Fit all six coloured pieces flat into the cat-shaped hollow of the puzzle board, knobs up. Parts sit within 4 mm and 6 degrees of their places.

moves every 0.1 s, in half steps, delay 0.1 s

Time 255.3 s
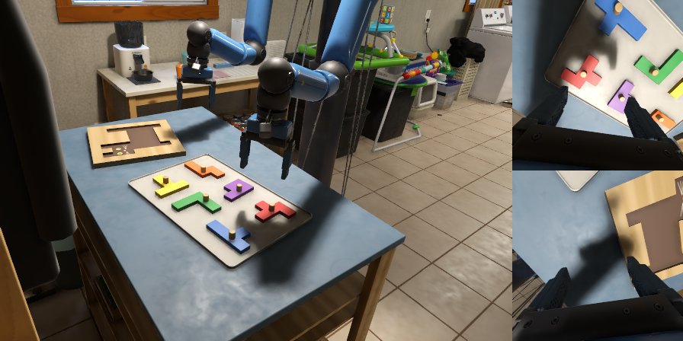C529 R456611544495599491404493474094e502576612 L512611443497600498406497535094e558569508

hold
B500503503
B500511510
L502500499 B500523519
B499534529
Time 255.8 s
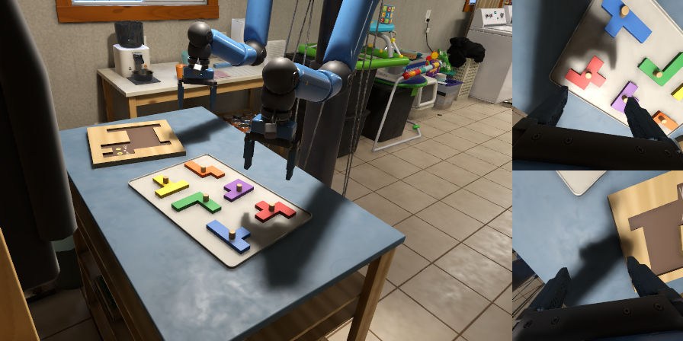C529 R458611541495599490404493472094e503576610 L516610440497600498406498533094e560569507

B498542536
B498548541
B498551544
B498551545
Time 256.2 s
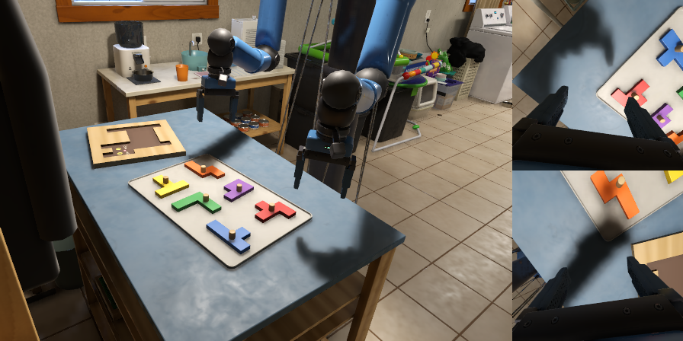C529 R479611515496599490408493461094e514576592 L548611422497600498402497522094e582569495

B498548543
B498544539
B498537533
B499528525
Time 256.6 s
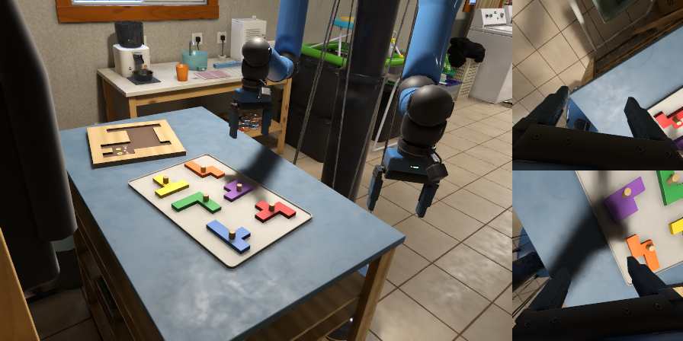C529 R505611491497599490414492450094e530576571 L585611408497600498400497509094e610569484

B500518516
hold
hold
hold
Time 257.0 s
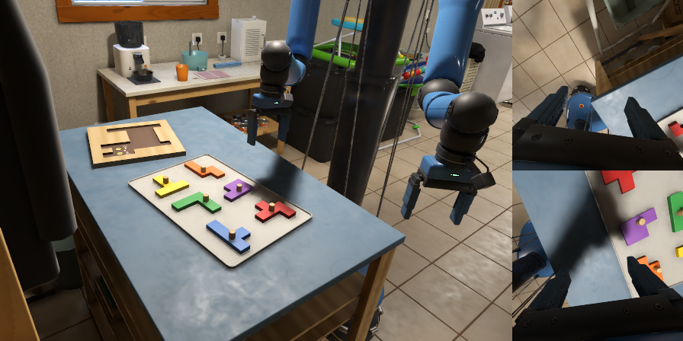C529 R514610484497599490416492446094e538576563 L598611404497600498400497505094e622569481

hold
hold
hold
R502502492496498498460 B500500500
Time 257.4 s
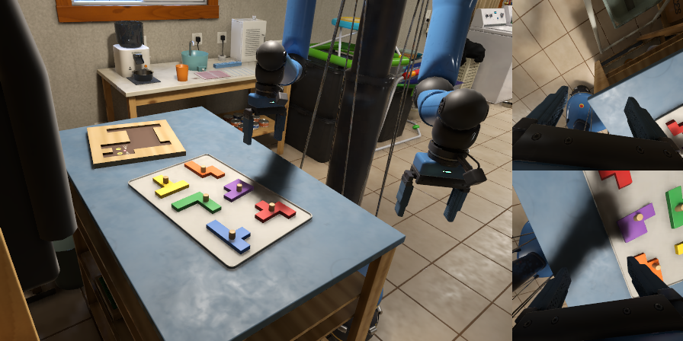C529 R513611485498599490416493446094e537576564 L596611405497600498400498506094e621569481

R493506485490494492460
R480512475482490485460
R473518463475486478500
R473522451469482472460
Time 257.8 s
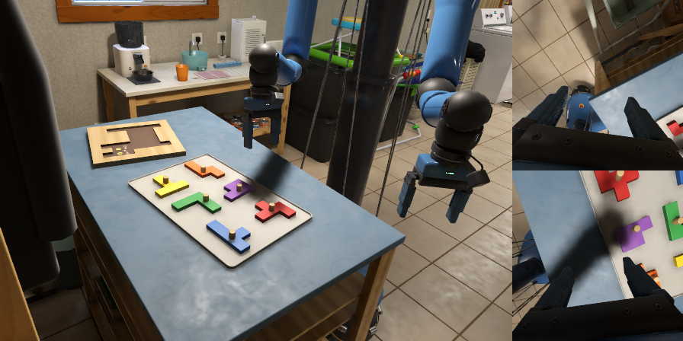C529 R510613481507598480419494442074e536576564 L596611405497600498400497506094e621569481

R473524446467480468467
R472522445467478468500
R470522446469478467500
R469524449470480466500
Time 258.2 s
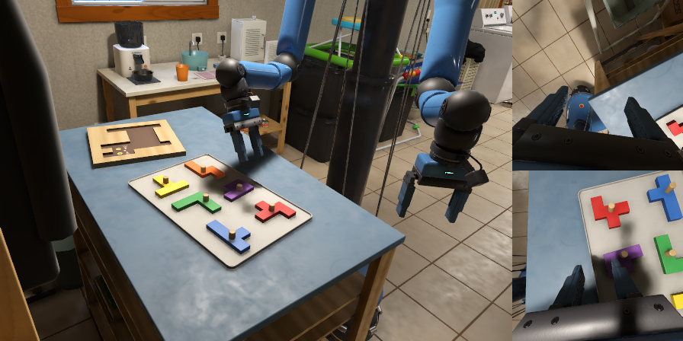C529 R504618469534586461428498431039e531575558 L596611405497600498400497506094e621569481

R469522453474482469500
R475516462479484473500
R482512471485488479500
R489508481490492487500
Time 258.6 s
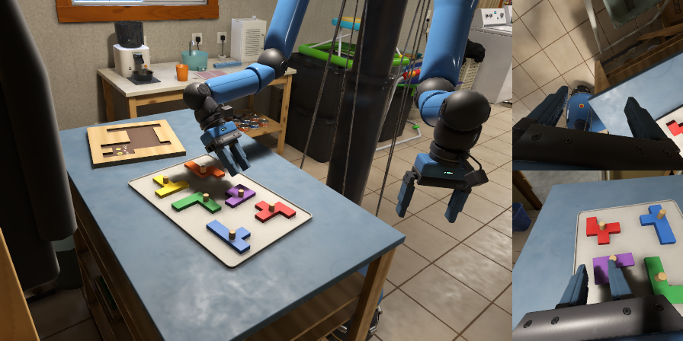C529 R498622459557567454437500422034e518571547 L596611405497600498400498506094e621569481

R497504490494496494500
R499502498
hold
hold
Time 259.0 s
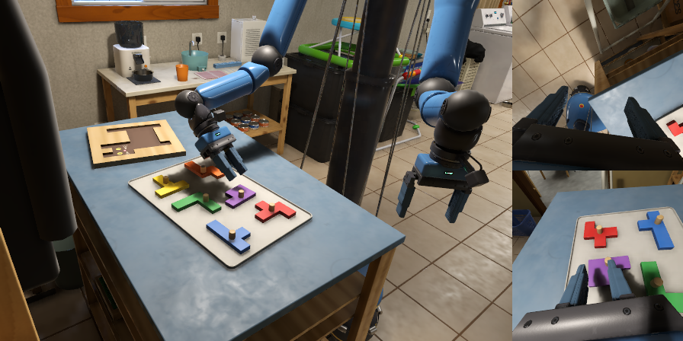C529 R497623457562563453439500421034e513568543 L596611405497600498400497506094e621569481

hold
R503504493
R508510486500498500500
R512518477
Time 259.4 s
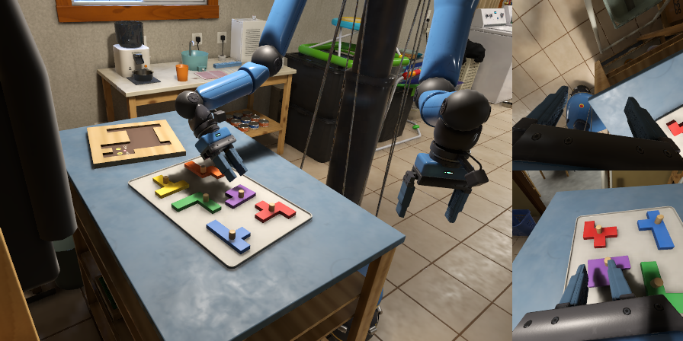C529 R497624456562563453439500420034e513568542 L596611405497600498400497506094e621569481

R514526468500498500500
R513526467
R511522472499498498493
R509514480
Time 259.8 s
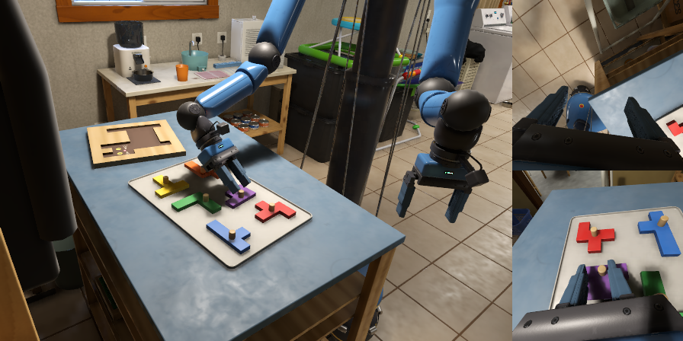C529 R500629450563563454441500419034e510564536 L596611405497600498400497506094e621569481

R505508490
R502502496
hold
hold
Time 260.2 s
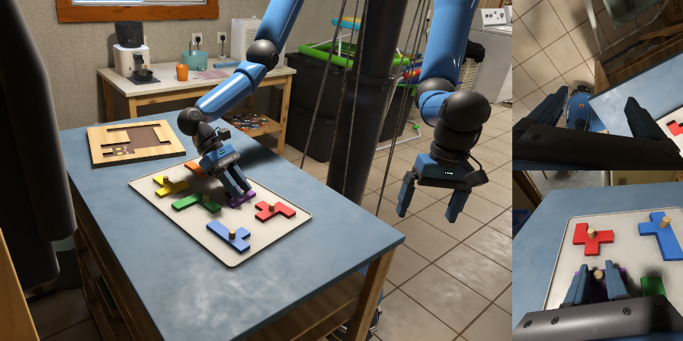C529 R501631448563562454441500419027e509562533 L596611405497600498400497506094e621569481

hold
hold
R500500500
hold
hold
R500500500500500500473
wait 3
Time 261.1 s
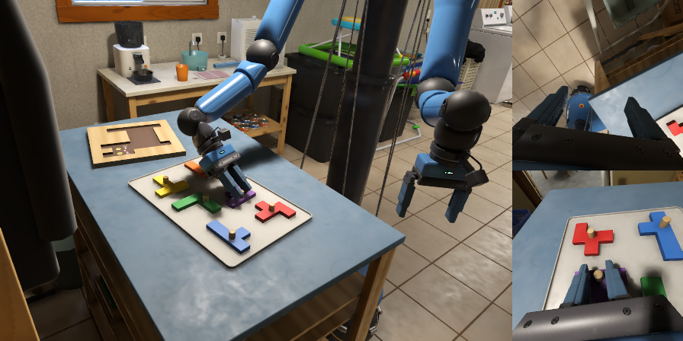C529 R501631448563562454441500419027e509562532 L596611405497600498400497506094e621569481

hold
hold
hold
hold
R498486501
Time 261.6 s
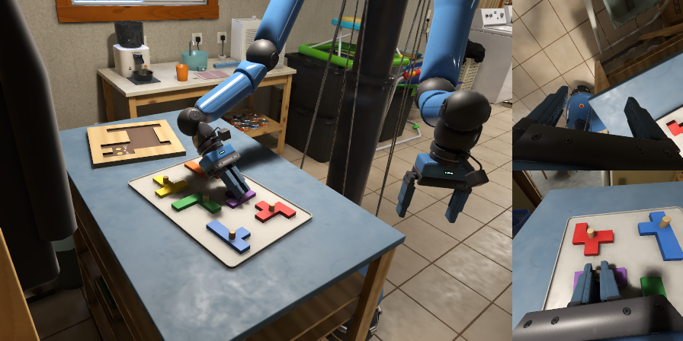C529 R501631448563562454441500419014e509562532 L596611405497600498400497506094e621569481

R497470502500502500500
R484458512497514495500
R468452524491530489500
R453460538485542486500
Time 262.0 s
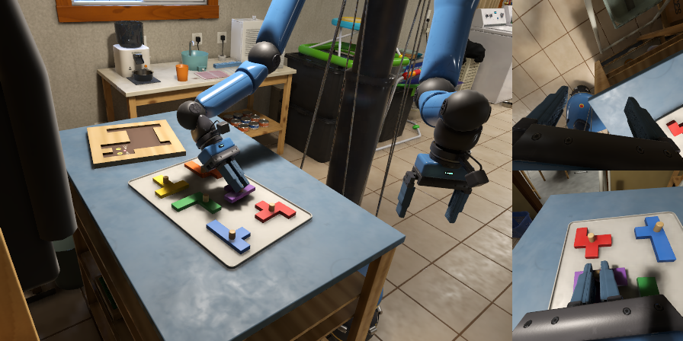C529 R499626448562561451438500422014e511565537 L596611405497600498400497506094e621569481

R445472545482550485500
R440484548481554488500
R440488548482556490500
R441492549481558492500
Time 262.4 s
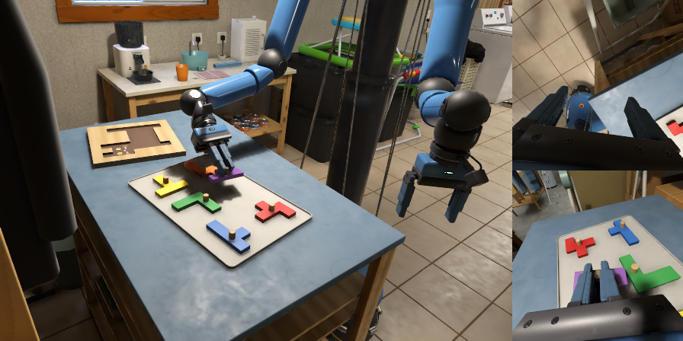C529 R488619458545548425414499449014e519573554 L596611405497600498400497506094e621569481

R442494551481558495500
R440494552482558497500
R441494554485560498500
R441496557487560501500
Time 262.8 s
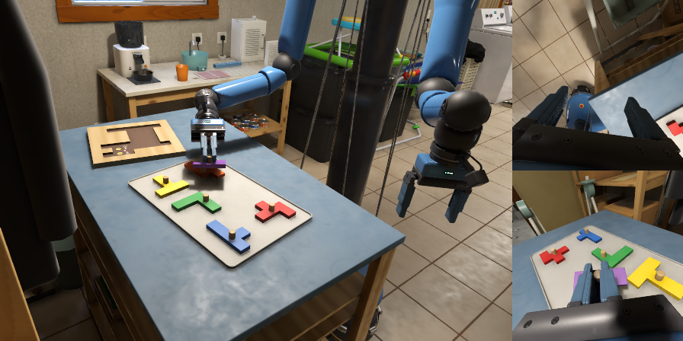C529 R475618469510535407401500489014e533576567 L596611405497600498400497506094e621569481

R442496558488562503500
R442496558490562503500
R443496557493562504500
R444496559493562504500
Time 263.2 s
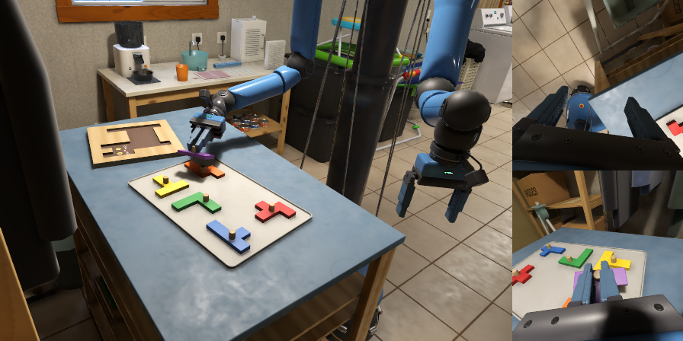C529 R462616481466527410406500535014e546576576 L596611405497600498400497506094e621569481

R444496562495564503500
R445496563498564501500
R447496562501562502500
R447496562502562499500
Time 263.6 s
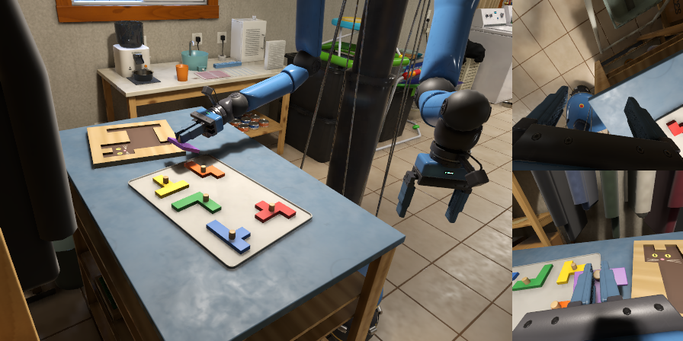C529 R450615495428522434432500574014e551576581 L596611405497600498400497506094e621569481

R448500564502564496500
R450500565503564493500
R452498564502562492500
R452498564503562489500
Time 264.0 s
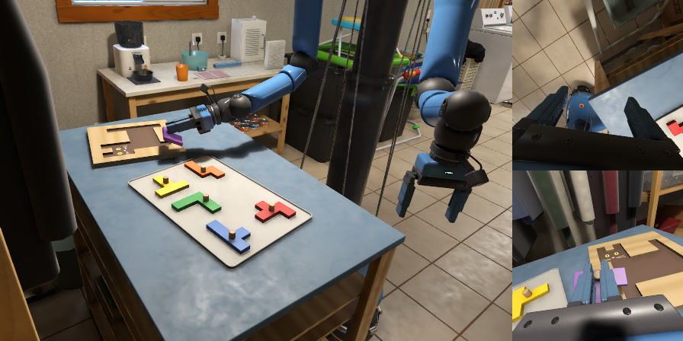C529 R438615509407525474473500596014e547576579 L596611405497600498400497506094e621569481

R453498566502562487500
R455498564499560487500
R455498564498558485500
R456498566497558483500
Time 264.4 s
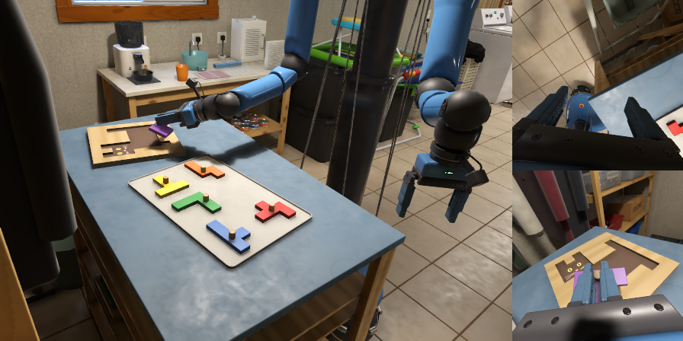C529 R428615524407533517518501598014e537577569 L596611405497600498400497506094e621569481

R457500565494558483500
R459502564490558483500
R462502565487556482500
R464508564485554483500
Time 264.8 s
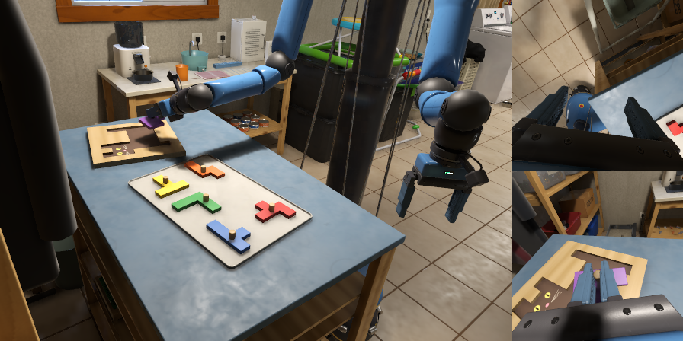C529 R419615539428546552558500581014e523574558 L596611405497600498400497506094e621569481

R468514559484550484500
R477528547486540488500
R486540534489526493500
R492538519493514497500
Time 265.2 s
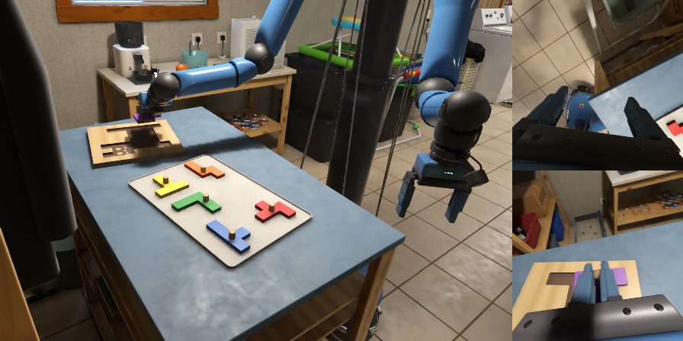C529 R412619551456560567584500555014e506568552 L596611405497600498400497506094e621569481

R499526505
R502512499
hold
hold
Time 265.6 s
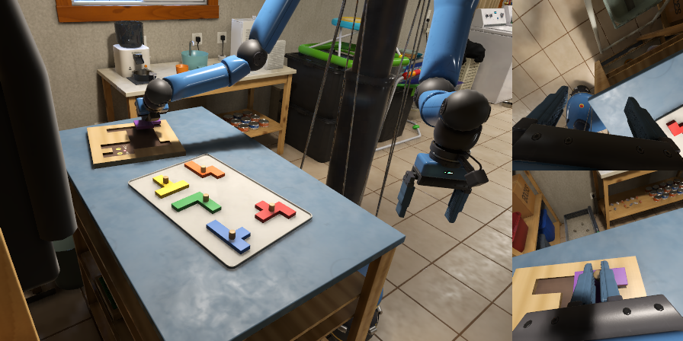C529 R411625554461562568587500549014e501566551 L596611405497600498400497506094e621569481

hold
hold
R497504499
R496508498499498498500
R499510498
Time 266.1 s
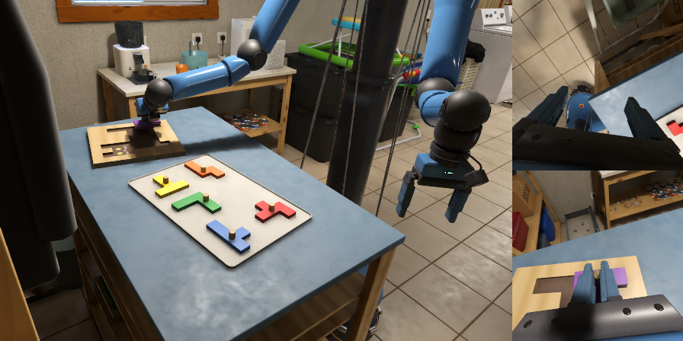C529 R411626553461562568587500549014e500565550 L596611405497600498400497506094e621569481

R500512500
R500512500
R501510502
R502508503
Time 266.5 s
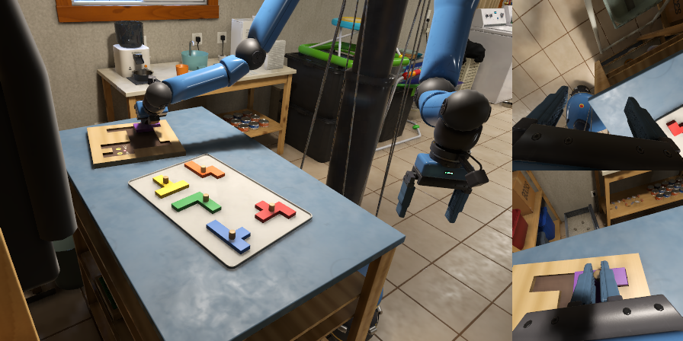C529 R411628553461563568587500550014e500565550 L596611405497600498400497506094e621569481

R501508502
R502508499500502500500
hold
R500502500
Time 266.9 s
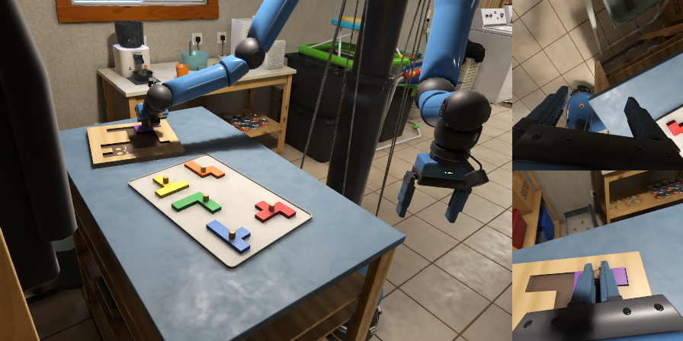C529 R411630554461562568587500549014e499564549 L596611405497600498400497506094e621569481

hold
hold
R500502500500500500511
hold
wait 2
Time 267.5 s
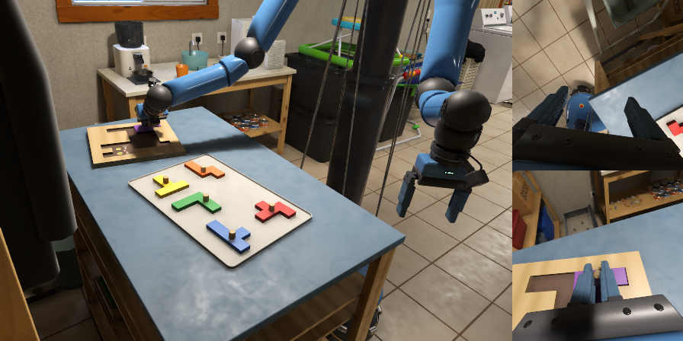C529 R411630554462562568587500549022e499564549 L596611405497600498400497506094e621569481

R500500500
hold
hold
R506490494499498498500
R514482485499494498500
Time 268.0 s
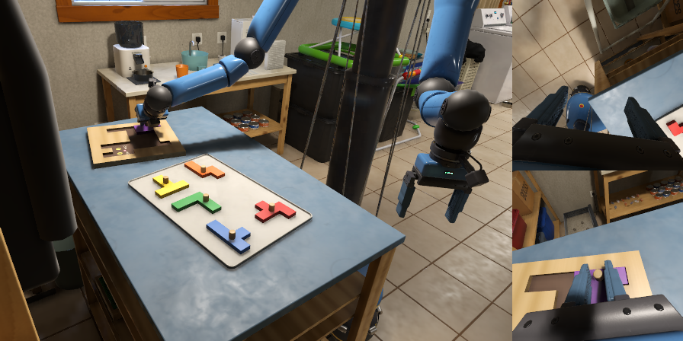C529 R411630554462562568587500549025e499564549 L596611405497600498400497506094e621569481

R536482462500486500500
R557484440501480502500
R573486423501474502500
R581490414500472500509
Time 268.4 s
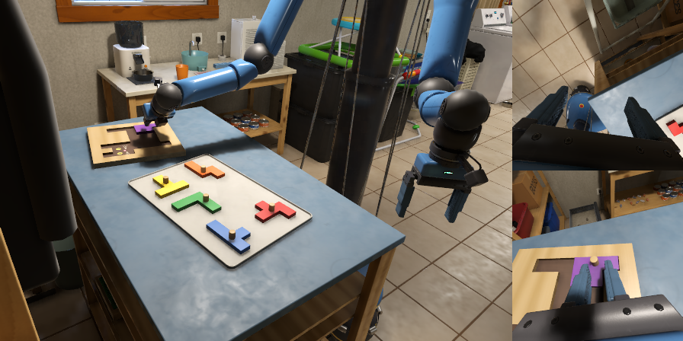C529 R418627545455563564582500557025e509569551 L596611405497600498400498506094e621569481

R583494413500470500500
R582494411500470500500
R582496411500470500500
R582496411500470500500
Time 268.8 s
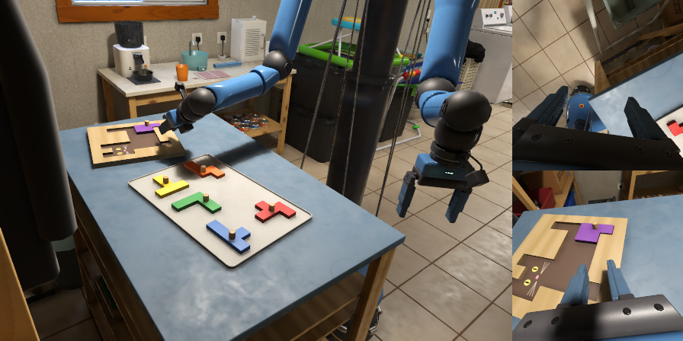C529 R437625526442562552567500574034e523574554 L596611405497600498400497506094e621569481

R584496410500470500500
R583496408500470500500
R583496408500470500500
R584496407500470500500
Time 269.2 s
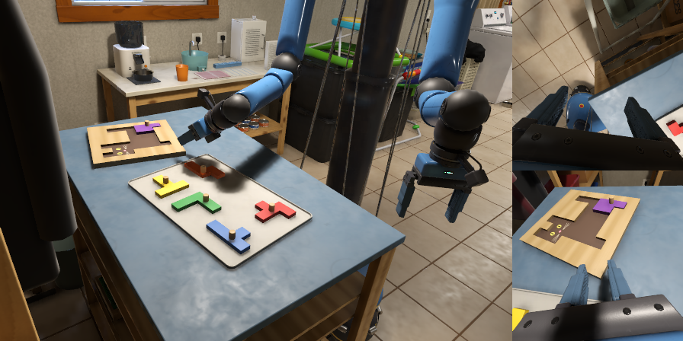C529 R455624507431562538548500588034e531575555 L596611405497600498400498506094e621569481

R584498407500470500500
R584498407500470500500
R584496407500470500500
R584498407500468500500
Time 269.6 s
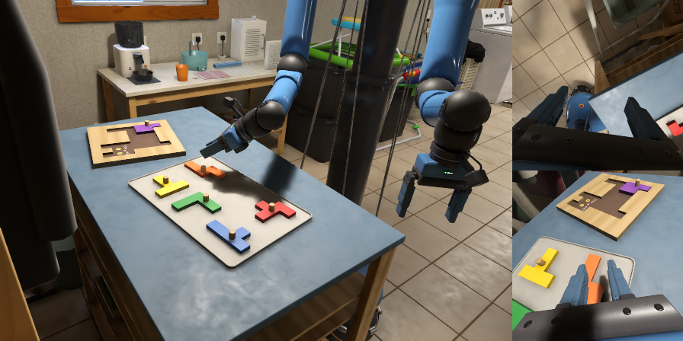C529 R473623487424561521527500596034e535574551 L596611405497600498400498506094e621569481

R586498406499468498500
R586500406499468498500
R586498406500470500500
R586500406500470500500
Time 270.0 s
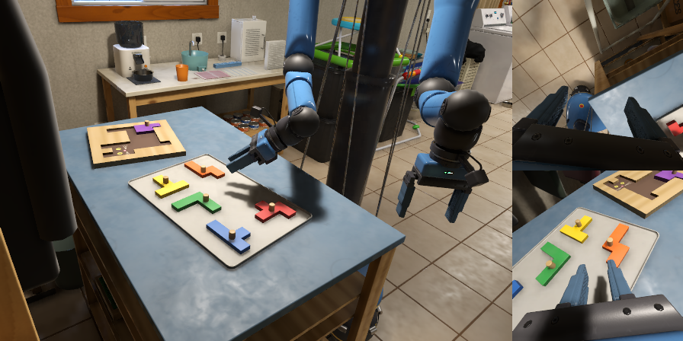C529 R492623467421561503504500600034e539572544 L596611405497600498400498506094e621569481

R584500407499470498500
R581502414499470498500
R570502426500474500500
R557502440500480500500
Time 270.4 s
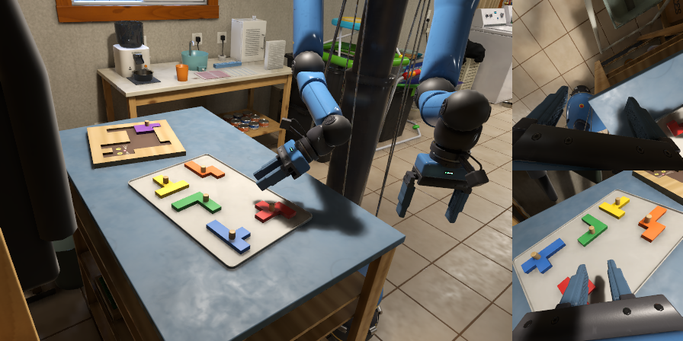C529 R513623445423561483479500598034e547566530 L596611405497600498400497506094e621569481

R538502458499486498500
R522504478499492498500
R508502490
R501500497500498500500
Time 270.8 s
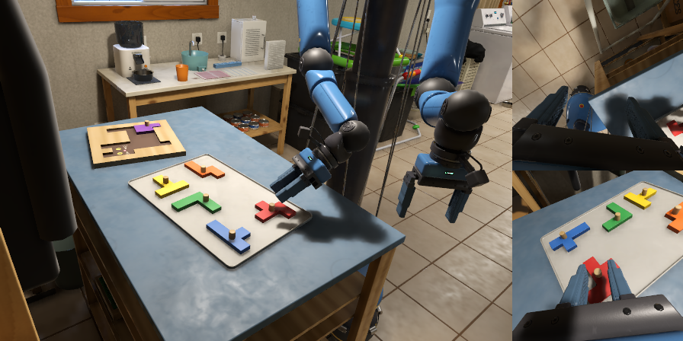C529 R520623437424561477471500596034e549564526 L596611405497600498400497506094e621569481

hold
hold
R496506500
R493514500
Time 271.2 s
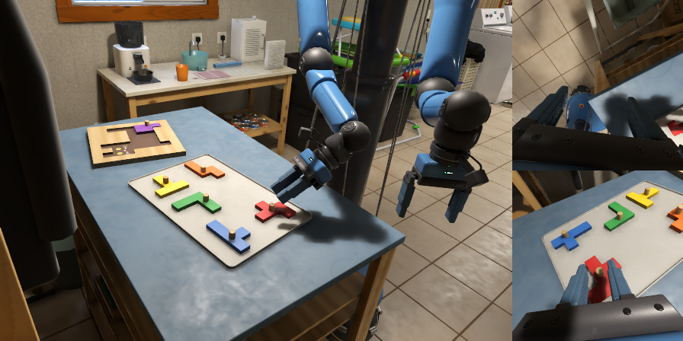C529 R520624437425561476470500595034e549564525 L596611405497600498400497506094e621569481

R489520497
R485524495500500500494
R486522497
R492518498499500498490
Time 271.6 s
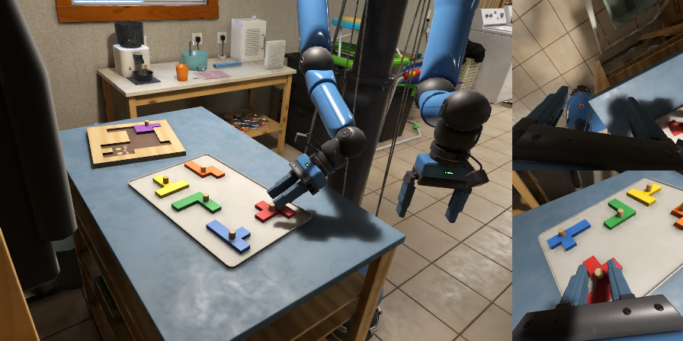C529 R518628436424561476470500595034e548562523 L596611405497600498400497506094e621569481

R495512499
R497506499
hold
hold
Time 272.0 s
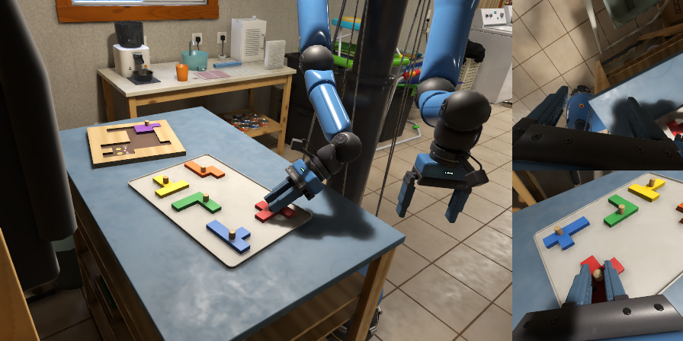C529 R516631436425562476470500595024e548561521 L596611405497600498400497506094e621569481

R500498500500500500476
hold
hold
R500500500
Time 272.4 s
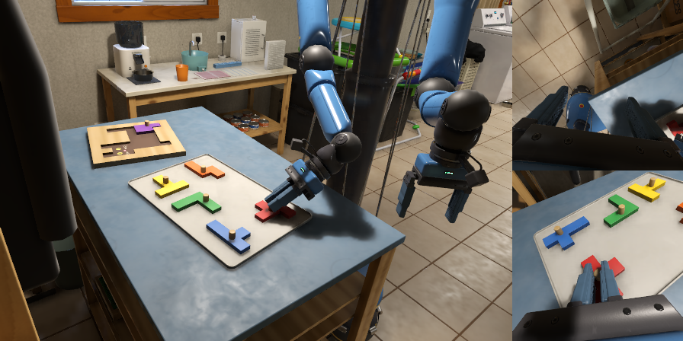C529 R516631436425562476470500595014e548561521 L596611405497600498400497506094e621569481

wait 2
R498488501
R495474503499498503500
R478458513496494509500
R457448526494488517500
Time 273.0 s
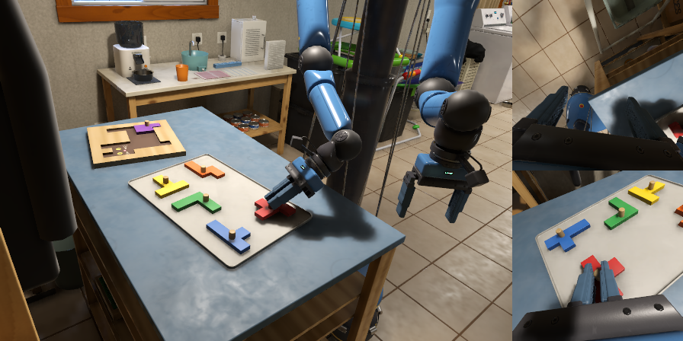C529 R516628436425561476469500595014e548563523 L596611405497600498400497506094e621569481

R436456541491480524500
R420470553489476528500
R412480560487474529500
R412486560485472525500
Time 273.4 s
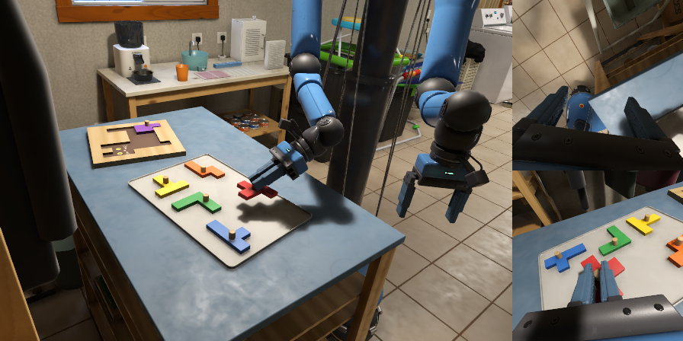C529 R503619444421547462457500590014e542572543 L596611405497600498400497506094e621569481

R414490563487472522500
R415492565488472519500
R416494567489472516500
R417494568490472511500
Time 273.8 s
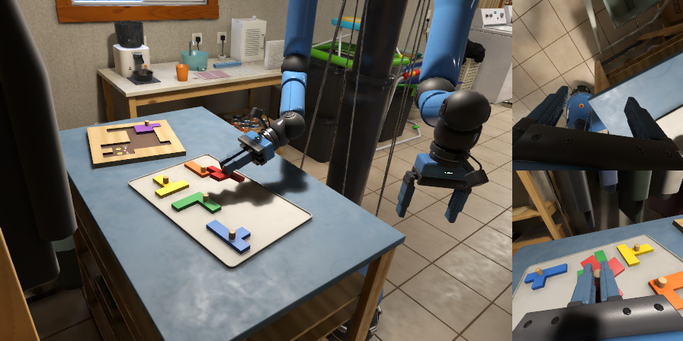C529 R484617457424530442439500579014e539577567 L596611405497600498400497506094e621569481

R419494567492472507500
R422494568494474506500
R425496569499474503500
R426496568502474499500
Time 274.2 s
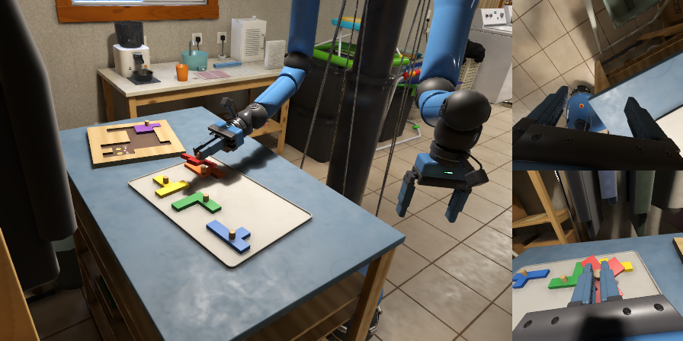C529 R466616472437522426424500565014e544576579 L596611405497600498400497506094e621569481

R426496568503474498500
R426498570507474496500
R423498574510474494500
R424498576513474495500
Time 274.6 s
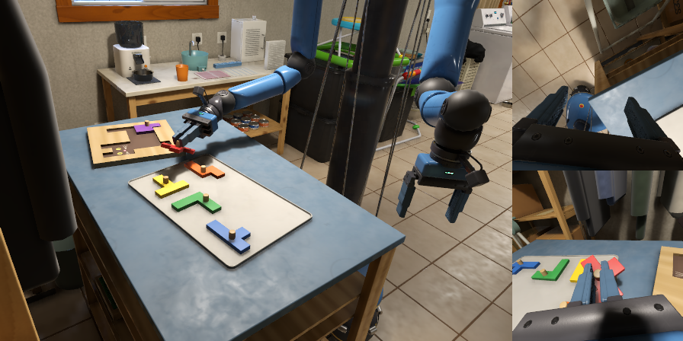C529 R450615487453525415412500548014e544577574 L596611405497600498400497506094e621569481

R425498578517472494500
R428498578519472493500
R431500579524472493500
R432504578526472493500
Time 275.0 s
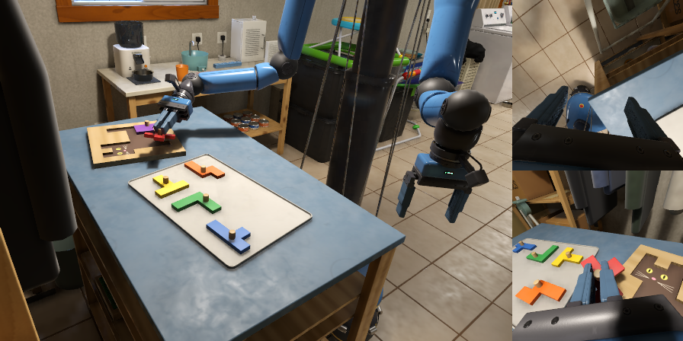C529 R433615504473537411404500529014e526576569 L596611405497600498400497506094e621569481

R434506577527474495500
R441514573527476495500
R456532555524482497500
R471544536518488499500
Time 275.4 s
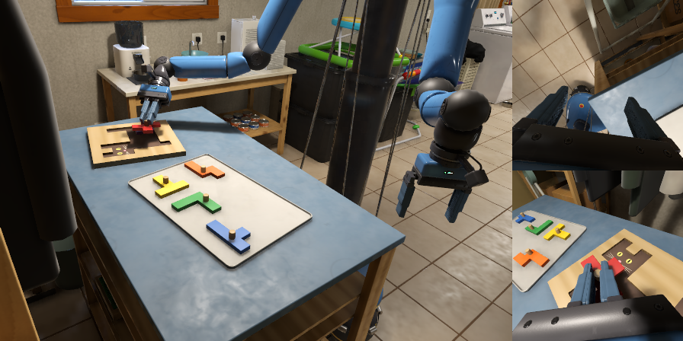C529 R419617521492555417400500510014e502569571 L596611405497600498400497506094e621569481

R487540517511494498500
R496526505504498500500
R500512500
hold
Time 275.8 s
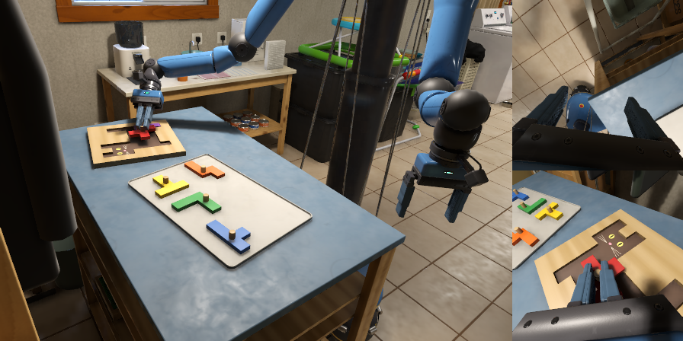C529 R415625526498562421400501504014e493564572 L596611405497600498400497506094e621569481

hold
R502502499
R502506499500498500500
R500508500
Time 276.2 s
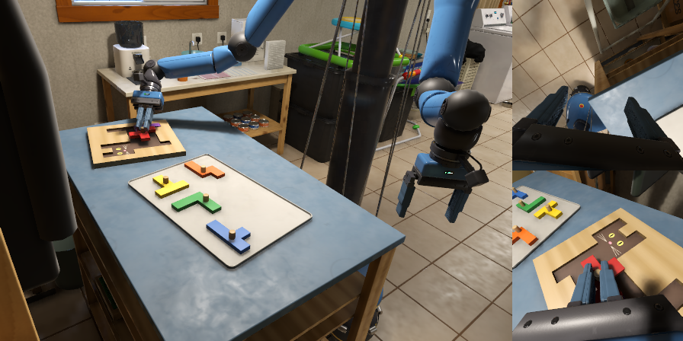C529 R415626526498562421400501504014e493564572 L596611405497600498400497506094e621569481

R499508498
R500510500
R498508501
R499508503500502500500
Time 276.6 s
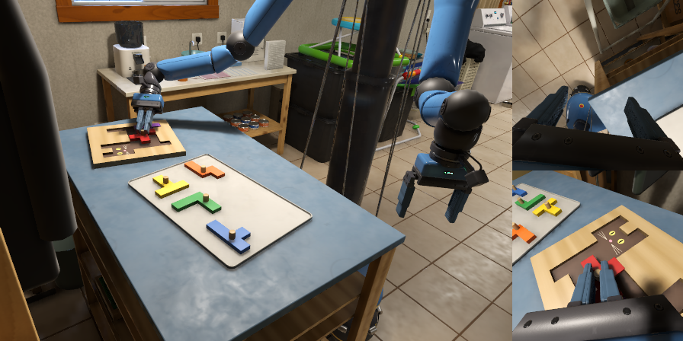C529 R415628526498562421400501503014e491563572 L596611405497600498400497506094e621569481

R501508502
R501508502
R500504500
hold
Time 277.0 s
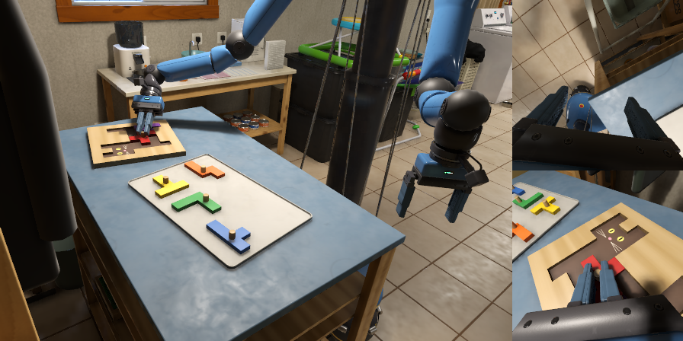C529 R415630526497562421400500504014e490563572 L596611405497600498400497506094e621569481

hold
R500504500499500498511
hold
R500504500500500500500
hold
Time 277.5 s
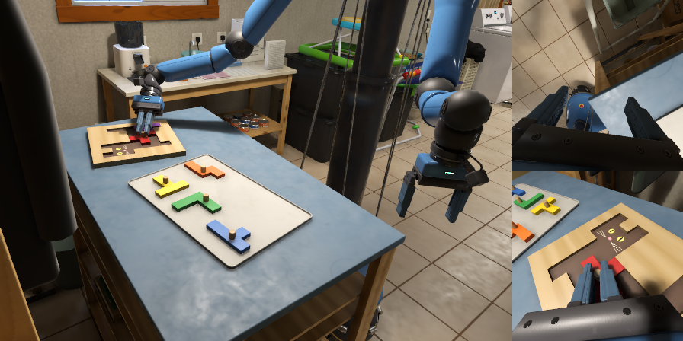C529 R415630526498561421400501504015e490562572 L596611405497600498400497506094e621569481

hold
R500498500
hold
hold
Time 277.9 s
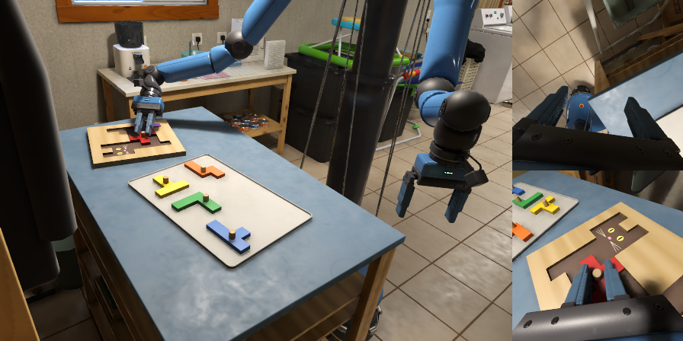C529 R415630526497561421400501504025e490562572 L596611405497600498400498506094e621569481

hold
hold
R500488500
R504472495
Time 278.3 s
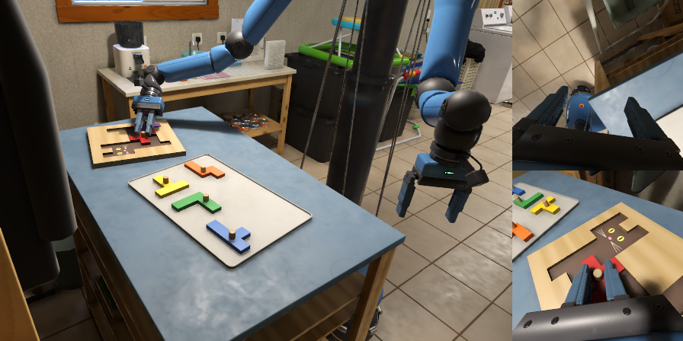C529 R415630526498561421400501504025e491563572 L596611405497600498400497506094e621569481

R520458472
R537452445500498500500
R555462420
R566476404498496501509
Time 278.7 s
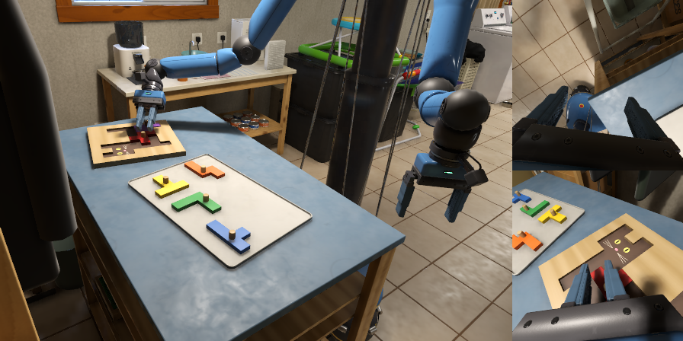C529 R419622520498562421400501503025e498567570 L596611405497600498400498506094e621569481

R571488397497496499500
R571492397497496499500
R570494399
R570494399498496501500
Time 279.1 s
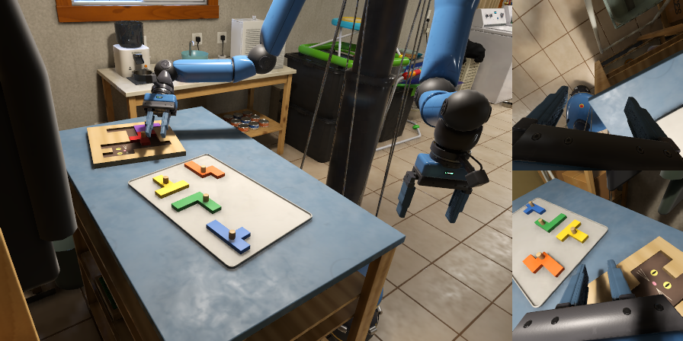C529 R434619498500561421400501501034e511572564 L596611405497600498400498506094e621569481

R572494398
R572494398497496499500
R569496398
R569498398497496499500
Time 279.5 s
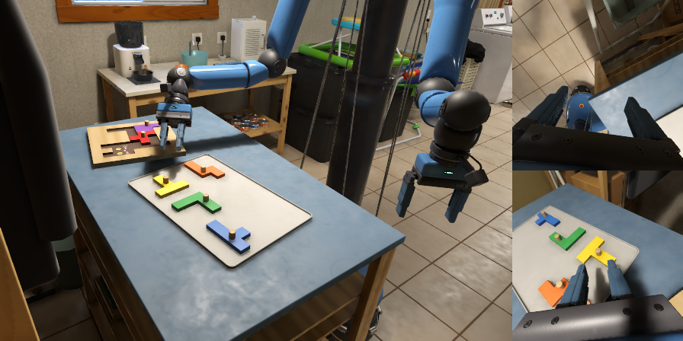C529 R450617476502561420400500498034e519574560 L596611405497600498400498506094e621569481

R570500399
R570502399498498501500
R569502398498496501500
R569502398
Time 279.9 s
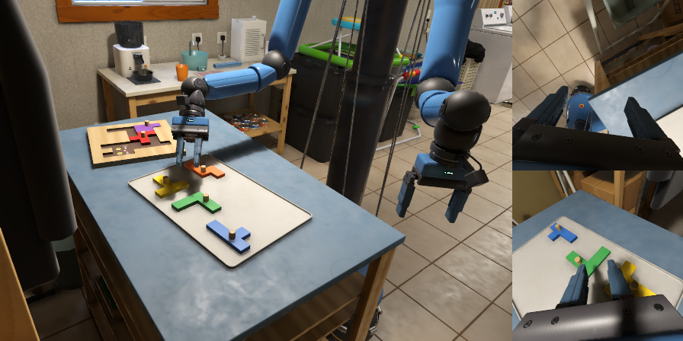C529 R465618453503560420400500496034e521573555 L596611405497600498400498506094e621569481

R569504398500496500500
R568508399
R567510402498498501500
R564512405497496499500
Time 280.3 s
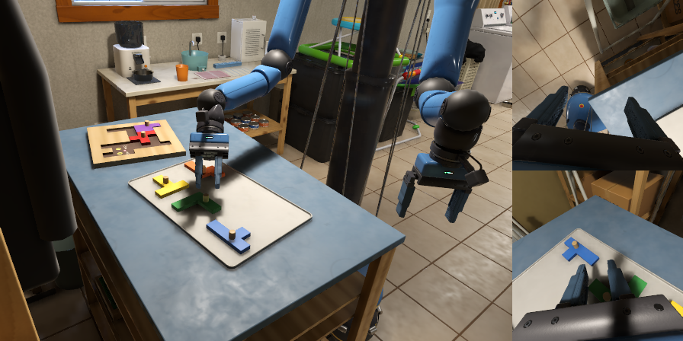C529 R483619428506559420400500493034e521569541 L596611405497600498400498506094e621569481

R556516418
R543516435500498500500
R527514460
R514510480
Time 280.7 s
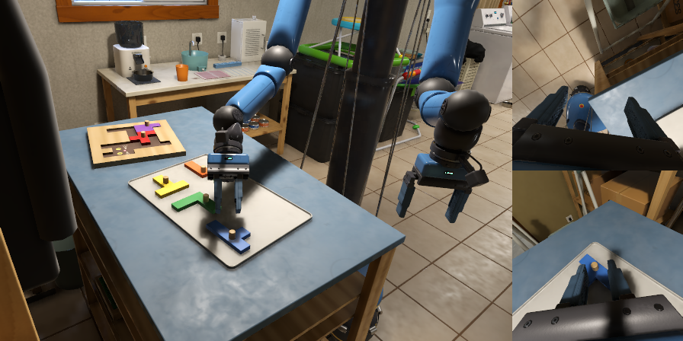C529 R493622413507559419400500491034e521565530 L596611405497600498400497506094e621569481

R505504492
hold
hold
hold
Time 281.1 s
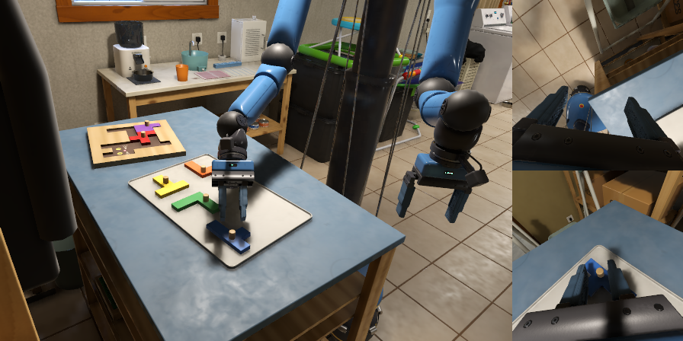C529 R495623410507559419400500491034e520563527 L596611405497600498400497506094e621569481

R500508496
R500516493
R502520487
R501526486500500500494
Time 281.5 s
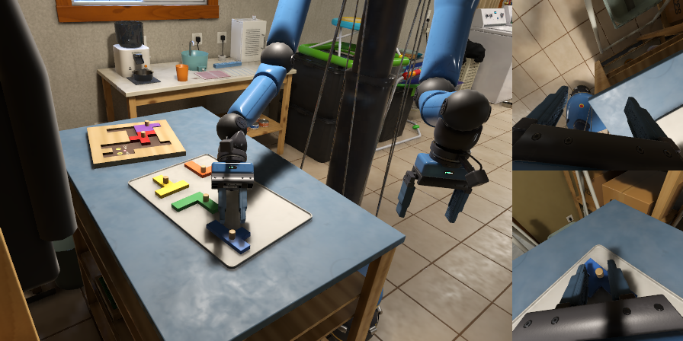C529 R495625409507559419400500491034e520562525 L596611405497600498400497506094e621569481

R501524486
R501520490500500500490
R500512493
hold
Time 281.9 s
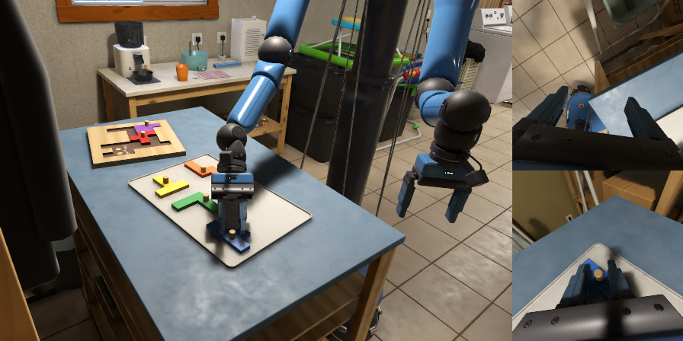C529 R495631406507559419400500491031e517555517 L596611405497600498400497506094e621569481

hold
R501500502
hold
R500500500500500500476
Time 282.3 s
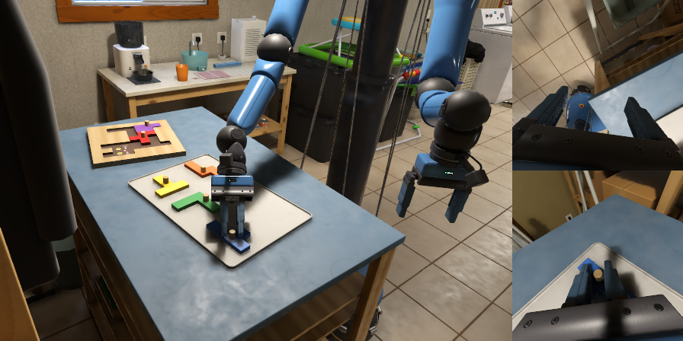C529 R496631406507559419400500491024e517555516 L596611405497600498400497506094e621569481

hold
hold
hold
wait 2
R500492500
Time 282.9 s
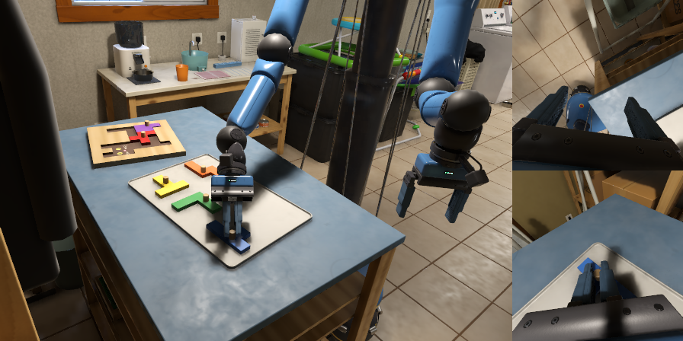C529 R496631406507559419400500491013e517555516 L596611405497600498400497506094e621569481

R495484499497502499500
R468476493489512497500
R443472490482522497500
R427478495482528497500
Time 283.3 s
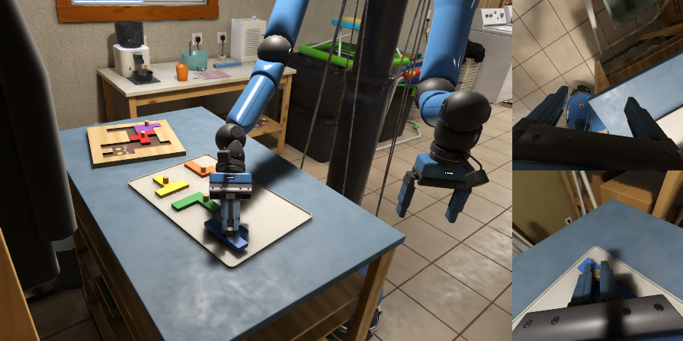C529 R491627405503554416400501497013e516555518 L596611405497600498400497506094e621569481

R421488501485528498500
R410492510489532497500
R399492519493536497500
R392494530497538499500
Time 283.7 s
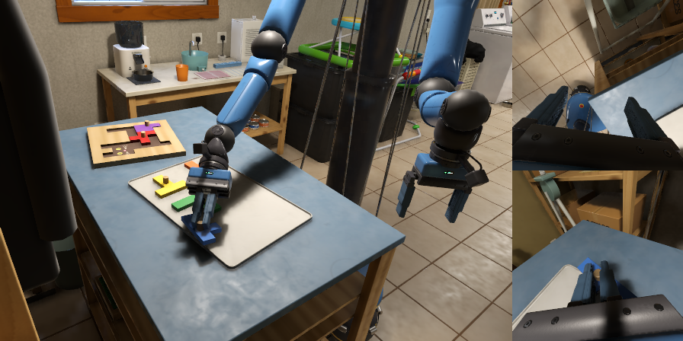C529 R475625405487546412401504516013e512553516 L596611405497600498400497506094e621569481

R389496541501538502500
R390496550503538505500
R393494555504538507500
R398494563504538507500
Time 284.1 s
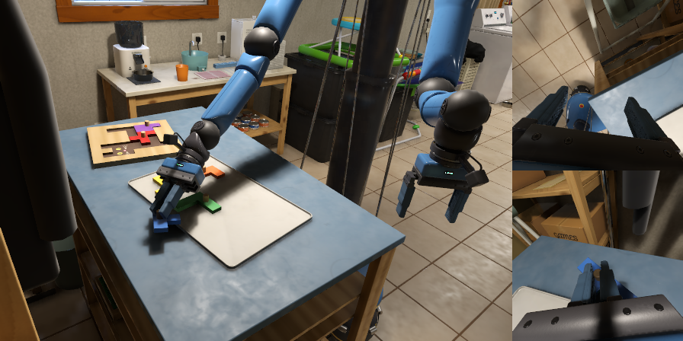C529 R451624413462546419410503543013e507551517 L596611405497600498400497506094e621569481

R402494570503536510500
R405494575502536511500
R408494581502536511500e484504516
R416496585501536509500e482496513
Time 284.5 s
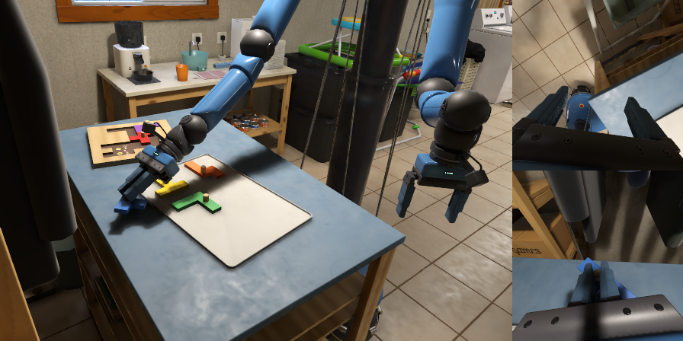C529 R429623428439544434425496566013e504554522 L596611405497600498400497506094e621569481

R420490588501538509500
R427498595500538507500
R433494598499538505500
R441496603497540502500
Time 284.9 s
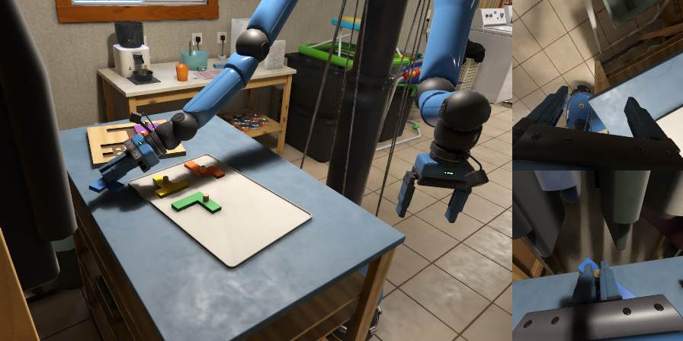C529 R411622448421540454447492584013e501554526 L596611405497600498400497506094e621569481

R446494605497540502500
R455494608496540500500
R464496610493540497500
R472496613494540494500
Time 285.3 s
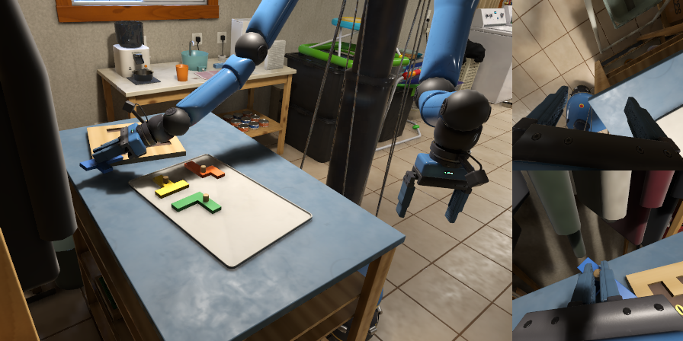C529 R399621471410538478474494596013e500558532 L596611405497600498400497506094e621569481

R479496613494540490500
R490498608495540484500
R500500605495538480500
R508506591495534480500
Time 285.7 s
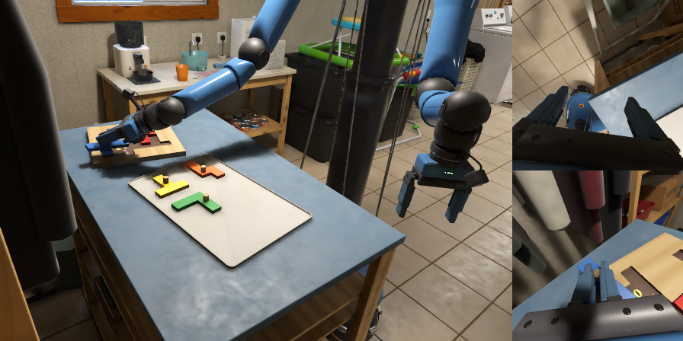C529 R394621495411546504504499600013e503563541 L596611405497600498400497506094e621569481

R513514572495528480500
R510518543498518485500
R507520519500508493500
R501514506
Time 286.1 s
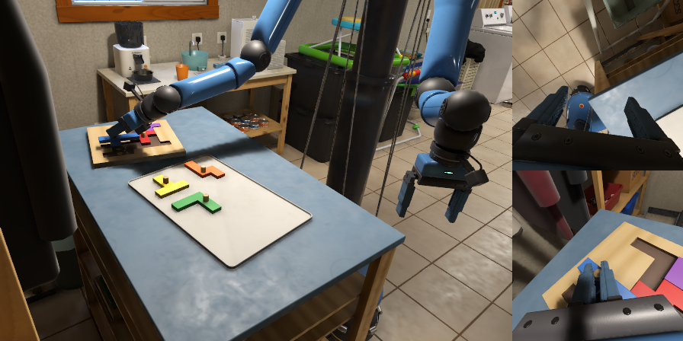C529 R396624511421558519524501597013e504565545 L596611405497600498400497506094e621569481

hold
hold
hold
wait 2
R500502500
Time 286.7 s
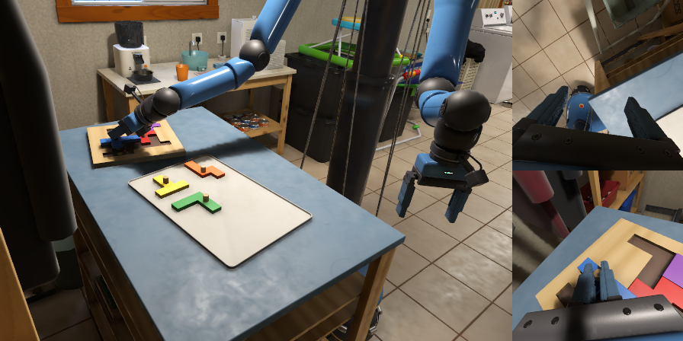C529 R396625512422559521525500597013e503565545 L596611405497600498400497506094e621569481

R500506500
R500510500497500499500
R500510500
R500510500500500500500
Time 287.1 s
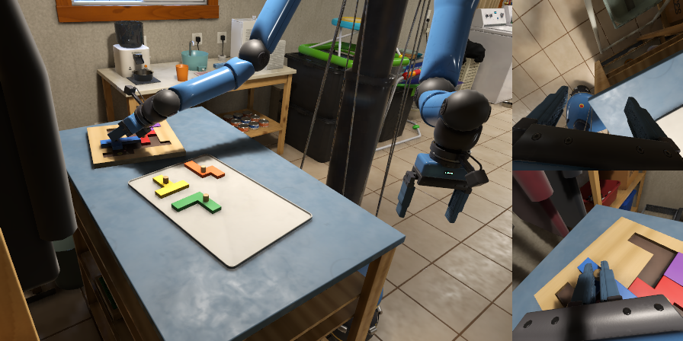C529 R396627512422559520525501597013e503565545 L596611405497600498400497506094e621569481

R500510500
R500508500
R498508501
R500508500
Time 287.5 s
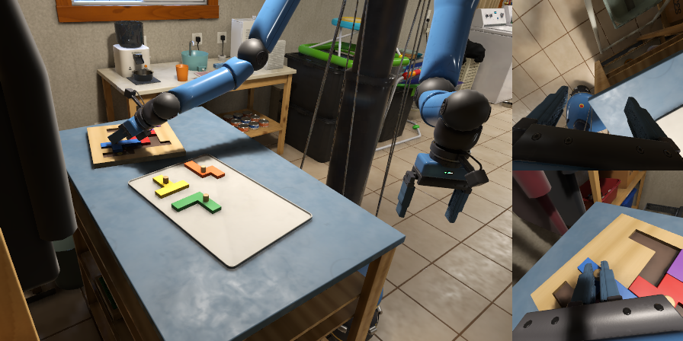C529 R396629512422559520525501597013e502564544 L596611405497600498400497506094e621569481

hold
R500500500
hold
hold
hold
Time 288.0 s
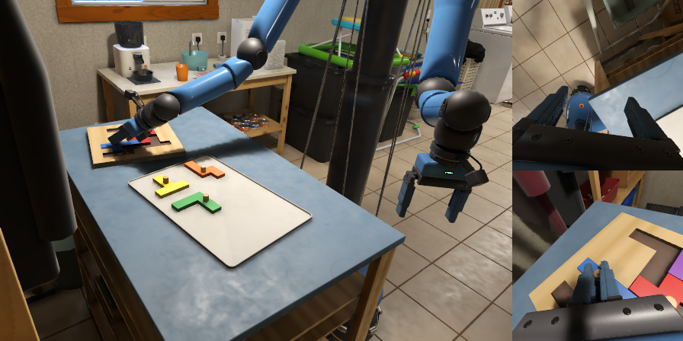C529 R396630512422559520525501597014e501564544 L596611405497600498400497506094e621569481

hold
hold
R500500500500500500511
hold
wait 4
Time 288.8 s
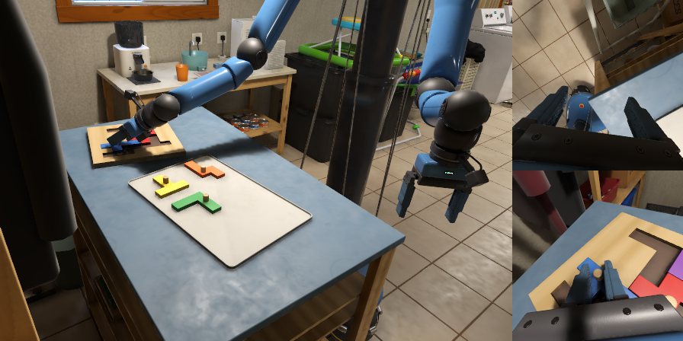C529 R396630512422559520525501597025e501563544 L596611405497600498400497506094e621569481

hold
hold
R503484501
R509472495500498500500
R530466473499490498500
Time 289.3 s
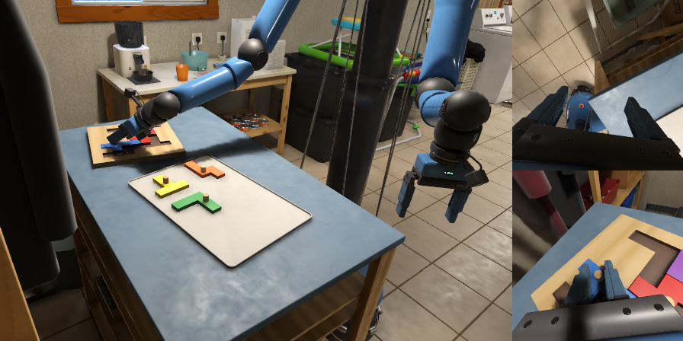C529 R396628512422559520525501597025e502564544 L596611405497600498400497506094e621569481

R553464449499480498500
R573474431500474500500
R584484422500470500509
R588490417502470499500
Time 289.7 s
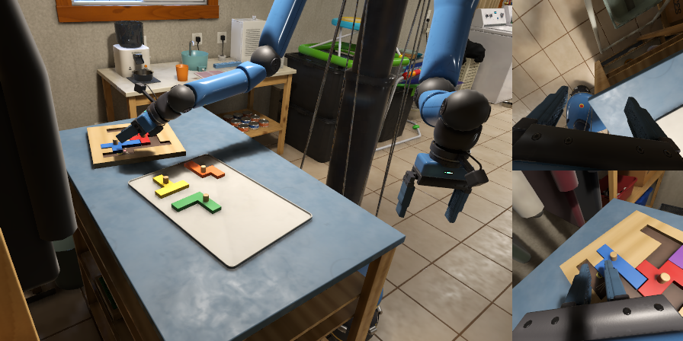C529 R409622500420560507510501600025e512569548 L596611405497600498400497506094e621569481

R588492417502470499500
R587496415499468498500
R587498415499468498500
R584502419502470499500
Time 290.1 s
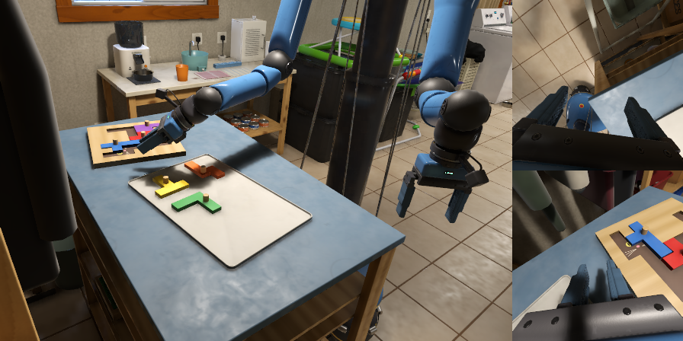C529 R428620481421560489486500599034e522573551 L596611405497600498400498506094e621569481

R582506423502470499500
R572510433499474498500
R558512444499480498500
R538514463499486498500
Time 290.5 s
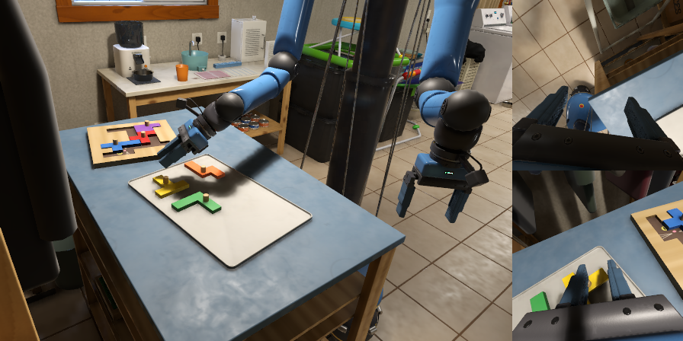C529 R445622466425561474466500594034e527573551 L596611405497600498400497506094e621569481

R521510480499492498500
R508506493
R502502499500498500500
R500500500
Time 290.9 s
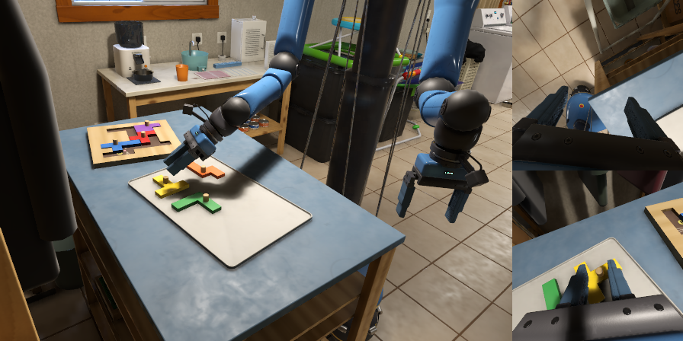C529 R450624462427561470462500592034e528573550 L596611405497600498400497506094e621569481

hold
hold
R497506499
R492514498
R488520496
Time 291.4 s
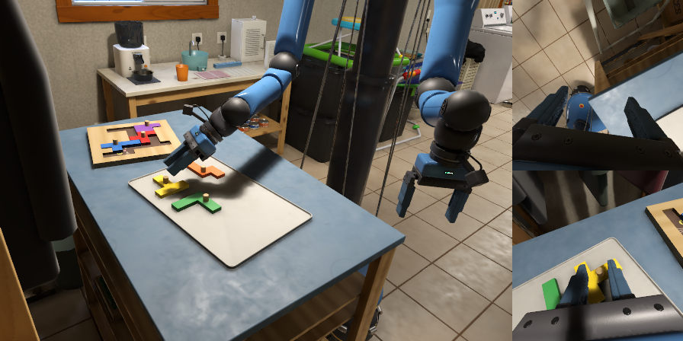C529 R449624462427561469461500592034e528573550 L596611405497600498400497506094e621569481

R487524494500500500494
R488524496
R489518497500500500490
R493510500
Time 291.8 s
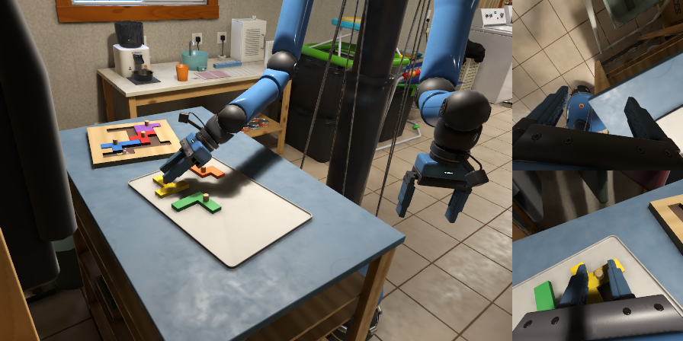C529 R447629460427561469461500592034e526572546 L596611405497600498400497506094e621569481

R497506499
hold
hold
R500498500500500500476
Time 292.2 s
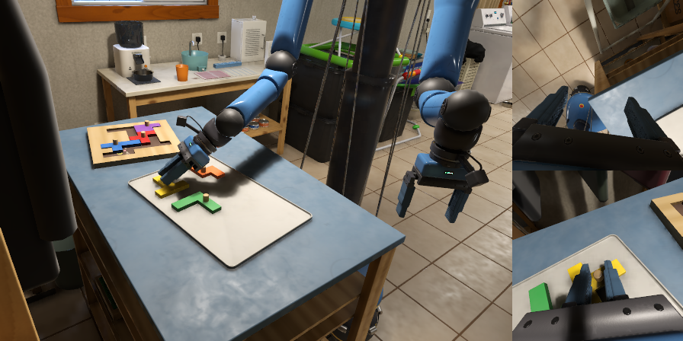C529 R446631460427561470461500592024e525572545 L596611405497600498400497506094e621569481

hold
hold
hold
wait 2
R501486502
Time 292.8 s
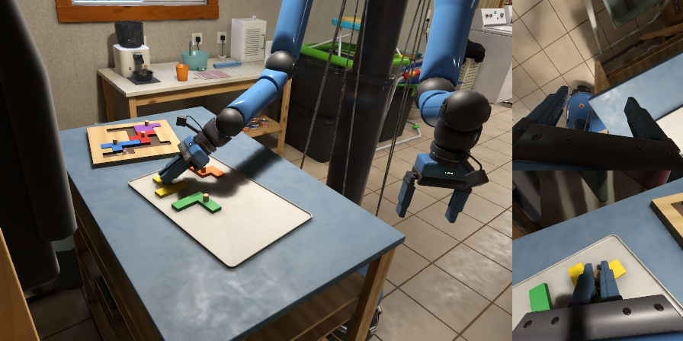C529 R446631460427561470461500592014e525572545 L596611405497600498400497506094e621569481

R500472507500502500500
R488460535500506500500
R476458566500510500500
R467466592500514500500
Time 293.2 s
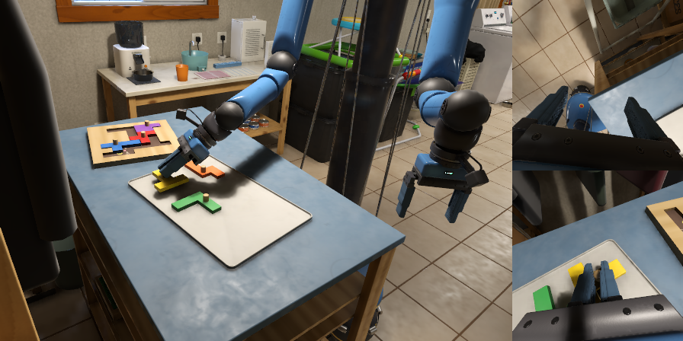C529 R445626463427562471463500593014e526573548 L596611405497600498400497506094e621569481

R462478607500516500500
R460486615501518502500
R460488615501518502500
R460488615500518500500
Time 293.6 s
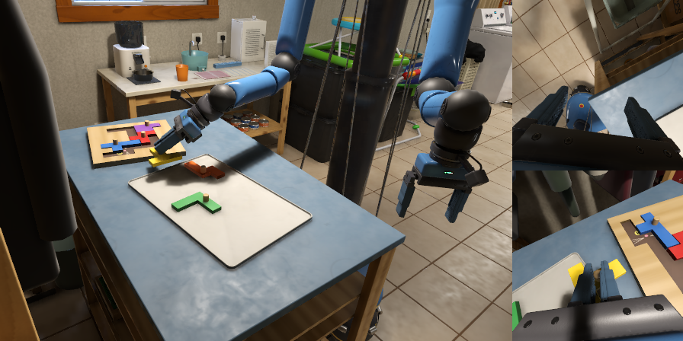C529 R437620486424562479474500596014e530576560 L596611405497600498400497506094e621569481

R460490613500518500500
R460494613501518502500
R463500606501518502500
R472516585500514500500
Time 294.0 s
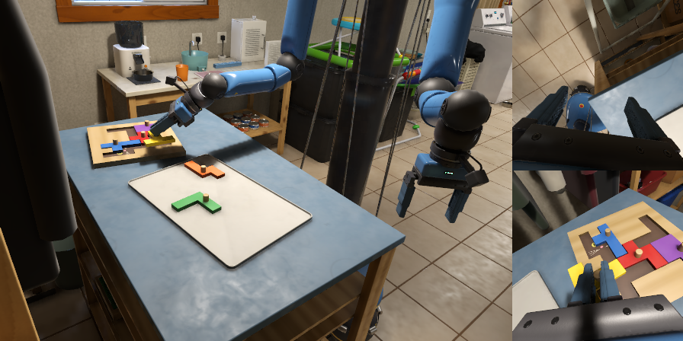C529 R428618510422562489487500599014e535577568 L596611405497600498400497506094e621569481

R479530559500510500500
R488532531
R496526509
hold
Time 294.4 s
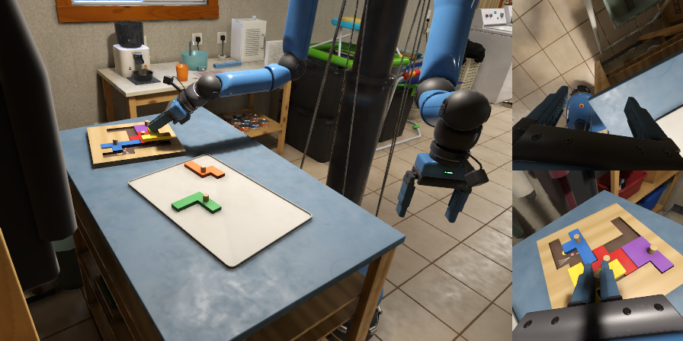C529 R423624524421562495494500600014e536577569 L596611405497600498400497506094e621569481

R502502499
hold
hold
R500500500
R500504500
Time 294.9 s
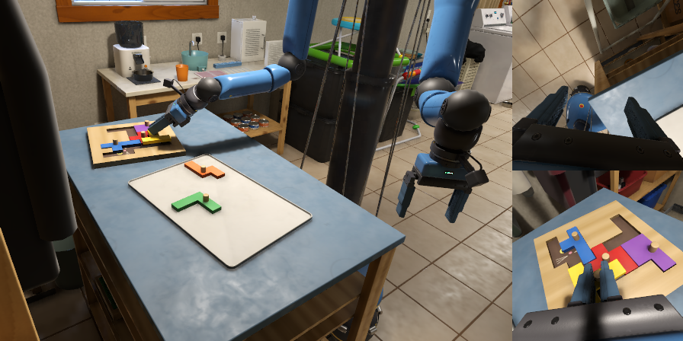C529 R423625524421562495494500600014e536577569 L596611405497600498400497506094e621569481

R499510498
R500510500
R500510500
R500510500
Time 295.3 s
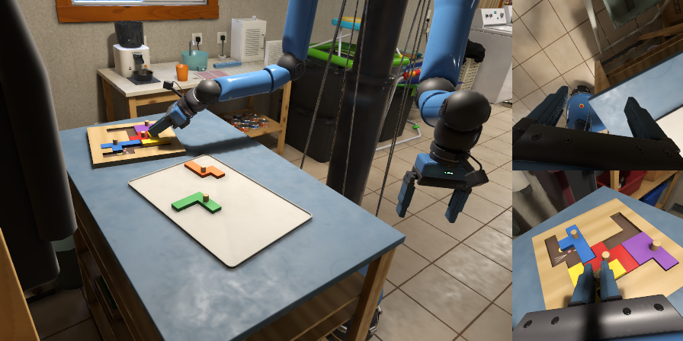C529 R423627524421562496494500600014e535577569 L596611405497600498400497506094e621569481

R500508500
R502508499
R502508499
R500506500
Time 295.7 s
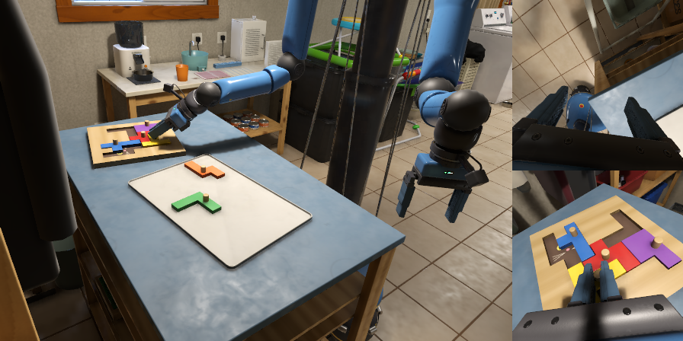C529 R423629524422562496494500600014e535577569 L596611405497600498400497506094e621569481

hold
hold
R501502502500500500511
hold
hold
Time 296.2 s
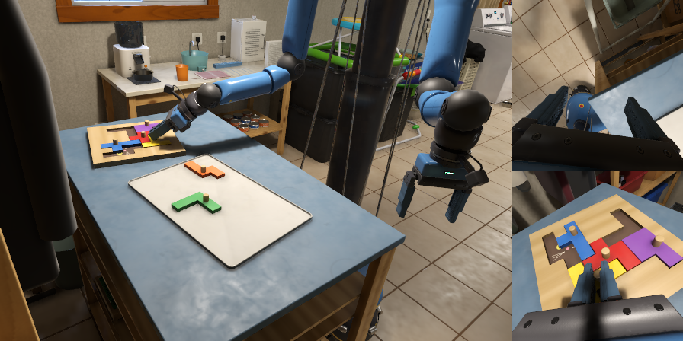C529 R423630524421561495494500600014e535577569 L596611405497600498400497506094e621569481

hold
hold
hold
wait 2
R500486500
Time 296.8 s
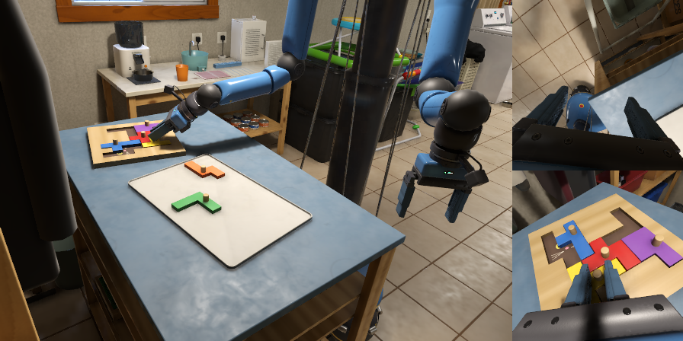C529 R423630524421562496494500600025e535577569 L596611405497600498400497506094e621569481

R502472496
R519456481
R541448464
R564458443500498500500
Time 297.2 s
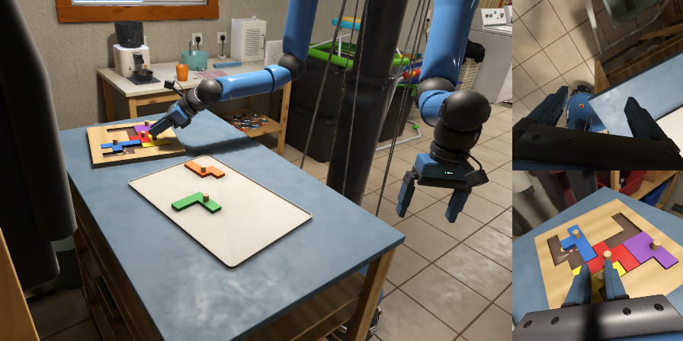C529 R425624522421562495494500600025e536577570 L596611405497600498400497506094e621569481

R578474428500498500509
R585486421500498500500
R587494420
R585498421500496500500
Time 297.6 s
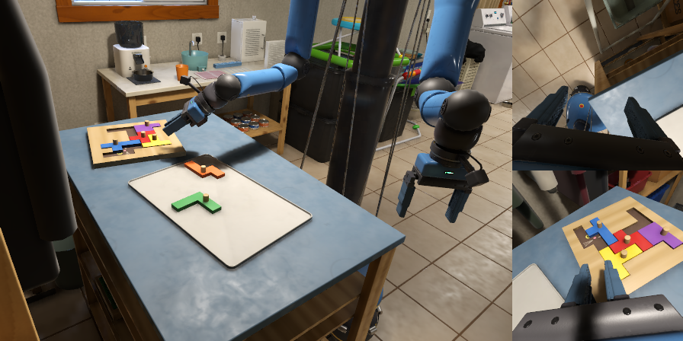C529 R441618508421561495493500600025e539577571 L596611405497600498400497506094e621569481

R585502421
R584510422499498498500
R580514427499498498500
R569520435
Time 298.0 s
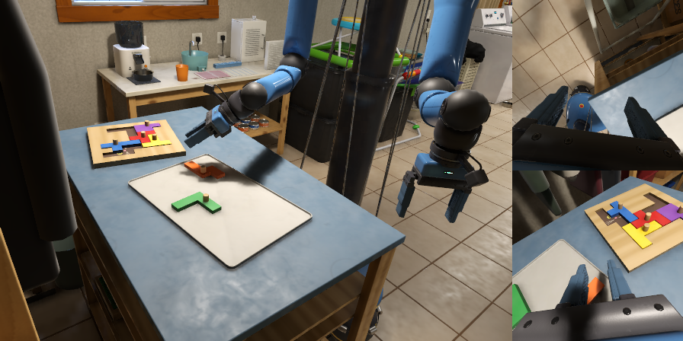C529 R460618491421561493491500600034e538577568 L596611405497600498400498506094e621569481

R555524448499498498500
R534522468
R517516485
R506508494
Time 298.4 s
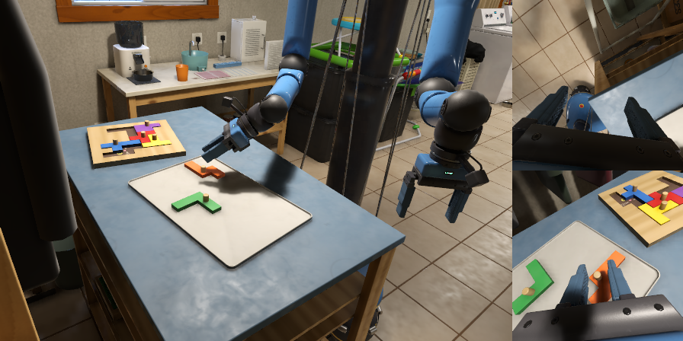C529 R472622480422562492490500600034e537576561 L596611405497600498400497506094e621569481

hold
hold
R500500500
R500502500
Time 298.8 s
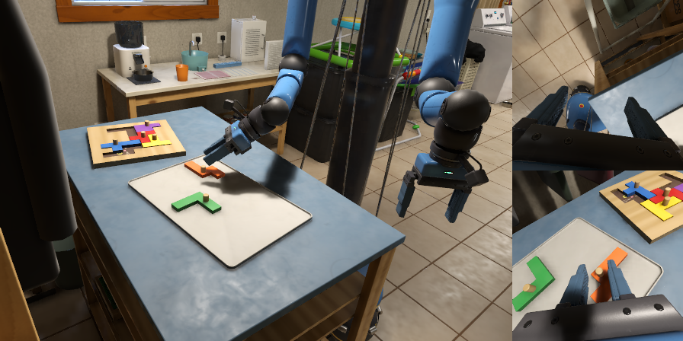C529 R473624479422562492490500599034e537576561 L596611405497600498400497506094e621569481

R497506499
R493512500
R488520500
R486526499500500500494
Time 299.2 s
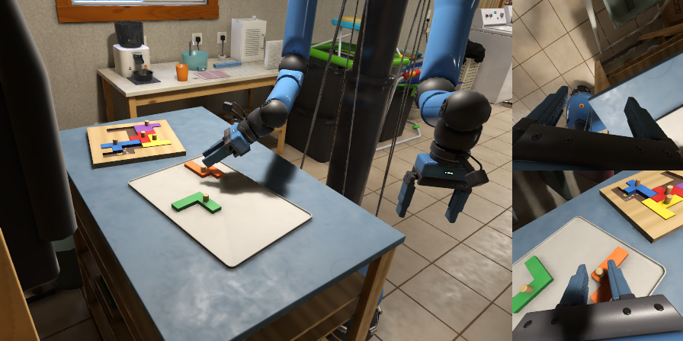C529 R472626479422562492490500599034e536576560 L596611405497600498400497506094e621569481

R486524499
R488518500500500500490
R493512500
R497506499
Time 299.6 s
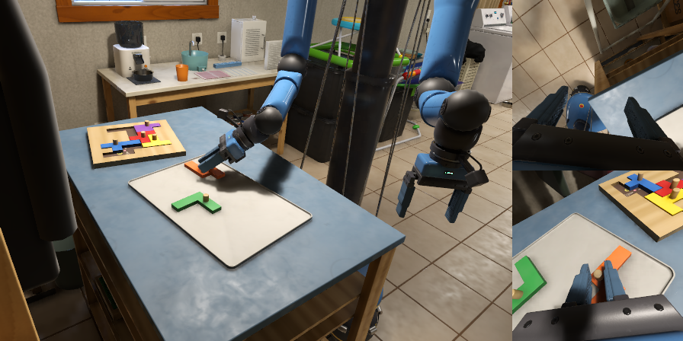C529 R469631479422562492490500600024e536576558 L596611405497600498400497506094e621569481

hold
hold
R500498500500500500476
hold
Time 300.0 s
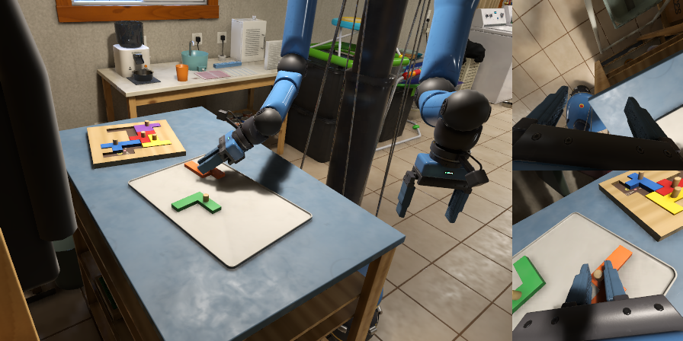C529 R469631478422562492490500600017e535576558 L596611405497600498400497506094e621569481

hold
R500500500
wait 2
R498486501501498502500
R494472501500496504500
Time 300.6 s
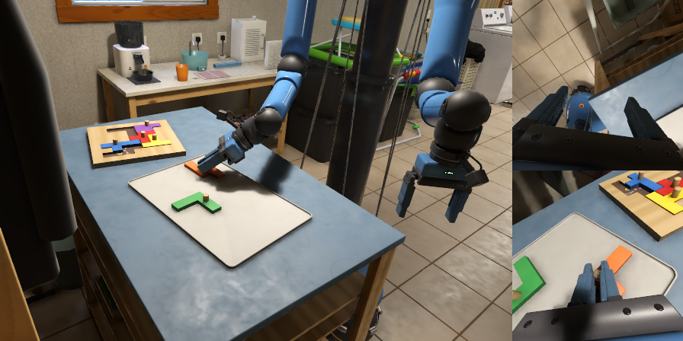C529 R468631478422562492490500599014e535576558 L596611405497600498400497506094e621569481

R476462503498488515500
R455460503495480526500
R436468506492472533500
R425478508489464537500
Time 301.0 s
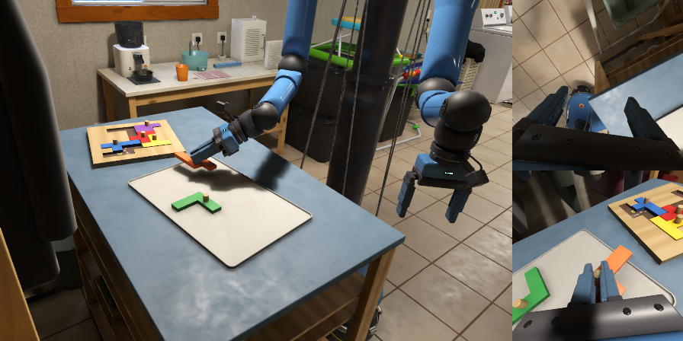C529 R461623479416550481479500598014e536576563 L596611405497600498400497506094e621569481

R426484512489462532500
R428488515490460527500
R430490516491462520500
R436492518492462514500
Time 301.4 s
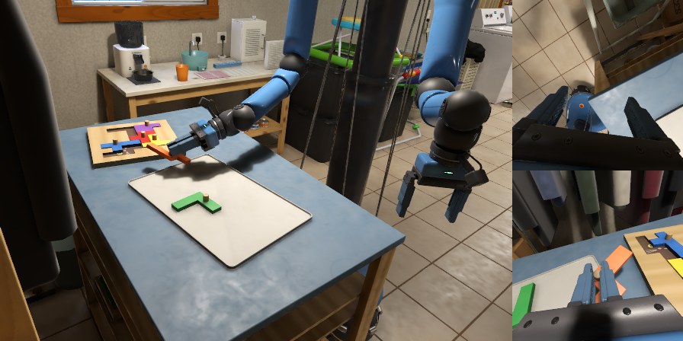C529 R445620481416529454452500588014e538577570 L596611405497600498400497506094e621569481

R437494519497462507500
R437496524500462500500
R437494526504460495500
R438496528511458491500
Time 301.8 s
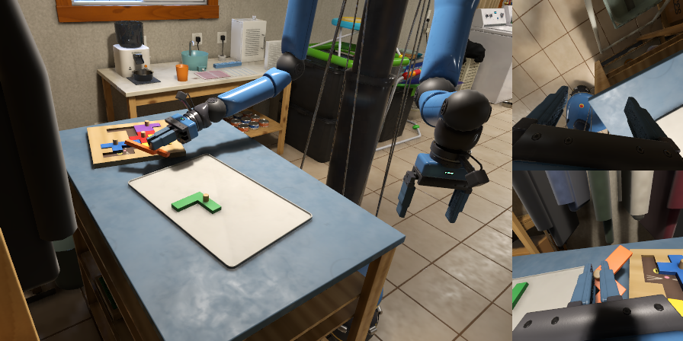C529 R431618486432524431429500570014e535577568 L596611405497600498400497506094e621569481

R440500532518458487500
R443500534525458483500
R449502535531458481500
R456506536535462484500
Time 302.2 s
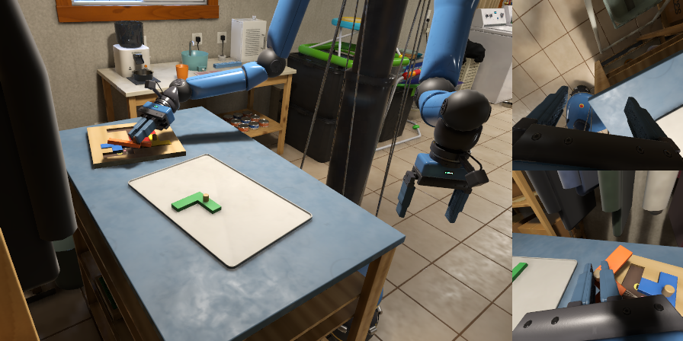C529 R416618494464545418409500540014e512572564 L596611405497600498400497506094e621569481

R467520531532470488500
R478532522525478492500
R490530511516486495500
R498522504
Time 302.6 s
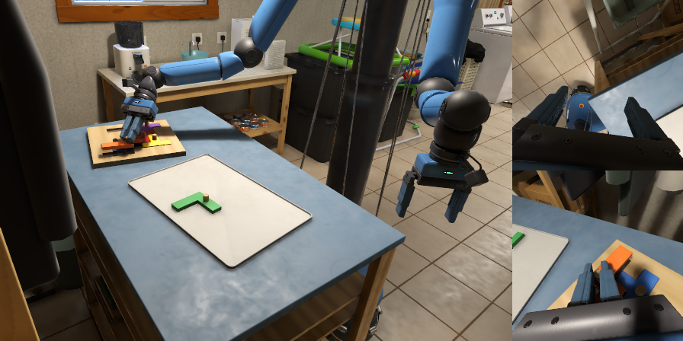C529 R411623499481561423403500524014e498566562 L596611405497600498400497506094e621569481

R502512499
R502504499
hold
hold
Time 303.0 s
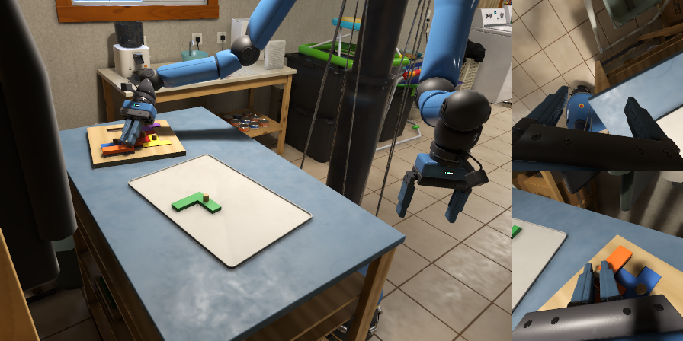C529 R411626499482562424403500523014e495565561 L596611405497600498400497506094e621569481

hold
R500502500
R500506500
R500508500499500498500
R500510500
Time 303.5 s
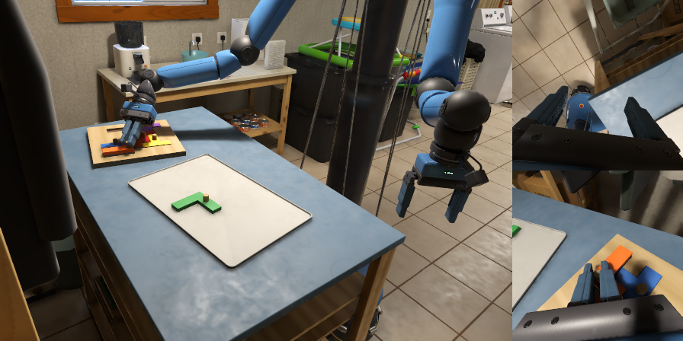C529 R411627499482562424403501523014e495565561 L596611405497600498400497506094e621569481

R501510502
R501508502
R500508500
R500508500
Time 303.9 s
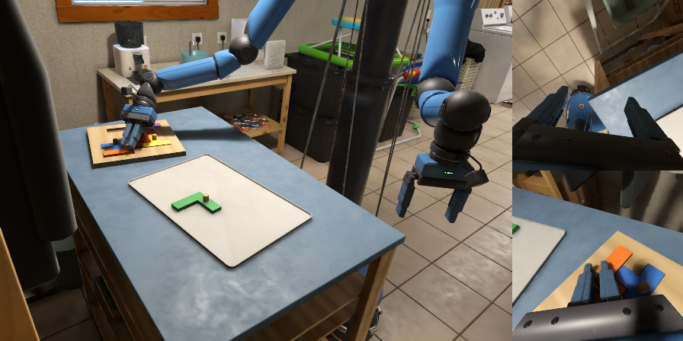C529 R411629499482562423403501523014e494564561 L596611405497600498400497506094e621569481

R500508500
hold
hold
hold
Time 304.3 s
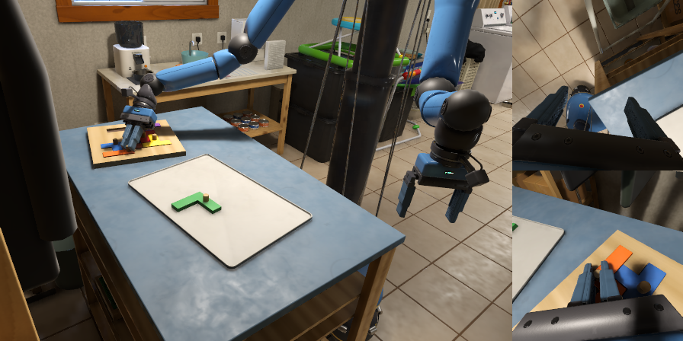C529 R411630499482562423403501523014e493563561 L596611405497600498400497506094e621569481

R500502500500500500512
hold
hold
hold
R500500500
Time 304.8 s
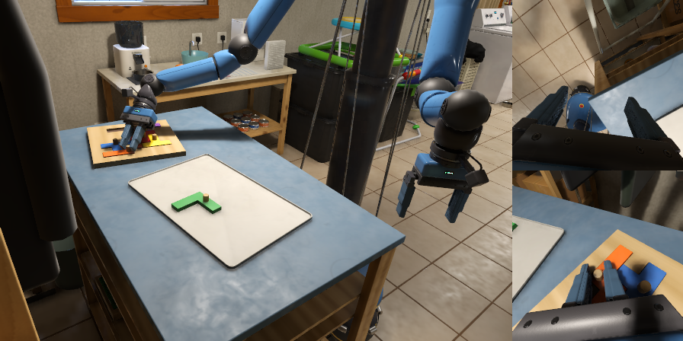C529 R411630499482562423403501523026e493564561 L596611405497600498400497506094e621569481

hold
hold
R501484502
R503468498
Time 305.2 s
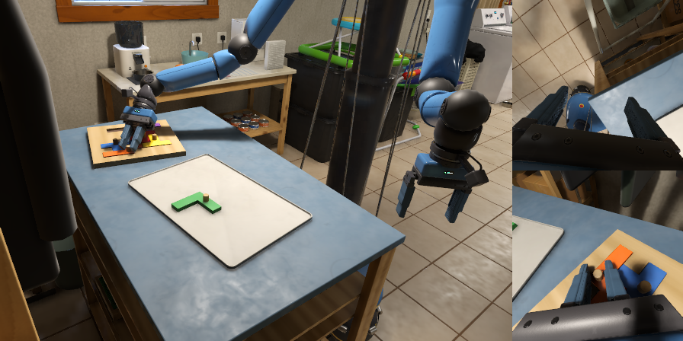C529 R411630499482562423403501523026e493564561 L596611405497600498400497506094e621569481

R519444484
R539430467500502500500
R568444445
R591466427498502501508
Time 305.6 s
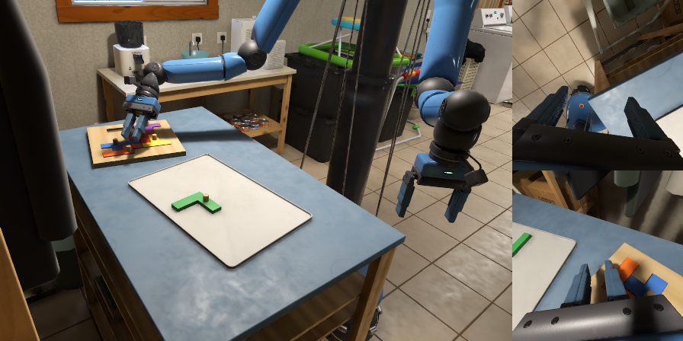C529 R416618494481562424403500524026e501568561 L596611405497600498400498506094e621569481

R601480416
R601488416497502499500
R601496416497504499500
R600500419
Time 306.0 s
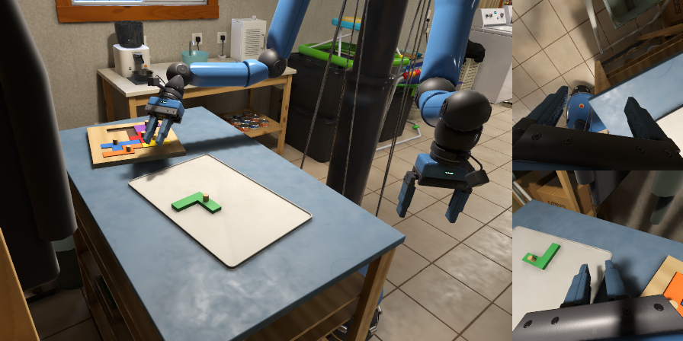C529 R441614474479561424404500527034e521574561 L596611405497600498400497506094e621569481

R600504419498502501500
R600508419498502501500
R597516421500502500500
R592522424500502500500
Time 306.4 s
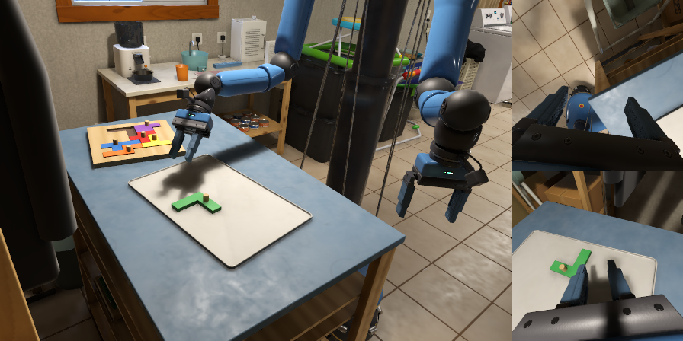C529 R460615458477561424404500529034e528575561 L596611405497600498400498506094e621569481

R579530437498502501500
R562532451
R538526470
R520518486
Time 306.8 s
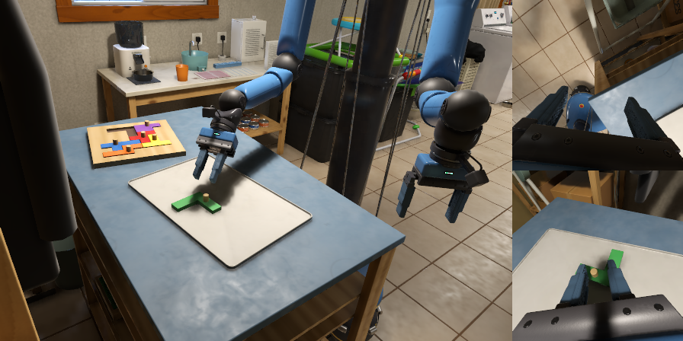C529 R476622445476560424405499530034e531575558 L596611405497600498400497506094e621569481

R507508496
R502502499
hold
hold
R498506497
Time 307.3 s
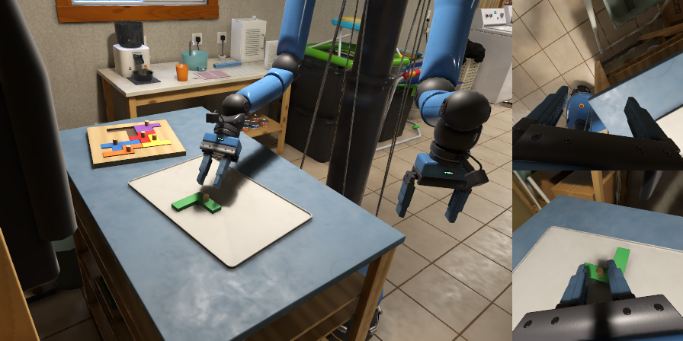C529 R478624444476560424404500530034e531575557 L596611405497600498400497506094e621569481

R496514493
R496520489
R495524487500502500494
R496524489
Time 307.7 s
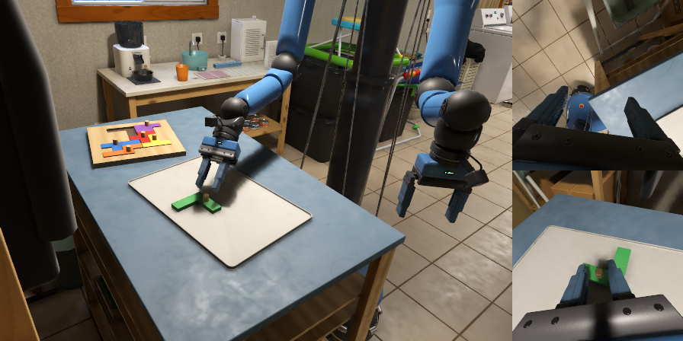C529 R477626443476560424404500530034e530575555 L596611405497600498400497506094e621569481

R497518490500500500490
R499512494
hold
R500502500
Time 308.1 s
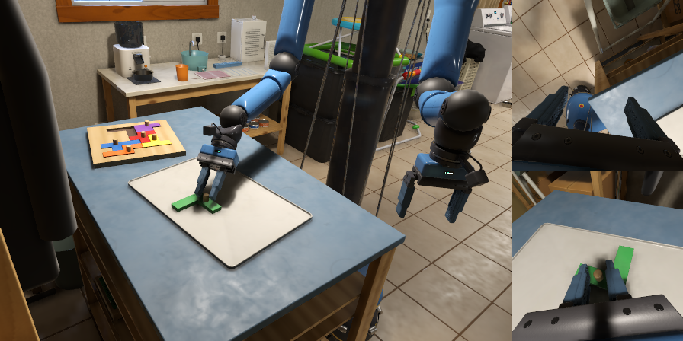C529 R476631440476560424405500530024e528574552 L596611405497600498400497506094e621569481

R500500500500500500476
hold
hold
hold
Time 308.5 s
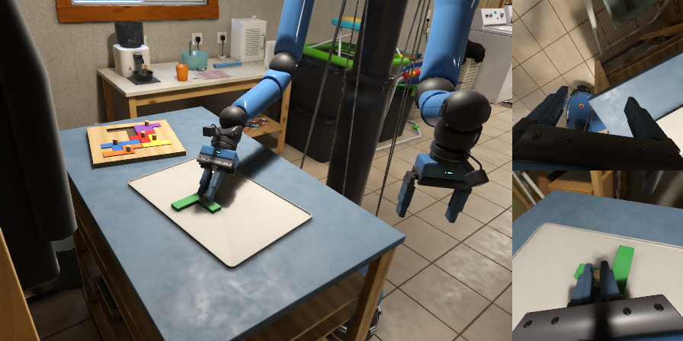C529 R476631440476560424405500530014e528574552 L596611405497600498400497506094e621569481

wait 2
R501486502
R496470505
R482454525500502500500
R463446548500506500500
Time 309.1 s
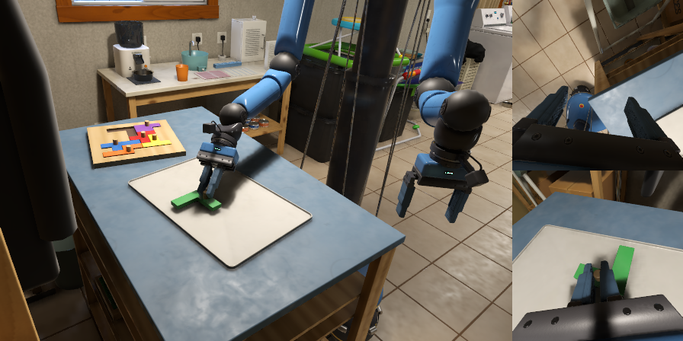C529 R476628441476560424405500530014e529574553 L596611405497600498400497506094e621569481

R444458573500508500500
R429474592500508500500
R423484597500510500500
R421490598500512500500
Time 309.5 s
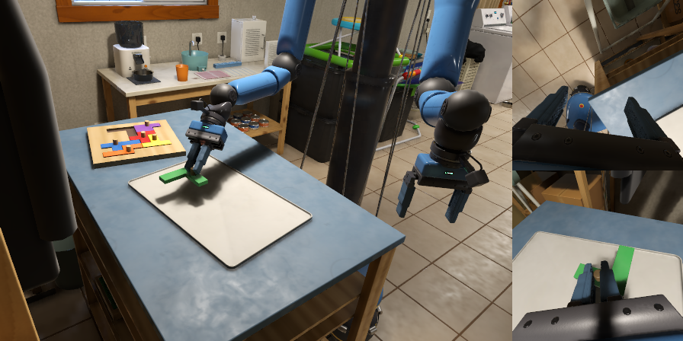C529 R464619456472560425406500535014e531576561 L596611405497600498400497506094e621569481

R421494598500512500500
R423494597500510500500
R424494599501510502500
R424496599501510502500
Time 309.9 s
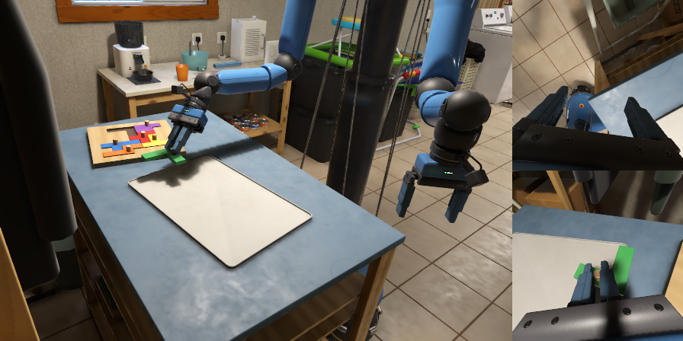C529 R447617477467560427409500542014e532576566 L596611405497600498400497506094e621569481

R421496598500512500500
R421494598500512500500
R421494598502510499500
R421496598502510499500
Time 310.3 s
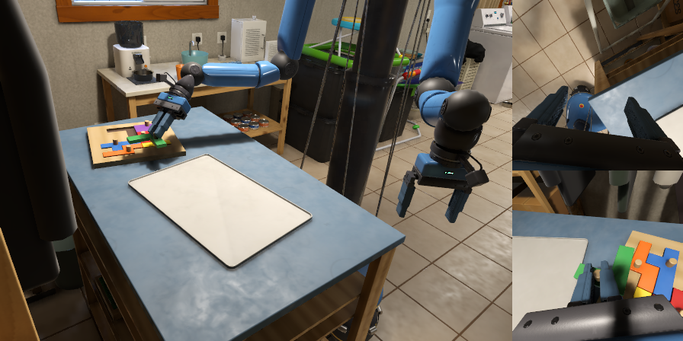C529 R430616499461560430413500549014e528576567 L596611405497600498400497506094e621569481

R423498597501512502500
R424498599501512502500
R425504596500510500500
R431512591500510500500
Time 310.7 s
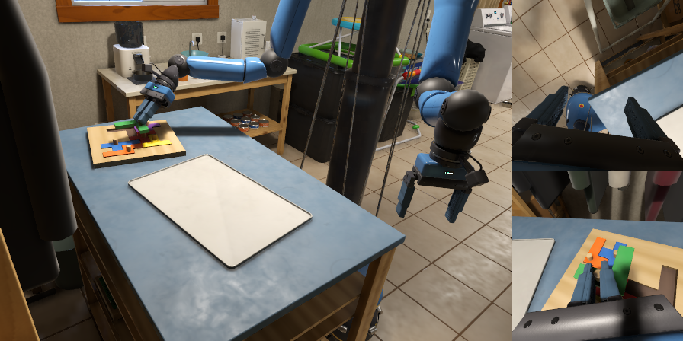C529 R411615523455560434418500557014e515574570 L596611405497600498400497506094e621569481

R448532569502508499500
R467546543502506499500
R484542519
R496526505
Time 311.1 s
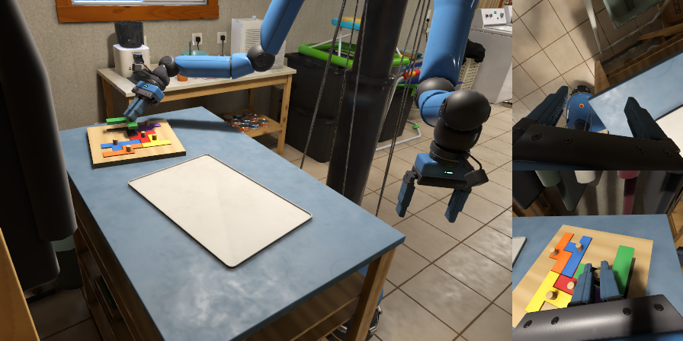C529 R401622536452560436420501560014e508571572 L596611405497600498400497506094e621569481

R502512499501500502500
hold
hold
hold
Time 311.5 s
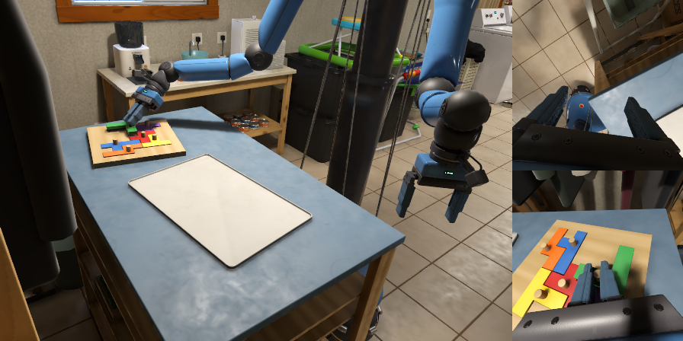C529 R401625536451560437420499561014e507571572 L596611405497600498400497506094e621569481

R501500502
R499504503
R498508501
R500508500
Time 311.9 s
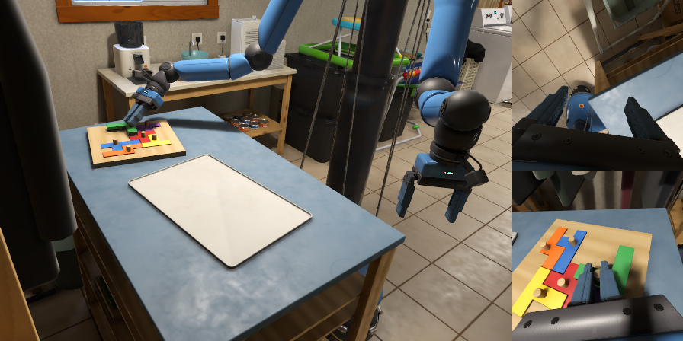C529 R401626537452560437420500561014e507571572 L596611405497600498400497506094e621569481

R500508500
R500510500
R500510500
R500508500
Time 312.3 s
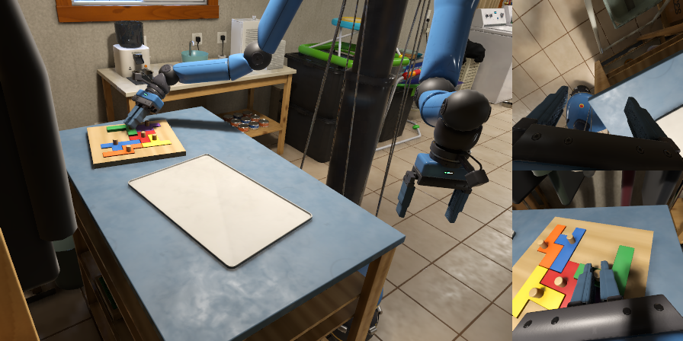C529 R401628537451560437420500561014e506570572 L596611405497600498400497506094e621569481

R500508500
R501508502
R501504502499500498500
hold
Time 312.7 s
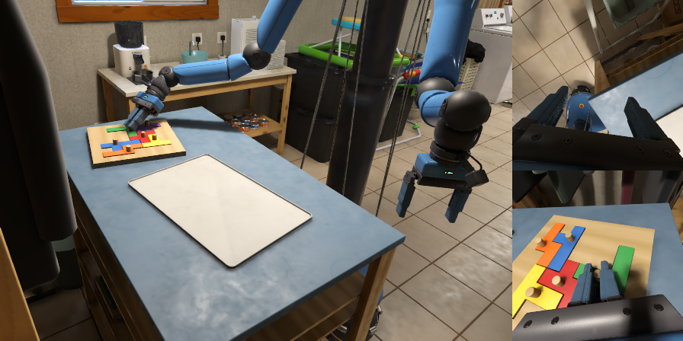C529 R401630537451560436420500560014e505570572 L596611405497600498400497506094e621569481

hold
R500502500500500500511
hold
hold
hold
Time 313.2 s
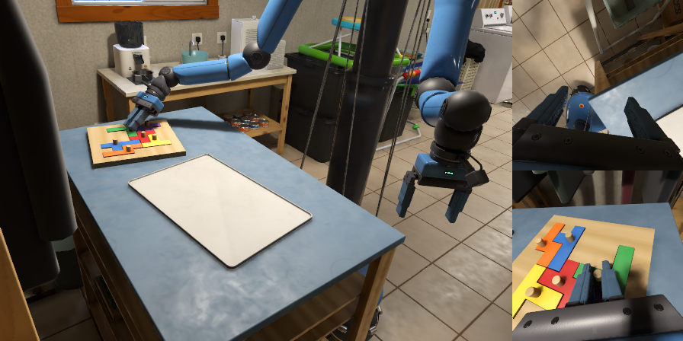C529 R401630537452560436420500560024e505570572 L596611405497600498400497506094e621569481

R500500500
hold
hold
R501490502
R502478503
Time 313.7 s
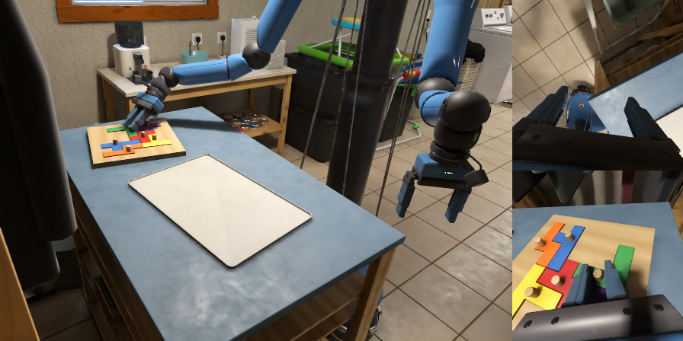C529 R401630537452560436420500560025e505570572 L596611405497600498400497506094e621569481

R507458508
R511442514500500500535
R519432524
R526430531
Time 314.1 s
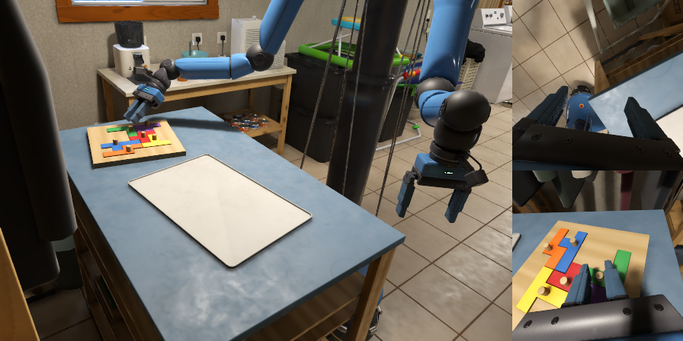C529 R402620539452560437420500561025e511572573 L596611405497600498400498506094e621569481

R528432535
R527436537
R525448534
R519458528
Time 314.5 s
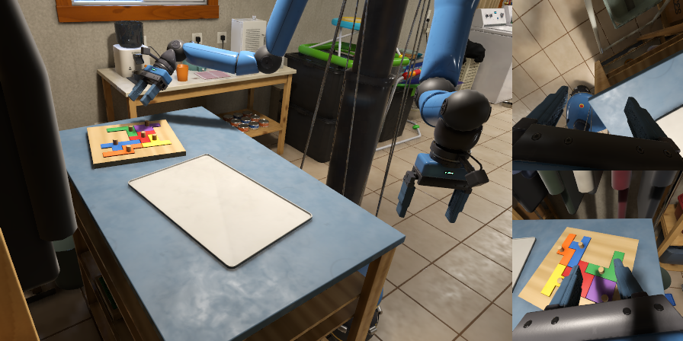C529 R408607546452560437421500561059e516574574 L596611405497600498400497506094e621569481

R513474518
R509484511
hold
hold
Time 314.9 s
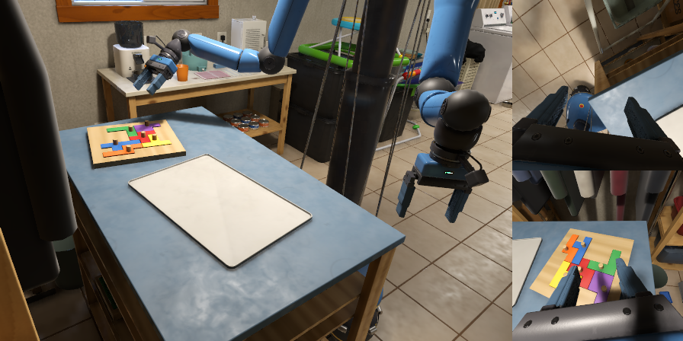C529 R411600551452560436420500561060e518574575 L596611405497600498400497506094e621569481

hold
hold
hold
hold
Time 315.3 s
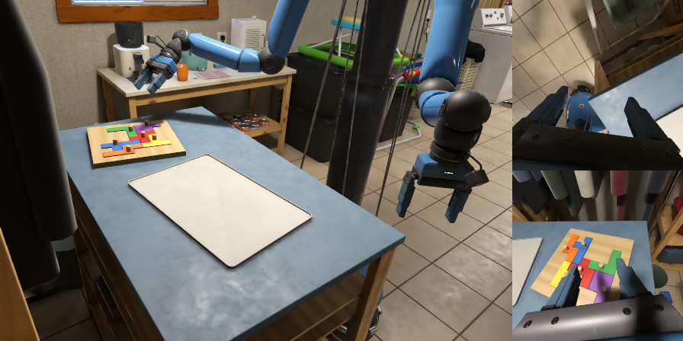C529 R411600551452560436420500561060e518574575 L596611405497600498400497506094e621569481

hold
hold
hold
hold
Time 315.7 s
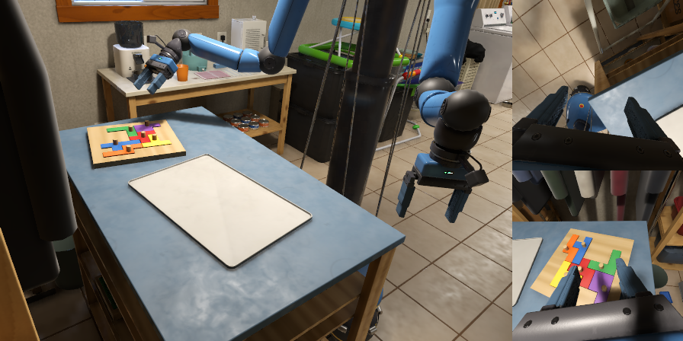C529 R411600551452560436420500560060e518574575 L596611405497600498400497506094e621569481

done
